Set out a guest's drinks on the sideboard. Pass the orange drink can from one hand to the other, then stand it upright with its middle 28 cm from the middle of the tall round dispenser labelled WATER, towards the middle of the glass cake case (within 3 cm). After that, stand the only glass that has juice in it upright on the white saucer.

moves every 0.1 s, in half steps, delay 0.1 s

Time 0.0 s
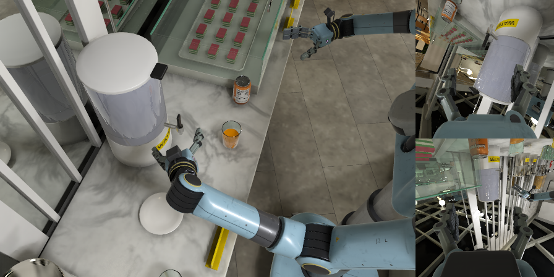C558 R573725487407507463537497407104e675677463 L478703375487549586412534467104e558696302

hold
R497500497495502494500 L502502499501498493500
R490500493489504485500 L504506500503492483500
R480500489479512472500 L509514500504486470500
R469500485469520459500 L515520500506480454500
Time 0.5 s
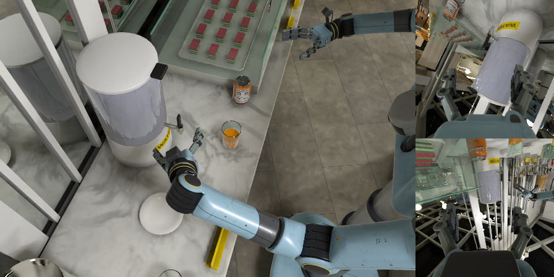C558 R571725486407511465534489407104e676676463 L478704375487549586416541465104e558696302

R463500481458528455500 L517526499507476442500
R461498480451536458500 L519528498508472435500
R461498482449546468500 L519530498508472433500
R462498484447552480500 L520528500506472434500
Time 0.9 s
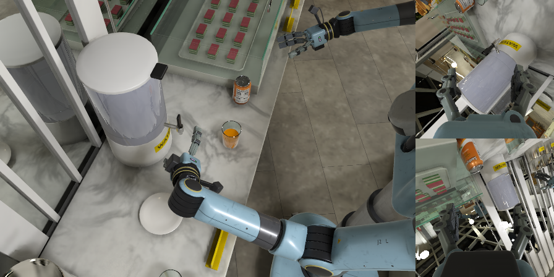C558 R564725482407529478507455411104e680669467 L481709375492548587446572456104e560697301

R467498484446554491500 L518528501506472434500
R470498487445554498500 L520528500506472434500
R474498490450550505500 L517528499503474437500
R476498491456544509500 L515524500502478445500
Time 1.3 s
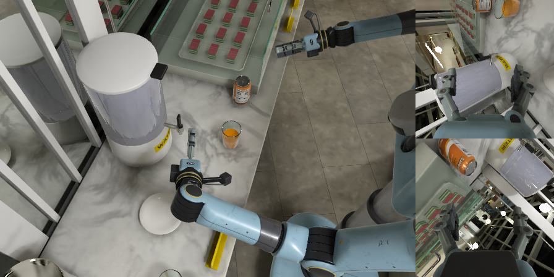C558 R557725480405531501475426438104e682672463 L485715375498547588493588453104e561699300

R481498491458538510500 L513520501502480451500
R482496493455540511500 L515522500502478446500
R482496493450546516500 L517524499501476438500
R481496491447550519500 L517526499499474435500
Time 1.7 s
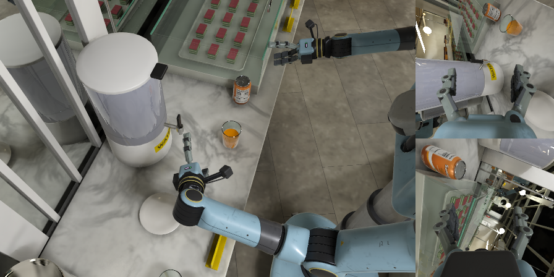C558 R553725478406528519467410473104e682682454 L488719376502546589533584456104e562699300

R480498489446550522500 L517528499499474433500
R480498489444548523500 L518528501499474433500
R481498491444548523500 L520528500499474433500
R481498491444548523500 L520528500497474434500
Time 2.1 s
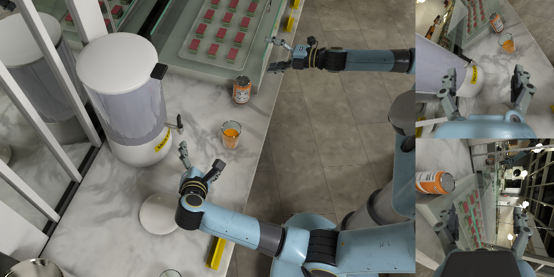C558 R549724477412526540480404519104e677695440 L491725376507544590574557466104e563700300

R481498491445548524500 L518526501497474434500
R480498489446548526500 L515524500497478438500
R480500489446548526500 L513520501496482447500
R482500488446548526500 L511514500496486460500
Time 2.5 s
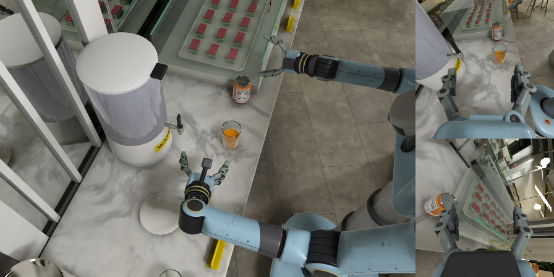C558 R545724475424531557509418556104e668705425 L495730376512541590596518479104e564700300

R482500488446548526500 L508510499497490473500
R482500488446548526500 L506508499499494483500
R479500487445550524500 L502502499
R478500486447552524500
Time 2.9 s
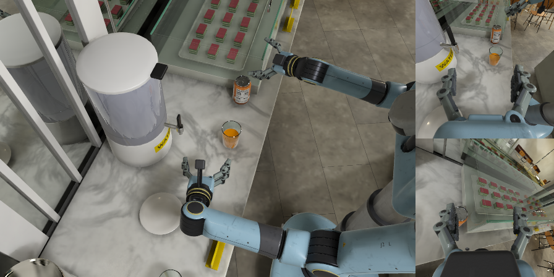C558 R542724473438542567544448573104e655710414 L496733376514540590599499485104e564700300

R478500486449552523500
R478502486452554521500
R478500486454556520500
R477500484455560518500
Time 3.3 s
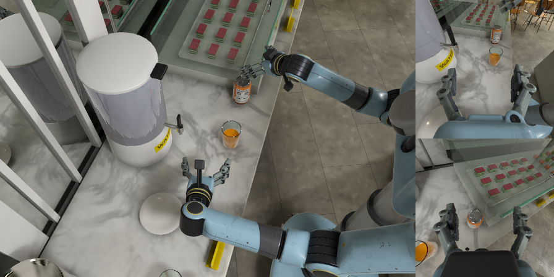C558 R537725470456558569575482563104e638711407 L496732376513540590599500485104e564700300

R477500482456562513500 L500500500
R476500480458564510500
R477500482462566504500
R479500483471564498500
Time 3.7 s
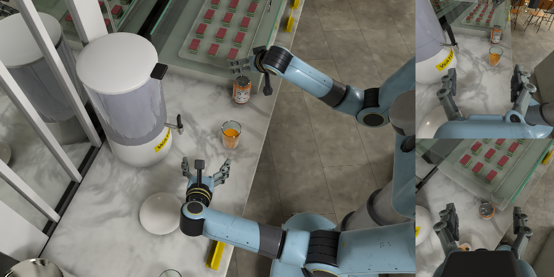C558 R533725466479574564596505527104e619708405 L496732376513540590599500485104e564700300

R482498484477556493500
R487498486483544490500
R491496491488530492500
R496498495494516496500
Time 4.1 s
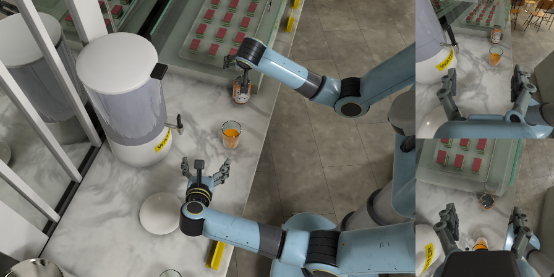C558 R529725464505584555599501490104e601700408 L496733376513540590599500485104e564700300

R499498498497506499500
hold
hold
hold
R500506500e501506502 L500506500e500506500
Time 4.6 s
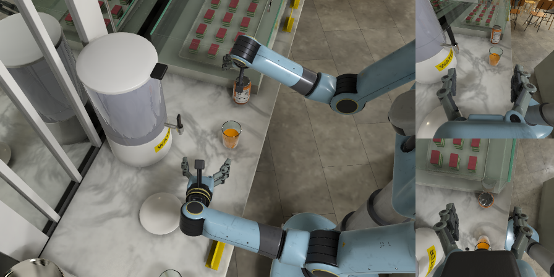C558 R529725463508585553599500485104e597698410 L496732376514540591599500485104e564700300

R500520500e501520502 L500520500e500520500
R502538499e501536502 L502536499e500536500
R502550499e503546501 L502550499e500544500
R500554500e503546501 L500554500e500546500
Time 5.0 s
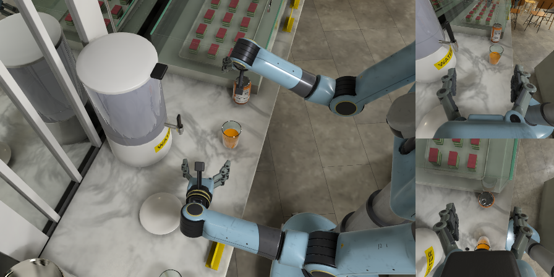C558 R529729463508585553599500485104e597701410 L496736376514540590599500485104e564704300

R500550500e501546502 L500550500e498544501
R500544500e501544502 L500544500e500544500
R502542499e501544502 L502542499e502544499
R502542499e501544502 L502544499e500544500
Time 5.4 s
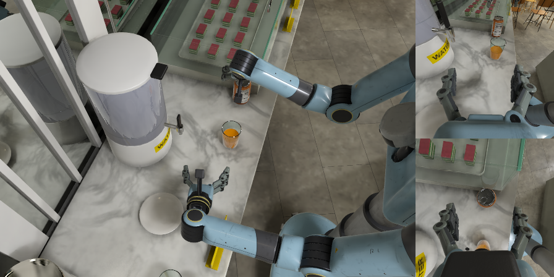C558 R529739463508585553599500485104e598711410 L496747376514540591599500485104e564712300

R502544499e501544502 L502542499e500544500
R500538500e498544501 L500538500e500544500
R500526500e496540502 L500524500e502544499
R500508500
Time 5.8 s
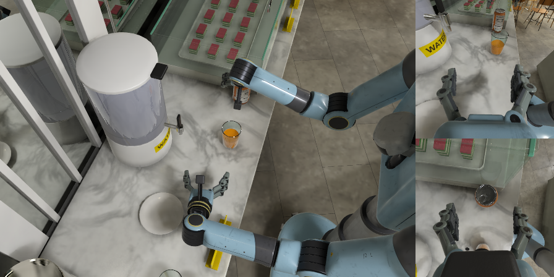C558 R529748463508585553599500485104e598719410 L496755376514540591599500485104e564721300

hold
hold
hold
hold
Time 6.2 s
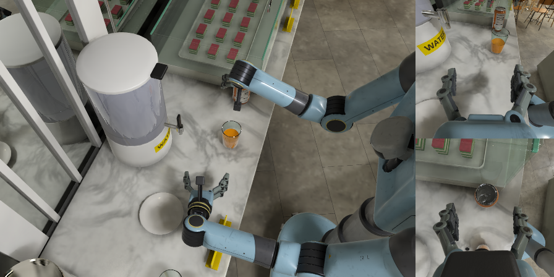C558 R529749463508585553599500485104e597722410 L496756376514540590599500485104e564725300

R503512507
R507524516
R513540529
R514548536
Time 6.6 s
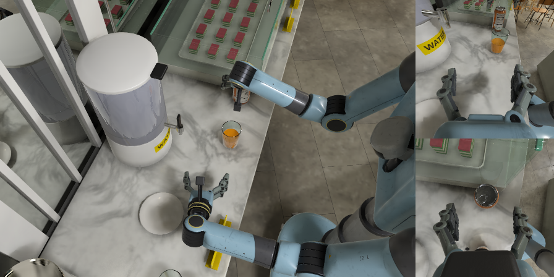C558 R529751465508585553599500485104e598722411 L496756376514540591599500485104e564725300

R513550534
R509542529498500501500
R507536525
R506532524
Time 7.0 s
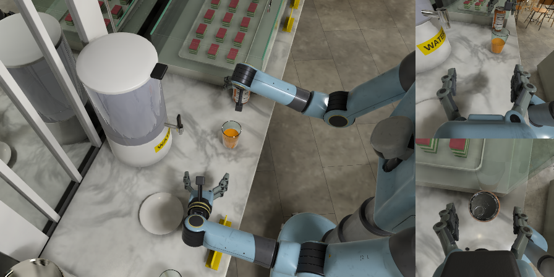C558 R531761471508585552599500485104e601724416 L496756376514540590599500485104e564725300

R506530519
R504524514
R503514507
hold
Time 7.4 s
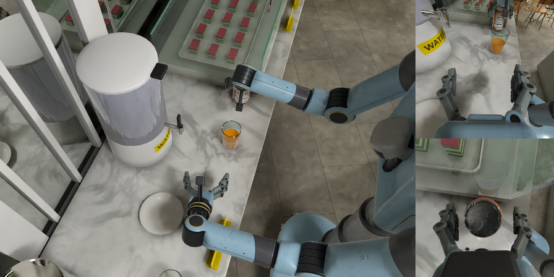C558 R532767475508585552599500485104e602724419 L496757376514540590599500485104e564725300

hold
R500498500500500500460
R500500500500500500460
R500500500500500500460
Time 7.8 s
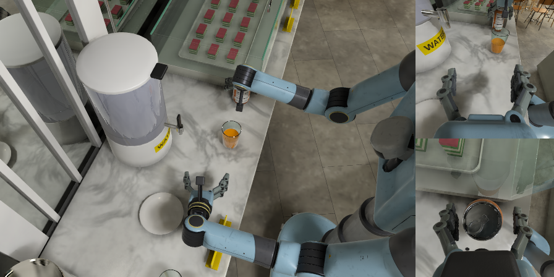C558 R532767476508585552599500485102e603724419 L496757376514540590599500485104e564725300

R500500500500500500460
R500498500500500500471
hold
hold
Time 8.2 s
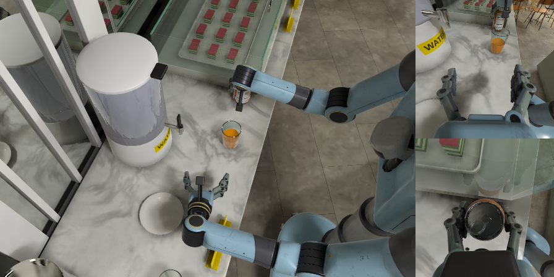C558 R532767476508585552599500485065e602724419 L496757376514540591599500485104e564725300

hold
R498484495500494500500
R495464489500488500500
R491436480501480502500
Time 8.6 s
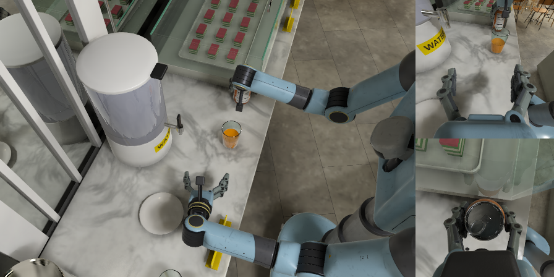C558 R532767476508585552599500486065e603724419 L496757376514540590599500485104e564725300

R488418473500470500500
R482416464500460500500
R479424459500452500500
R479442457502448499500
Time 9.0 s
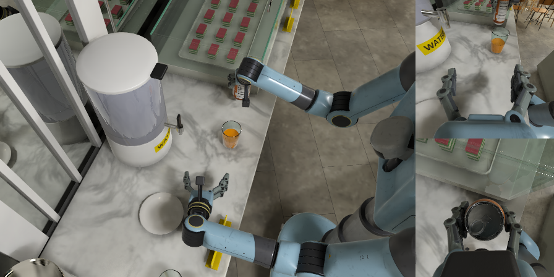C558 R530753471496585552600500506065e604725416 L496757376514540591599500485104e564725300

R478456455502446499500
R478464455500446500500
R480466454498446501500
R480464454500446500500
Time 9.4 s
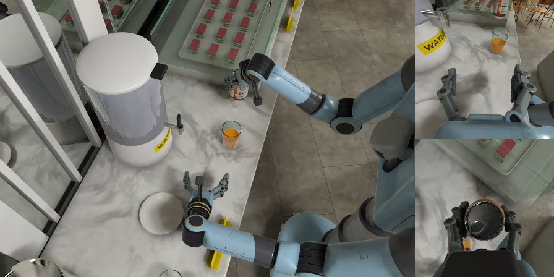C558 R525743462478585548591500542065e607727410 L496757376514540590599500485104e564725300

R480466454500446500500
R479470452500446500500
R479474452498446501500
R478478451498444501500
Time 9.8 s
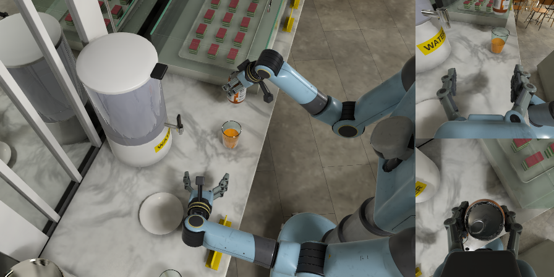C558 R521737453462585537569500572065e608728408 L496757376514540591599500485104e564725300

R477484449498444501500
R478490446500446500500
R478492446500446500500
R477494444498446501500
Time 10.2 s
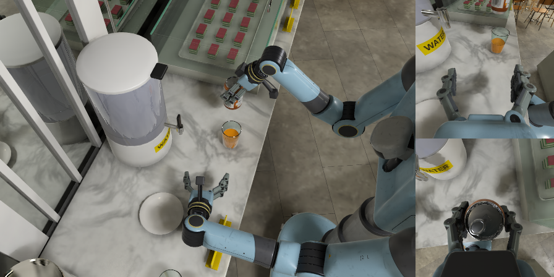C558 R517734442451585520537500593065e608728408 L496757376514540590599500485104e564725300

R479496444498446501500
R479498444498446501500
R479498444500446500500
R479498444500444500500
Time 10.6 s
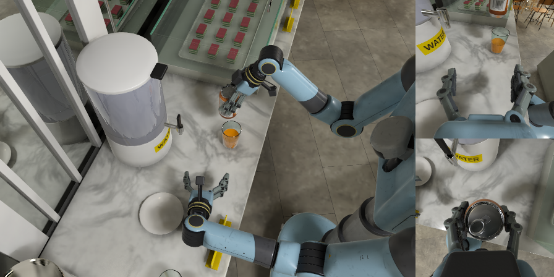C558 R512734431447585500500500600065e606727408 L496757376514540590599500485104e564725300

R482498445498444501500
R482496445498446501500
R482496445500446500500
R482500445500446500500
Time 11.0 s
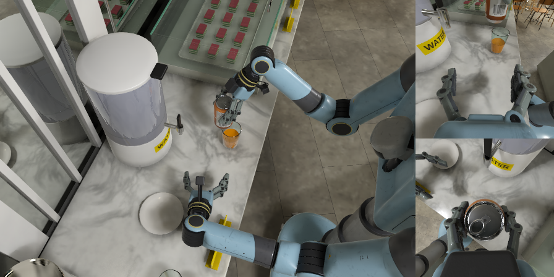C558 R508734420451585480463500593065e602725409 L496757376514540590599500485104e564725300

R483504446500446500500
R483510446498446501500
R485518447500446500500
R485528447500446500500
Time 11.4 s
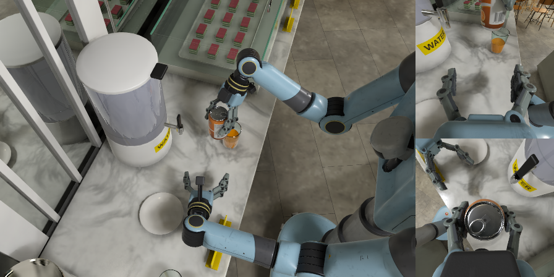C558 R504735409462585464431500572065e595721408 L496757376513540590599500485104e564725300

R486534449500446500500
R487542451500448500500
R487548456500450500500
R489560461500458500500
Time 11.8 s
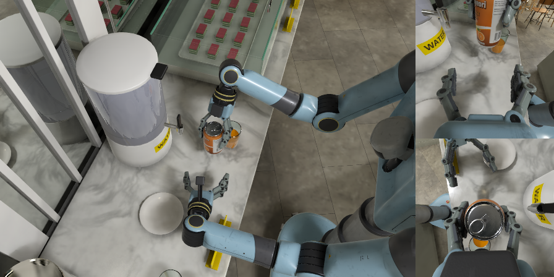C558 R501743399478585452409500542065e587715406 L496757376513540590599500485104e564725300

R491568471501468502500
R496572482501480502500
R498566490501488502500
R500554496500494500500
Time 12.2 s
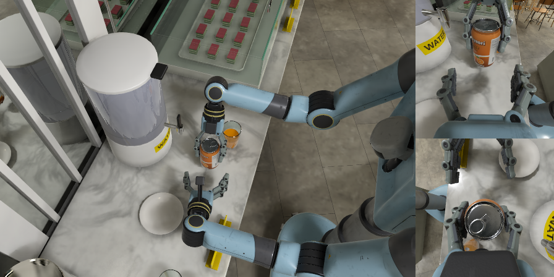C558 R499756393490585447402500518065e582710405 L496757376513540590599500485104e564725300

R501538497
R500518500502500499500
hold
hold
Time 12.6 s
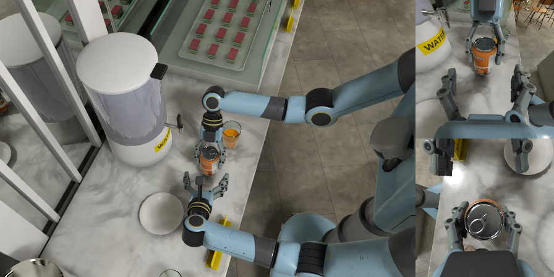C558 R499765392492584447401500515065e581709406 L496757376514540590599500485104e564725300

hold
hold
R503500501
R501506502
R501510502
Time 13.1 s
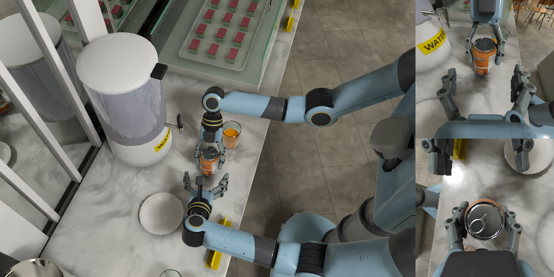C558 R499765392492585448401500515065e581709406 L496757376514540590599500485104e564725300

R500510500
R502508499501500502500
R502508499
R502512499
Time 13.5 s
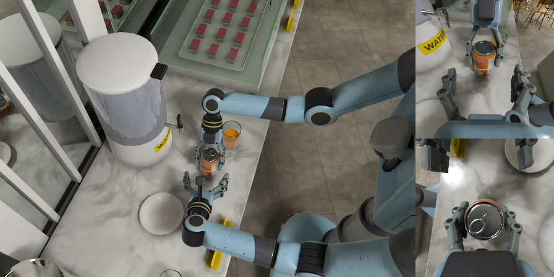C558 R498767392492585448401500515065e580709407 L496757376514540590599500485104e564725300

R500496500
hold
R500496500
hold
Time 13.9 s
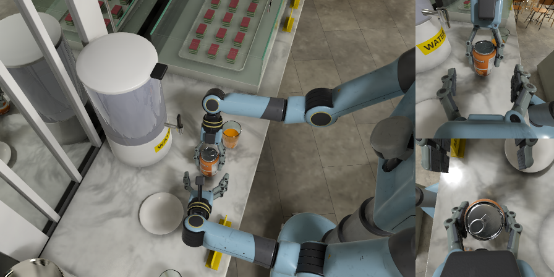C558 R498767392492585448401500515065e581709406 L496757376514540590599500485104e564725300

hold
hold
R502500499500500500536
hold
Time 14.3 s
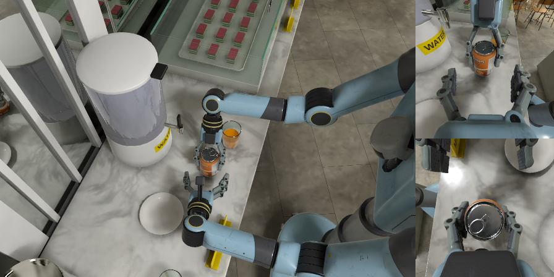C558 R498767392492585448401500515065e581709406 L496757376514540590599500485104e564725300

hold
hold
hold
hold
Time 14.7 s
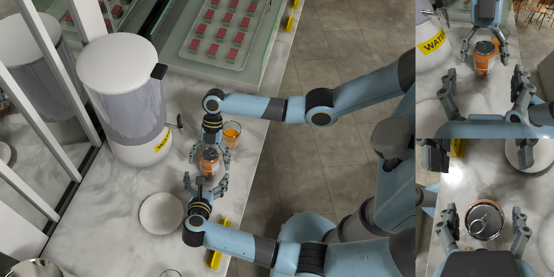C558 R498767392492585448401500515104e581709406 L496757376514540590599500485104e564725300

R502494504
R503482512
R503464521
R505442531496498500500
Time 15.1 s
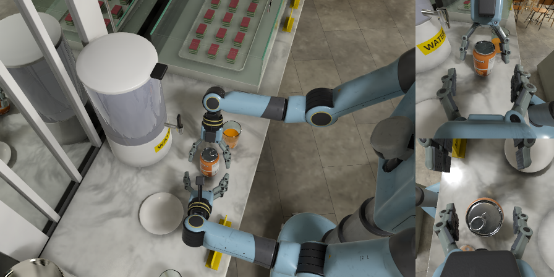C558 R499765393492585448401500515104e581709407 L496757376514540591599500485104e564725300

R508422532489496500484 L501504502
R512406523478494501500 L502516505
R514404507469490503500 L502530510
R515412494464488503500 L503542512
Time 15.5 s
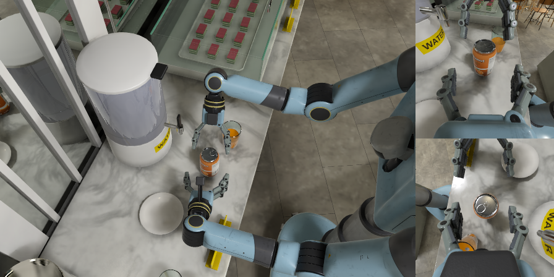C558 R501749398493580440401500512088e582709411 L496759376514540591599500485104e564724300

R512428488464488503500 L504544514
R510446487470490502500 L503538512
R508464492481494502500 L503526507
R504482494489498500500 L502514504498500501500
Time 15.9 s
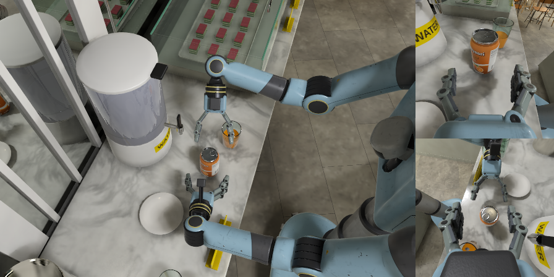C558 R503736396496565424400499505088e581707417 L496767379514540591599500485104e562723302

R503494497
hold
hold
L503504516
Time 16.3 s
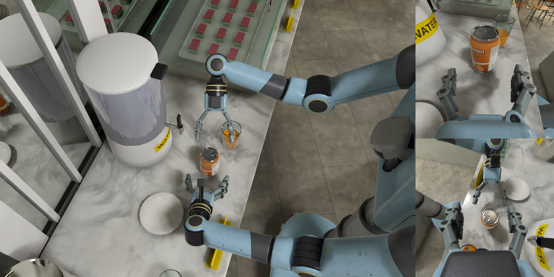C558 R503735396496563422400500505088e581707417 L496768379514541590599500485104e561723303

L503512536
L503518556
L503522562
L506522558
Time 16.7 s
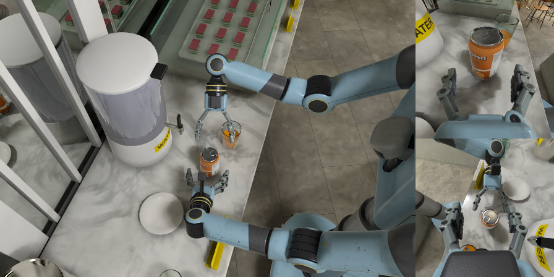C558 R503735396496563422400500505088e581707417 L497771387514540590599500485104e559720307

L507518550
L504514540
L505512531
L504508518
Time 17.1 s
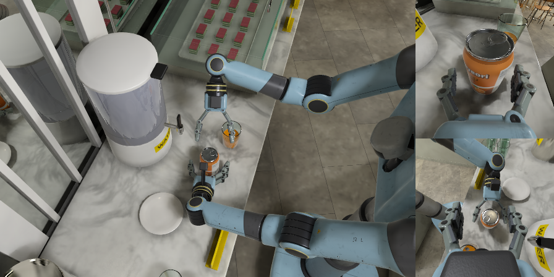C558 R503735396496563422400500505088e581707417 L498775397514541590599500485104e554714315

hold
hold
L500498500500500500460
L500500500500500500460
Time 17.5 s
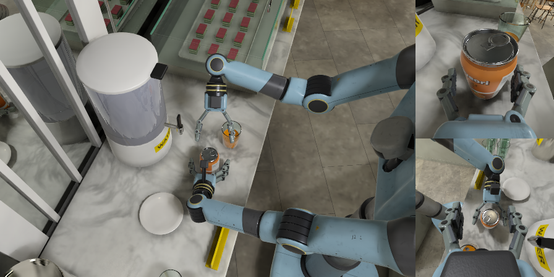C558 R503735396496563422400500505088e581707417 L498775398513541590599500485104e552712316

L500500500500500500460
L500498500501500502460
L500498500500500500465
L500498500500500500500
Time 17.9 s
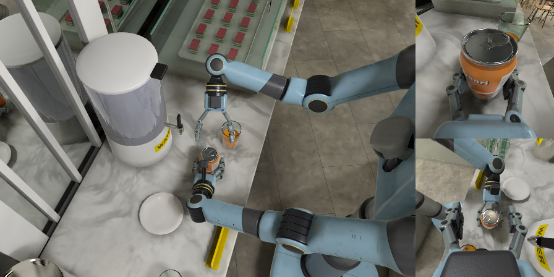C558 R503735396496563422400500505088e581707417 L498775398513541590599500485066e552712316

hold
L502500499
hold
hold
L501482497500502500500
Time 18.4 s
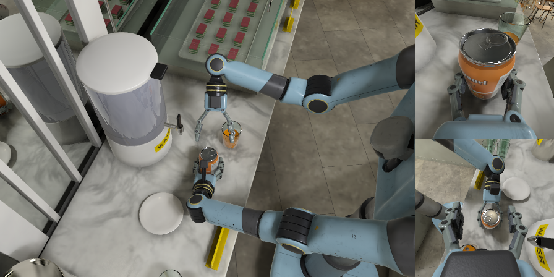C558 R503735396496563422400500505088e581707417 L498775398513541590599500485065e552711316

L502462495500504500500
L506432489500510500500
L514418483500518500500
L517430475502526499500
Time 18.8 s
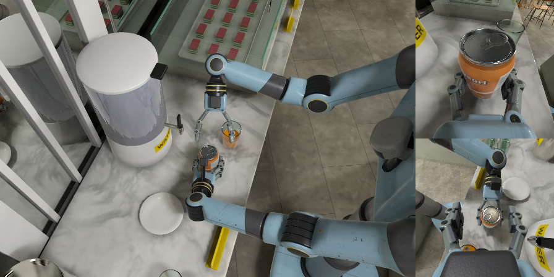C558 R503735396496563422400500505088e581707417 L499769397516541590598500482065e557716315

L519456470502534499500
L519480470502534499500
L516490473502530499500
L513496481502522499500
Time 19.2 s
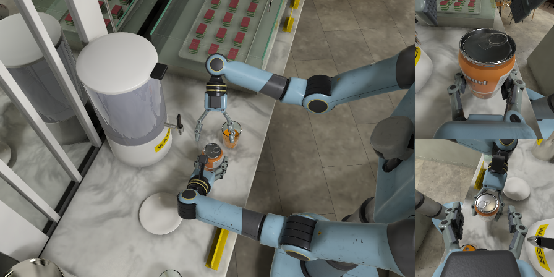C558 R503735396496563422400500505088e581707417 L502759392534541585593500463065e554714313

L509496485500516500500
hold
hold
hold
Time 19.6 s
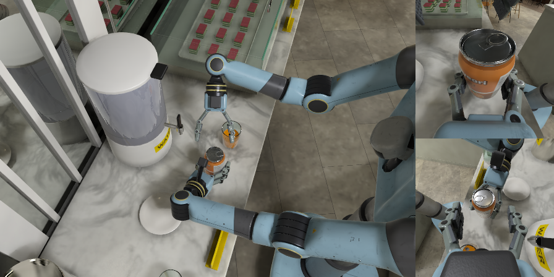C558 R503735396496563422400500505088e581707417 L504759389543541580588500453065e549710314

hold
R501508487
R499518472
R498530457
R499534452502498499500
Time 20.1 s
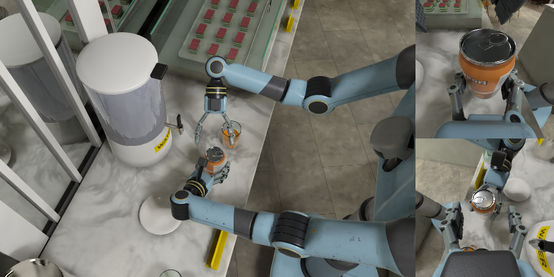C558 R503737393496563422400500505088e581708416 L504759389543541580588500453065e549710314

R499534454
R500530461
R501526467
R501520473
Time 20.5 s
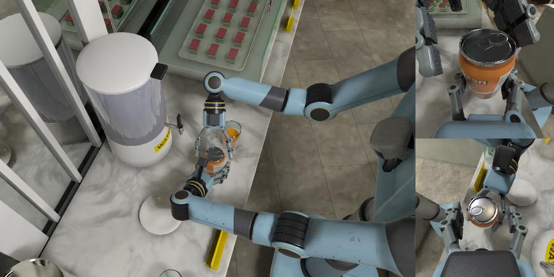C558 R502744385497563422400500504088e581709410 L504759389543541580588500453065e549710314

R500510485
hold
hold
R502498499500500500462
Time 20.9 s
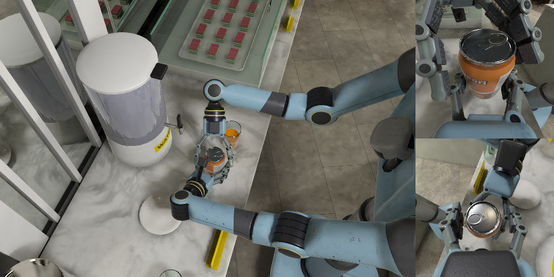C558 R502747381497563422400500504088e581709408 L504759389543541580588500453065e549710314

hold
hold
hold
hold
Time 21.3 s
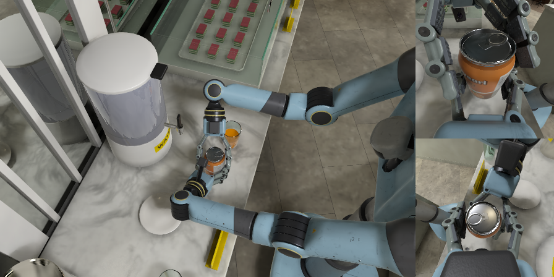C558 R502747381497563422400501504068e581710408 L504759389543541581588500453065e549710314

hold
hold
hold
L502498499500500500500
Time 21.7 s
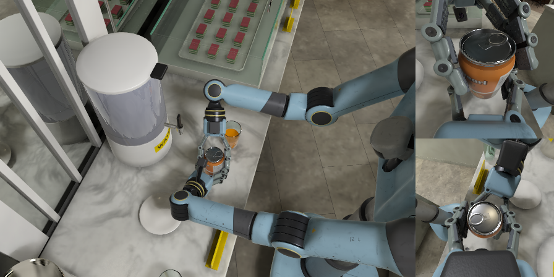C558 R502747381498563422400501504064e582710408 L504759389543540581588499453064e549710314

hold
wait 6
L502498499500500500521
hold
hold
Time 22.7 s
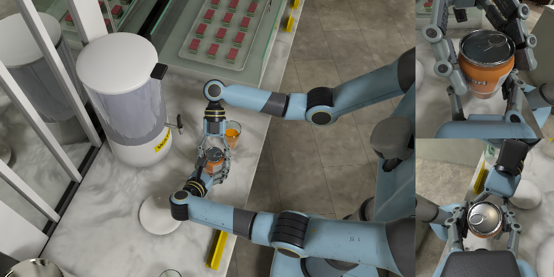C558 R502747381497563422400501504064e582710408 L504759389543540581588499453073e549709314

hold
L498498496
L494492485501502502500
R499496503500502500500 L487484471
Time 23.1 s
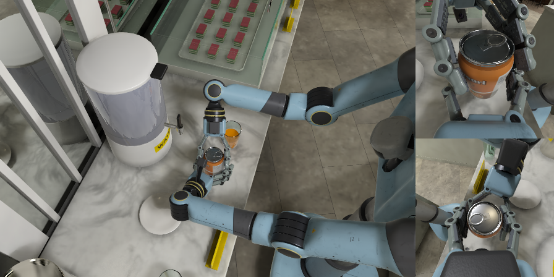C558 R502747381497563422400500504064e582710408 L504759388543540580588499453088e549710314

R499492512500506500500 L475470450
R497484523501514502500 L470454437500500500516
R494476540501522502500 L471428439
R489468555500530500500 L479410452
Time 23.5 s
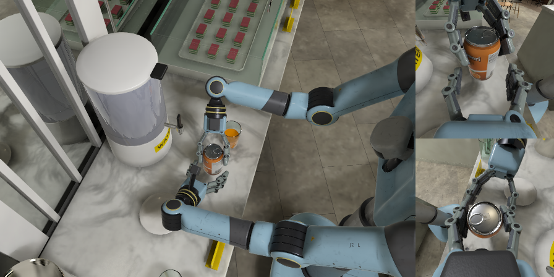C558 R501745384492563423401500510064e583711409 L498752378543541580588500452090e547710308

R488462567498536501500 L486398464
R488460571498538501500 L490394474
R488460571500538500500 L494392476
R486460572500538500500 L494392476
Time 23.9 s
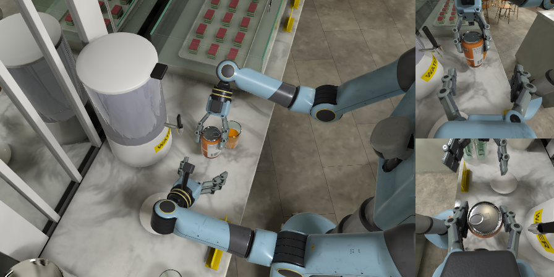C558 R499738397473563427406500534064e588715414 L495732371543541580588500452104e547712303

R486460572500540500500 L491392475
R486460572500540500500 L492394477
R486462572500538500500 L494406481
R484464573501538502500 L495420485
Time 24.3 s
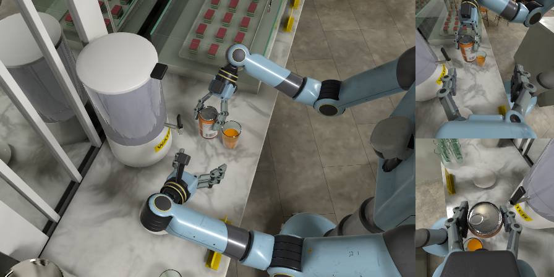C558 R496730412455563437419500558064e593717421 L494711366543541580588500452104e544709300

R482466572501540502500 L497442488
R482468572500540500500 L499458492
R481470570500540500500 L500480496
R479470571501540502500 L501490497500500500500
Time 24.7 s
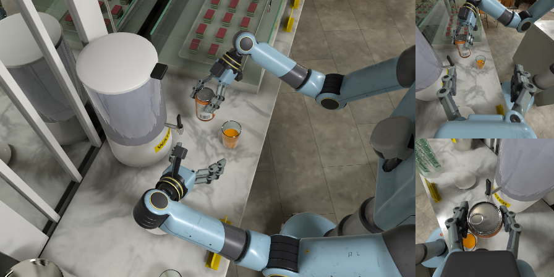C558 R492724426440563451437500578064e596717428 L493700364544541580588500452104e540706298

R476474570501540502500 L502498499
R476476570500540500500
R475478568500540500500
R473480567502540499500
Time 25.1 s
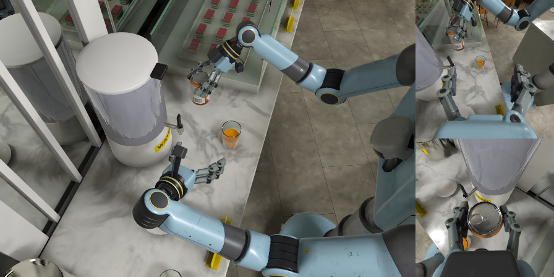C558 R487719440428563469461501592064e597716432 L493700364544541580588500452104e540705298

R473484567502540499500
R470484566502540499500
R470488566501540502500
R468488565501540502500
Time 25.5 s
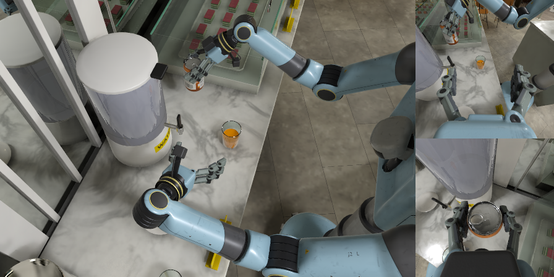C558 R481716454423563490487500599064e594713433 L493700364544541580588500452104e540705298

R467494563502540499500
R464494562502540499500
R464496562502538499500
R466496561500540500500
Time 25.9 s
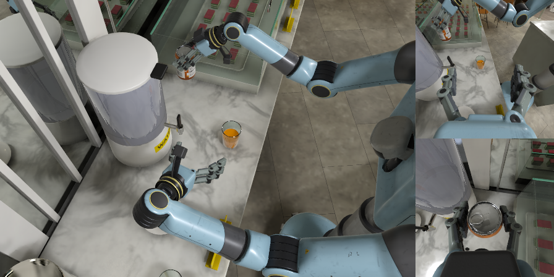C558 R474715467423563511514500599064e588708433 L493700364544541580588500452104e540705298

R466496561500540500500
R465496559502540499500
R465496559502538499500
R468496556502536499500
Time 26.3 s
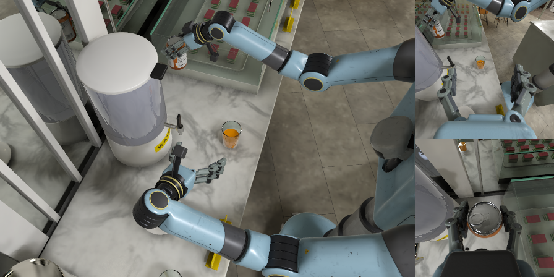C558 R466715480429563531540500591064e580700432 L493700364544541580588500452104e540705298

R473496547502532499500
R478496538502526499500
R484496527500520500500
R490494517500514500500
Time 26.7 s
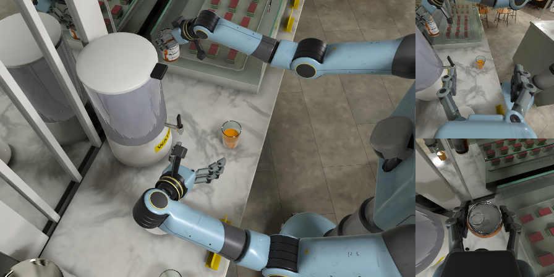C558 R461716490437562546559500581064e571686433 L493700364544541580588500452104e540705298

hold
R500496500
hold
hold
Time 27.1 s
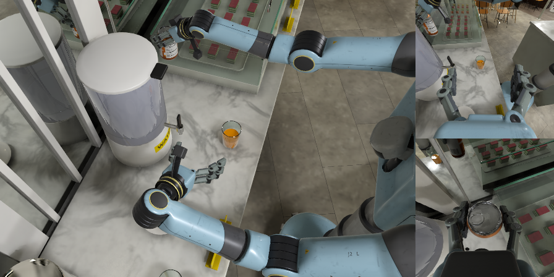C558 R460715491439562549562500578064e568679433 L493700364544541580588500452104e540705298

hold
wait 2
R503496497 L504498498
hold
hold
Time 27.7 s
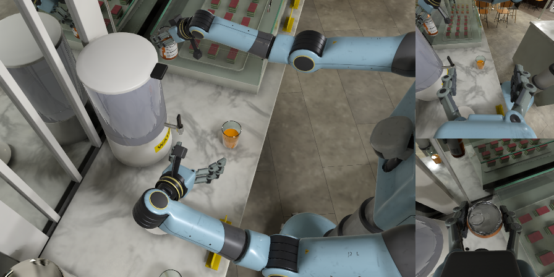C558 R460715491439563548562500578064e568679433 L493700364544541580588500452104e540705298

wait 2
R502502499e500508500 L502506499e500508500
R502514499e500520500 L502516499e500518500
R502530499e500534500 L502530499e500532500
R502540499e500544500 L500540500e500542500
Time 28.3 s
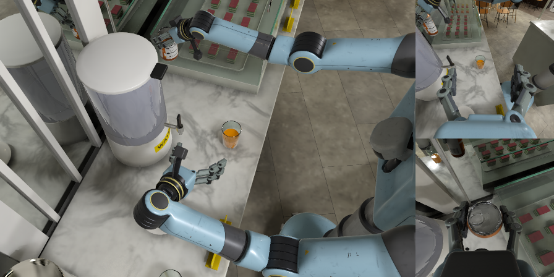C558 R460717491439563548562500578064e569681433 L493702364544541580588500452104e540707298

R502550499e500548500 L502552499e502548499
R502550499e500546500 L502552499e502548499
R502544499e498544501 L502546499e502546499
R502538499e500546500 L502542499e500544500
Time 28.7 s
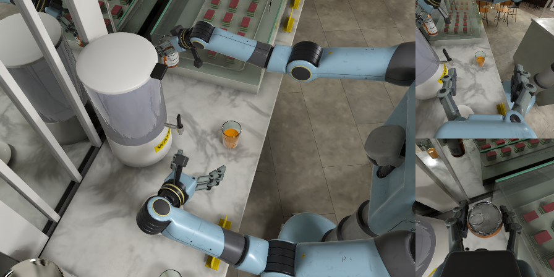C558 R460727491439563549562500578064e569690433 L493711364544541580588500452104e540716298

R502538499e500546500 L502540499e499544498
R502540499e500546500 L502542499e499544498
R502538499e500546500 L502540499e499544498
R502536499e500546500 L502538499e497544499
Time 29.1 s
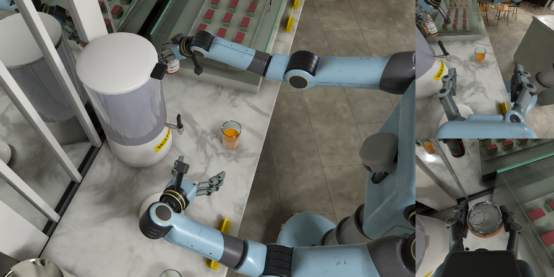C558 R460735491439563549562500578064e569699433 L493720364544541580588500452104e540725298

R502534499e498548501 L502536499e497544499
R502538499500500500500e498548501 L501540497e497544499
R502538499e498550501 L501540497e497546499
R502540499e500552500 L502542499e497548499
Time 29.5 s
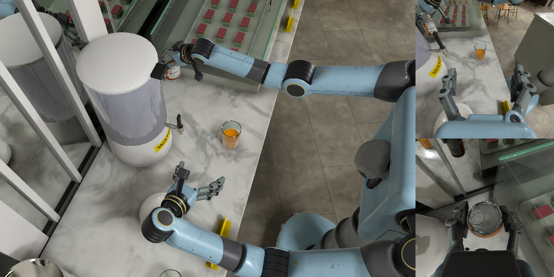C558 R460743491439563548562500578064e569709433 L493728364544541580588500452104e540733298

R502542499e500554500 L502542499e498548501
R502542499e500552500 L502544499e498548501
R502540499e500552500 L500542500e498546501
R502536499e498552501 L500538500e498546501
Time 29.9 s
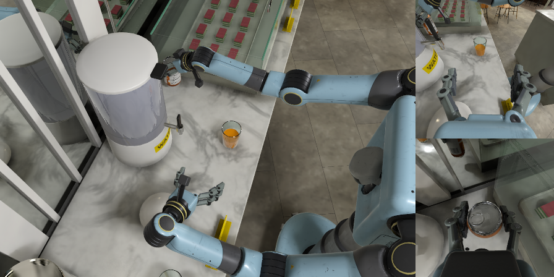C558 R460753491439563548562500578064e569720433 L493737364544541580588500452104e540743298

R502534499e498552501 L502534499e496546500
R502524499e498550501 L502526499e496544500
Re498532501 L502514499e496528500
hold
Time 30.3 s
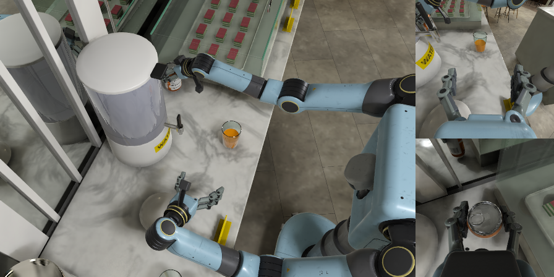C558 R460760491439563548562500578064e568730433 L493744364544541580588500452104e539752298

hold
hold
hold
hold
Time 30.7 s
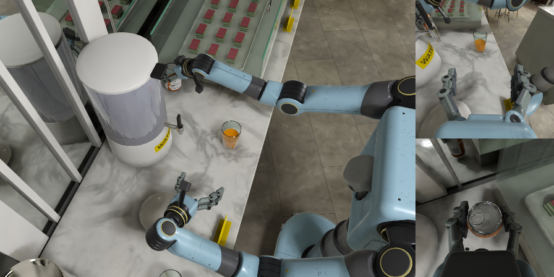C558 R460760491439563548562500578064e568731433 L493745364544541580588500452104e539753298

hold
R502502499
R502508499
R502510499
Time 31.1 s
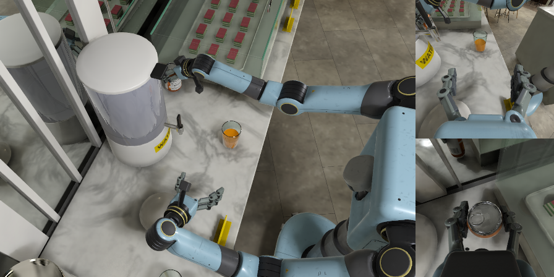C558 R460760491439563548562500578064e568732433 L493745364544541580588500452104e539753298

R502510499
R502508499
R501508497
R502512499
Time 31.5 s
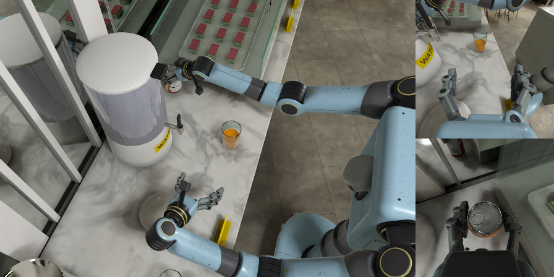C558 R460762491439563548562500578064e568732433 L493745364544541580588500452104e539753298

R502498499
hold
hold
hold
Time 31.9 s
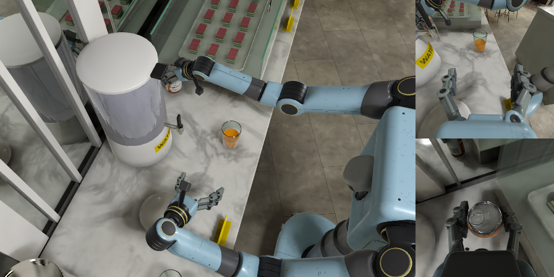C558 R460762491439563548562500578064e569732433 L493745364544541580588500452104e539753298

hold
hold
R500498500500500500518
hold
hold
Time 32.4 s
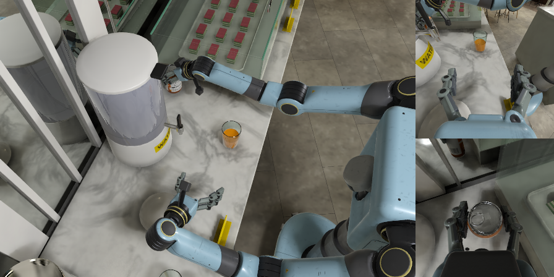C558 R460762491439563548562500578071e568732433 L493745364544541580588500452104e539753298

hold
R502500499
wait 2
R511488491 L497498512496498502500
R526474480 L493500529491498504500
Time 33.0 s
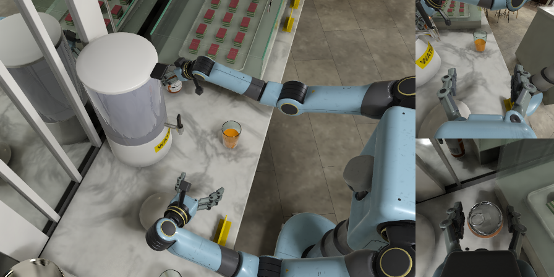C558 R460762491439563548562500578084e568732433 L493745364544541580588500452104e539753298

R545456464500498500500 L488500551486496508500
R561448451500494500520 L485500564481494511500
R573450437499484498500 L484500566479494512500
R580458429498474496500 L484500562481494511500
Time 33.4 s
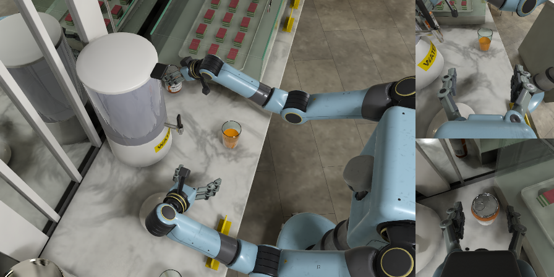C558 R468755485438563547561500579084e574743430 L491745373540549577589500454104e538749307

R583468426500466496500 L486500548486496508500
R584476423500460496500 L491500535490496507500
R585482421498456495500
R587486420498456495500 L501498506
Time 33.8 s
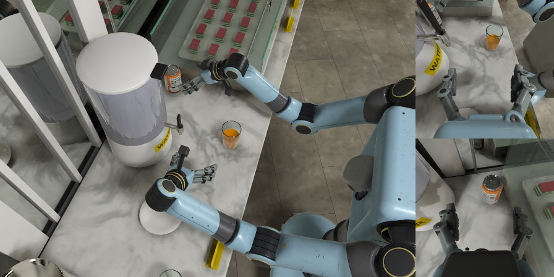C558 R484748470430564533542499591104e586757429 L488746383536559572590500456104e536744316

R588496417499456494500 L500498500
R588504417499454494500
R587512420497454493500
R587520420497454493500
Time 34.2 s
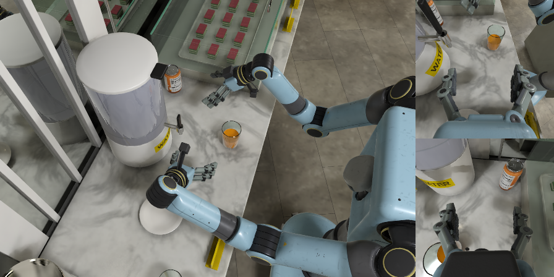C558 R502747453426566512513497599104e599765432 L488745384535560572590500457104e537744317

R587528420498456495500
R585532421498456495500
R578530428498460495500
R569526439498464495500
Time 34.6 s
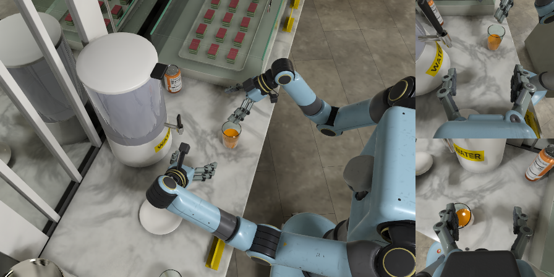C558 R519752438428569489484498599104e614770436 L488745384535560572590500457104e537744317

R551520453498472496500
R536514467498480496500
R518508481
R508502492
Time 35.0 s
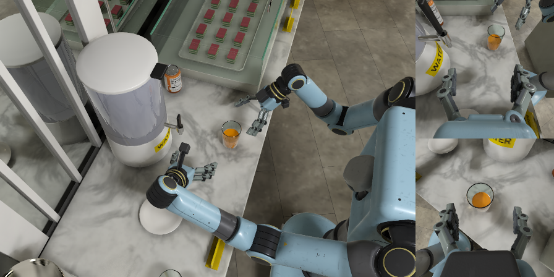C558 R529756428433570476465499594104e624772438 L488745384535560572590500457104e537744317

hold
hold
hold
hold
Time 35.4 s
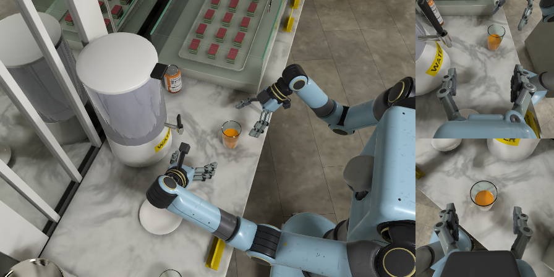C558 R530756427434571474464500593104e624772438 L488745384534560572590500457104e537744317

hold
R501500502 L500500500
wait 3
R491510495
R479520492
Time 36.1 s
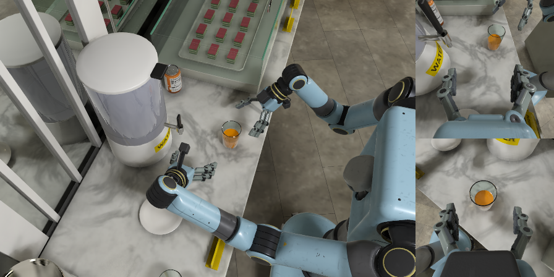C558 R530756427434571474464500593104e624772438 L488746384534560572590500457104e537744317

R463534486
R455540483
R457540482
R463536486 L500498500
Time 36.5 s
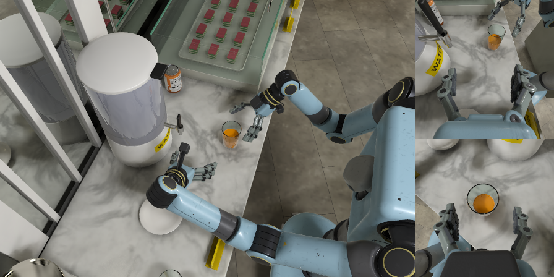C558 R524762425434571474463500593104e620775428 L488746384534560572590500457104e537744317

R469530490 L500498500
R472528491
R476522491
R481520491
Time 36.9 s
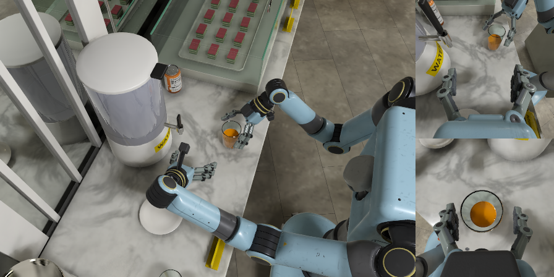C558 R517769423434571474463500593104e616776420 L488745384534560572590500457104e536743317

R489510494
hold
hold
R503500501500500500460
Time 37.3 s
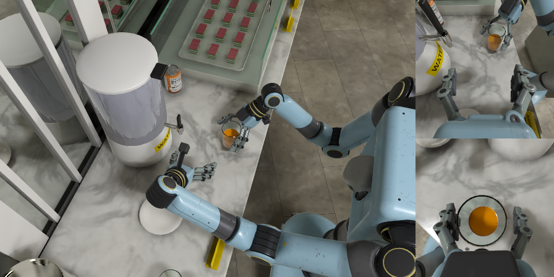C558 R514772421434571474464500593104e615776416 L488746384534560572590500457104e536743317

R503500501500500500460
R500500500500500500460
R500498500500500500460
R500498500500500500467
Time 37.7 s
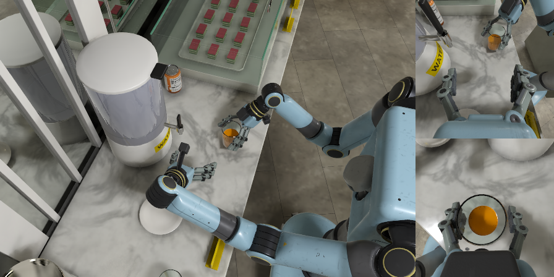C558 R514772421434571474464500593083e615776416 L488746384534560572590500457104e536743317

hold
hold
hold
hold
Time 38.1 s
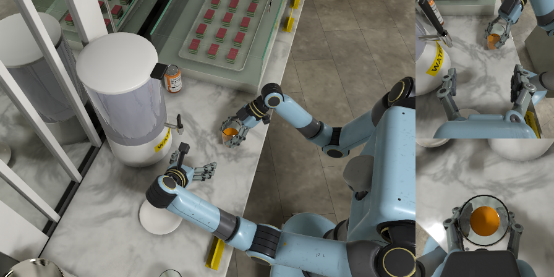C558 R514772422434571474464500593063e615776417 L488746384534560572590500457104e536743317

hold
hold
R502496499
hold
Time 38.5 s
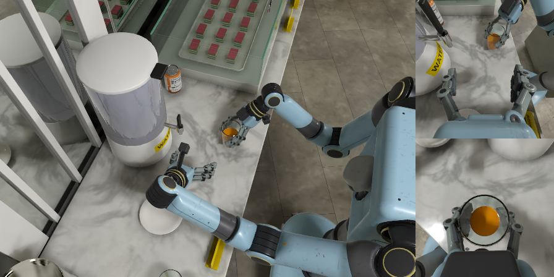C558 R514772422434571474464500593063e615776417 L488746384534560572590500457104e536743317

hold
hold
R499484498500496500500
R497470493500494500500
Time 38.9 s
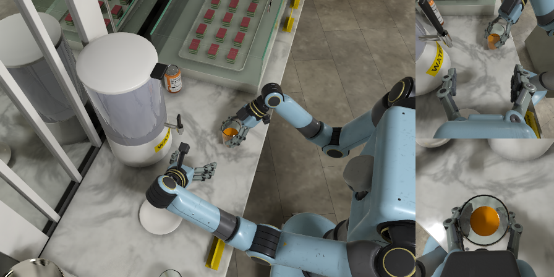C558 R514772421434571474464500593062e615776417 L488746384534560572590500457104e536743317

R490450487500488500500
R483440477500482500500
R471446465500474500500
R463464451500468500500
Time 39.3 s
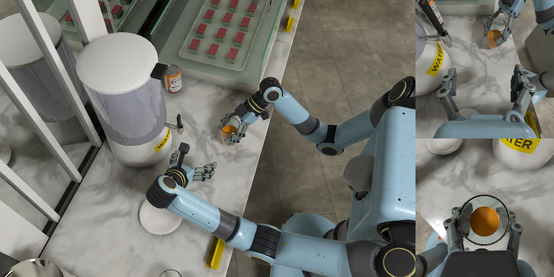C558 R512764419436571469457500590061e608773418 L488745384534560572590500457104e536743317

R455482443500464500500
R454490442500464500500
R457496443500464500500
R459498446501466502500
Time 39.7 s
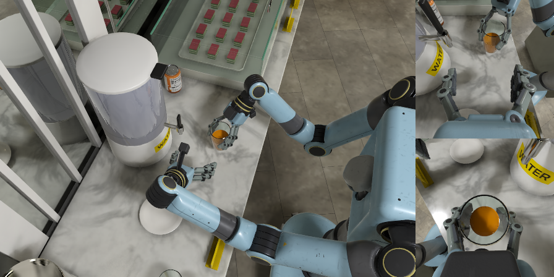C558 R504759409446571455437500577061e594767413 L488746384534560572590500457104e536743317

R464508453501470502500
R469518459500474500500
R477532469500480500500
R484540479500486500500
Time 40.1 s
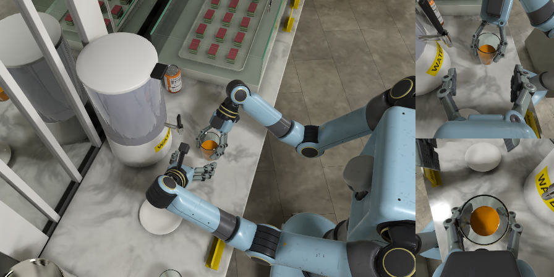C558 R496761399456571445421500562061e586761409 L488746384534560572590500457104e536743317

R491540489500492500500
R496530495500496500500
R499516498
hold
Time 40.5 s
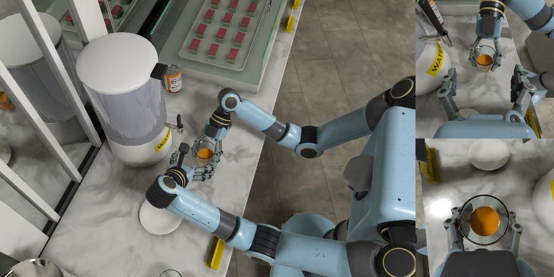C558 R493769396461571441417500555061e585761408 L488746384534560572590500457104e536743317

hold
hold
R502500499
R502504499
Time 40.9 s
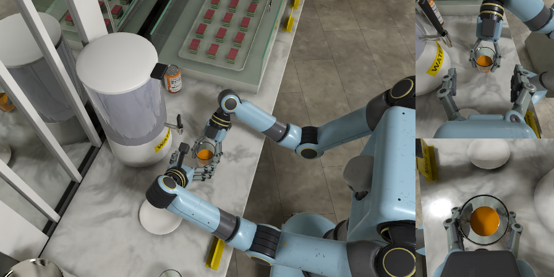C558 R493770396461571441417500556061e585761408 L488746384534560572590500457104e536743317

R502508499
R501510502
R501510502
R501510502
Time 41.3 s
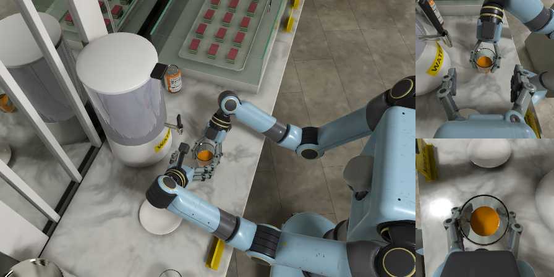C558 R493771395461571441417500556061e586762408 L488746384534560572590500457104e536743317

R502512499
R502498499
hold
hold
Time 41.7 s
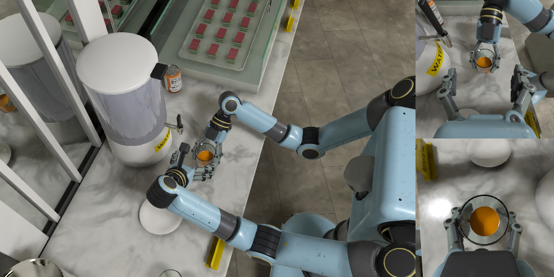C558 R493772396460570441417499556061e586762408 L488745384534560572590500457104e537743317

hold
hold
R500498500
R500498500500498500534
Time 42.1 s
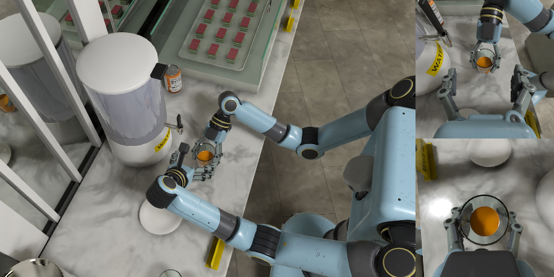C558 R493772396461571441417500556061e586762407 L488746384534560572590500457104e536743317

hold
R502500499500500500500
hold
hold
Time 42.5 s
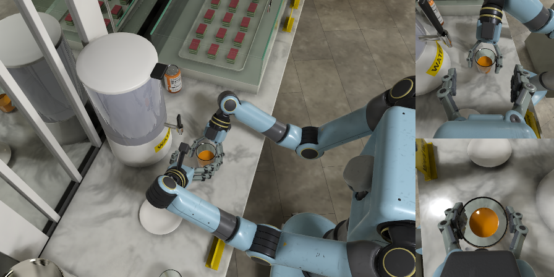C558 R493772396461571441416500555092e586761408 L488746384534560572590500457104e536743317

R500498500
R502494505
R510482513
R519466529
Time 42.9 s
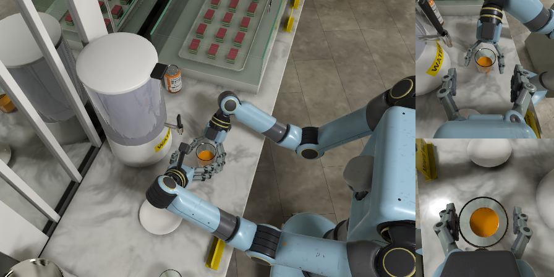C558 R493771396461571441417500555104e586762408 L488746384534560572590500457104e536743317

R528450544
R534444562 L503506501
R539450577 L503520503
R539466583 L505536506
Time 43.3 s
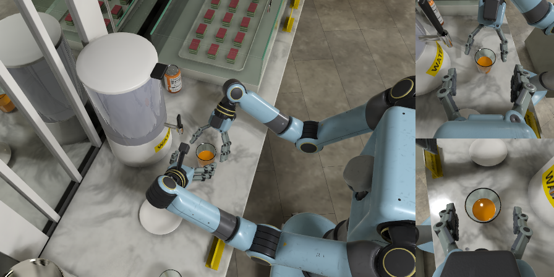C558 R498763404461571441417500556104e587761415 L488746384534560572590500457104e537744317

R533482579 L507548510
R525494566 L507550510
R516498550 L506542508
R511500530 L504528505
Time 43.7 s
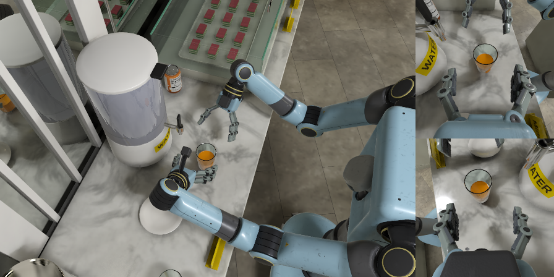C558 R505758419461571441417500555104e591760430 L489755386535560572590500457104e539747317

R506500515 L503514503
R502500504
hold
hold
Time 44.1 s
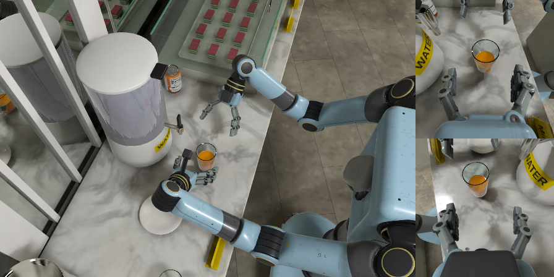C558 R506758423461571441417500555104e592759434 L489758386534560572590500457104e540748317

L505504515500506500500
L511510535500510500500
L518520551500512500500
L523528556498510501500
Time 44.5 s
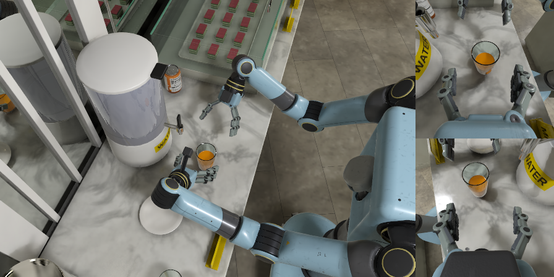C558 R506758423461571441417500555104e592759434 L490759389537560571589500454104e540746320

L526532554
R502498499 L527534547500502500500
L523534538500500500500
L517524528
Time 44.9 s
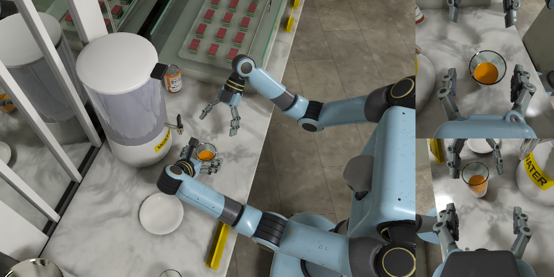C558 R506758423461571441417500555104e592759434 L495766400541560569586500449104e542745326

L509512516
hold
hold
L499500498500500500460
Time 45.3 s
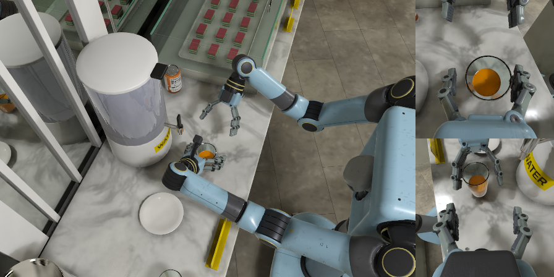C558 R506758423461571441417500555104e592759434 L497769404541560569586500449104e544745329

L500500500500500500460
L500498500500500500460
L502498499500500500460
L502498499500500500464
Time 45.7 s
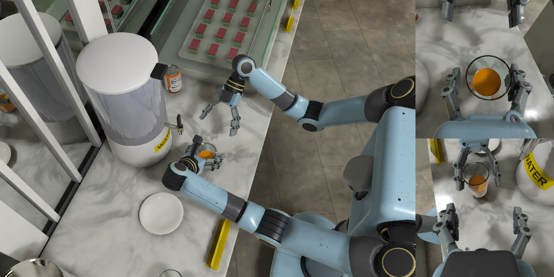C558 R506758423461571441417500555104e592759434 L497769404541560569586500449086e544745328

hold
hold
hold
hold
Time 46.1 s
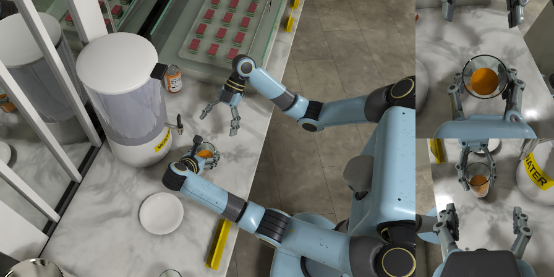C558 R506758423461571441417500555104e592759434 L497769404540560569586500449063e544745328

hold
L498486496500496500500
L495472494500490500500
L489452490500480500500
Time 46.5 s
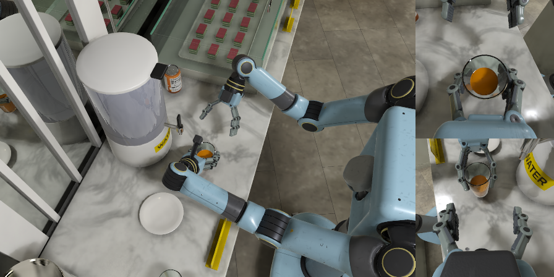C558 R506758423461571441417500555104e592759434 L497769404540560569587500450063e545745328

L484440483500474500500
L472442471500468500500
L464458459500464500500
L455478448502462499500
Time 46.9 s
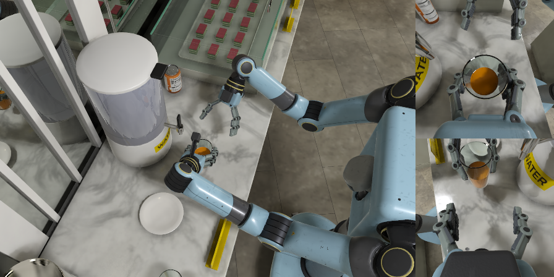C558 R506758423461571441417500555104e592759434 L493759400528561575594500465063e547749327

L450490441501462502500
L446496438501462502500
L446498438500460500500
L446500437500460500500
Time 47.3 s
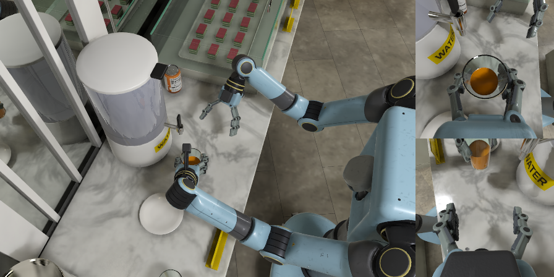C558 R506758423461571441417500555104e592759434 L483756389507560579600500491063e548755318

L446498437500460500500
L447498436501462502500
L447498436501462502500
L447500436498462501500
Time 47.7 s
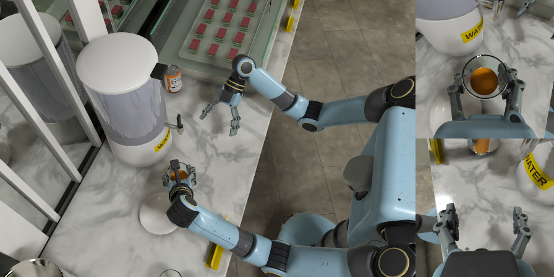C558 R506758423461571441417500555104e592759434 L472756377485560579598500519063e548759309

L449500439498462501500
L454500446500464500500
L461504452500468500500
L472518462500474500500
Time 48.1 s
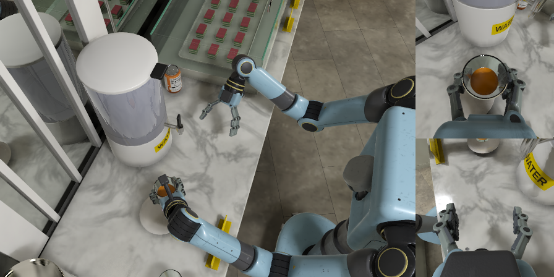C558 R506758423461571441417500555104e592759434 L462756365466560572590500543063e548761302

L479528472499478503500
L488532483501482502500
L493528490500488500500
L498516496500494500500
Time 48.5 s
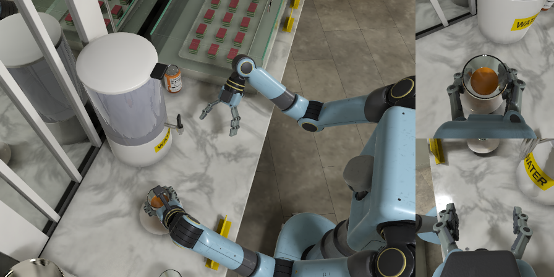C558 R506758423461571441417500555104e592759434 L457761358454560566582500557063e551764299

hold
hold
hold
hold
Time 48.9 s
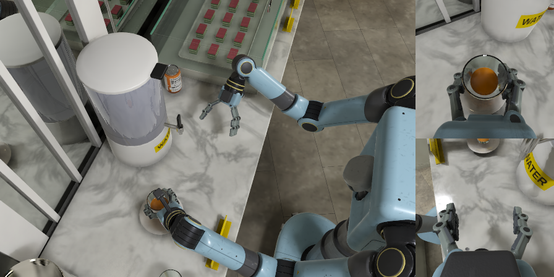C558 R506758423461571441417500555104e592759434 L457763358453560565581500559063e552765299

L502498499
L502502499
L502508499
L502510499
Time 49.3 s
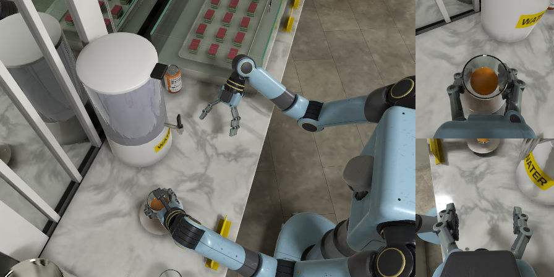C558 R506758423461571441417500555104e592759434 L457764358453560565581500559063e552765299

L502510499
L502510499
L502510499
L502510499
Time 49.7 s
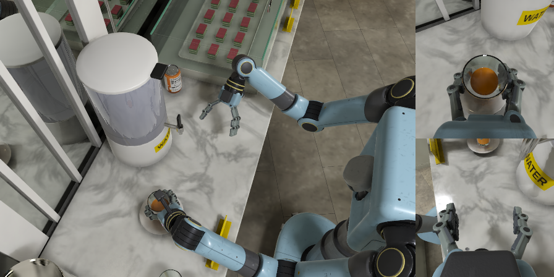C558 R506758423461571441417500555104e592759434 L457766358453560565581500559063e553765298

L502510499
L502498499
hold
hold
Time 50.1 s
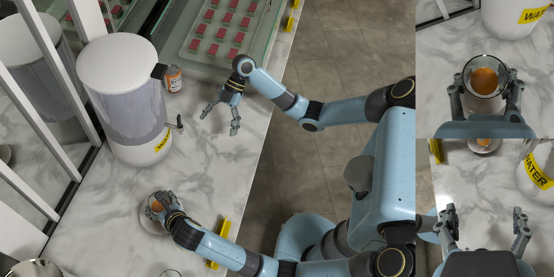C558 R506758423461571441417500555104e592759434 L457767358453560565581500559063e553765298

hold
hold
hold
L500498500500500500530
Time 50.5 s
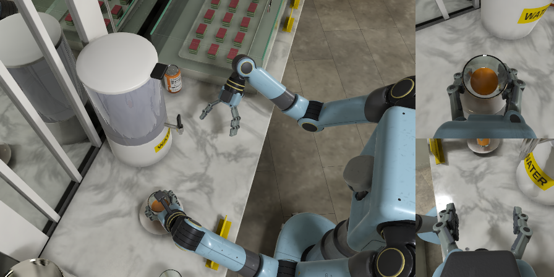C558 R506758423461571441417500555104e592759434 L457767358453560565581500559063e553766298

hold
hold
hold
hold
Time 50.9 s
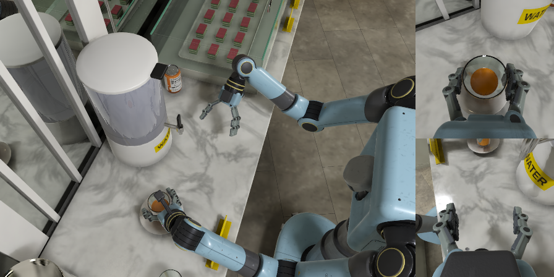C558 R506758423461571441417500555104e592759434 L457767358453560565581500559090e553765298

hold
L502498499
L508488492
L514476483
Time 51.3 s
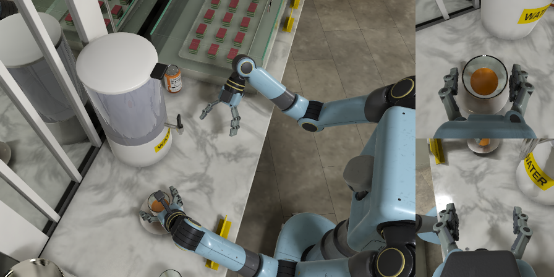C558 R506758423461571441417500555104e592759434 L457767358453560565581500559099e553765298

L523456468
L531442456
L536430449
L536428449
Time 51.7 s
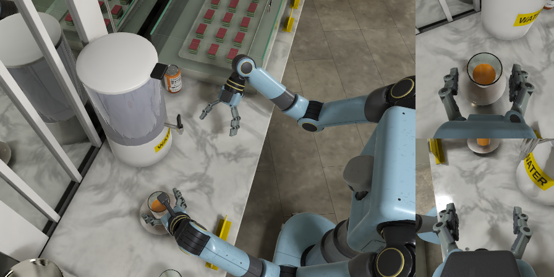C558 R506758423461571441417500555104e592759434 L461759352453560565581500559099e553766293

L534434454
L529446461499500498500
L522460471
L514470478500500500500
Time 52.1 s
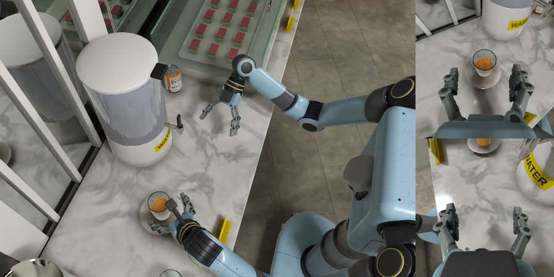C558 R506758423461571441417500555104e592759434 L468747343453560564581500559099e551764283

L508482488
hold
hold
hold
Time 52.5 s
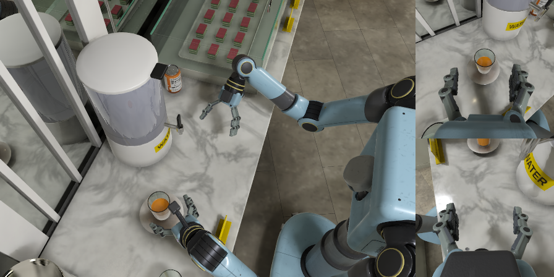C558 R506758423461571441417500555104e592759434 L470743340453560564581500559099e550763279

hold
hold
hold
hold
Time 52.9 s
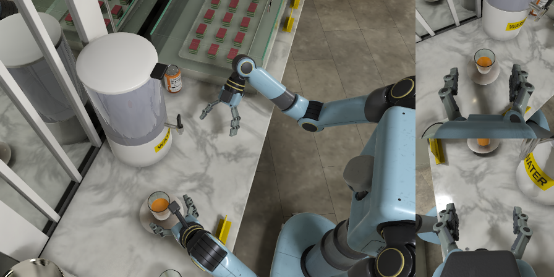C558 R506758423461571441417500555104e592759434 L470743340453560564581500559099e550763279

hold
hold
hold
hold
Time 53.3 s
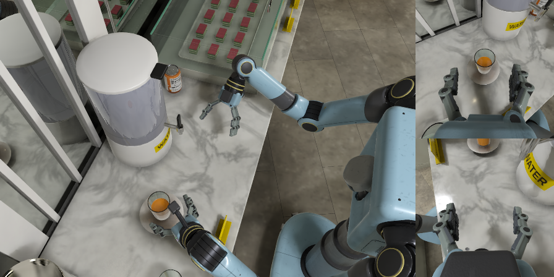C558 R506758423461571441417500555104e592759434 L470743340453560564581500559099e550763279

done
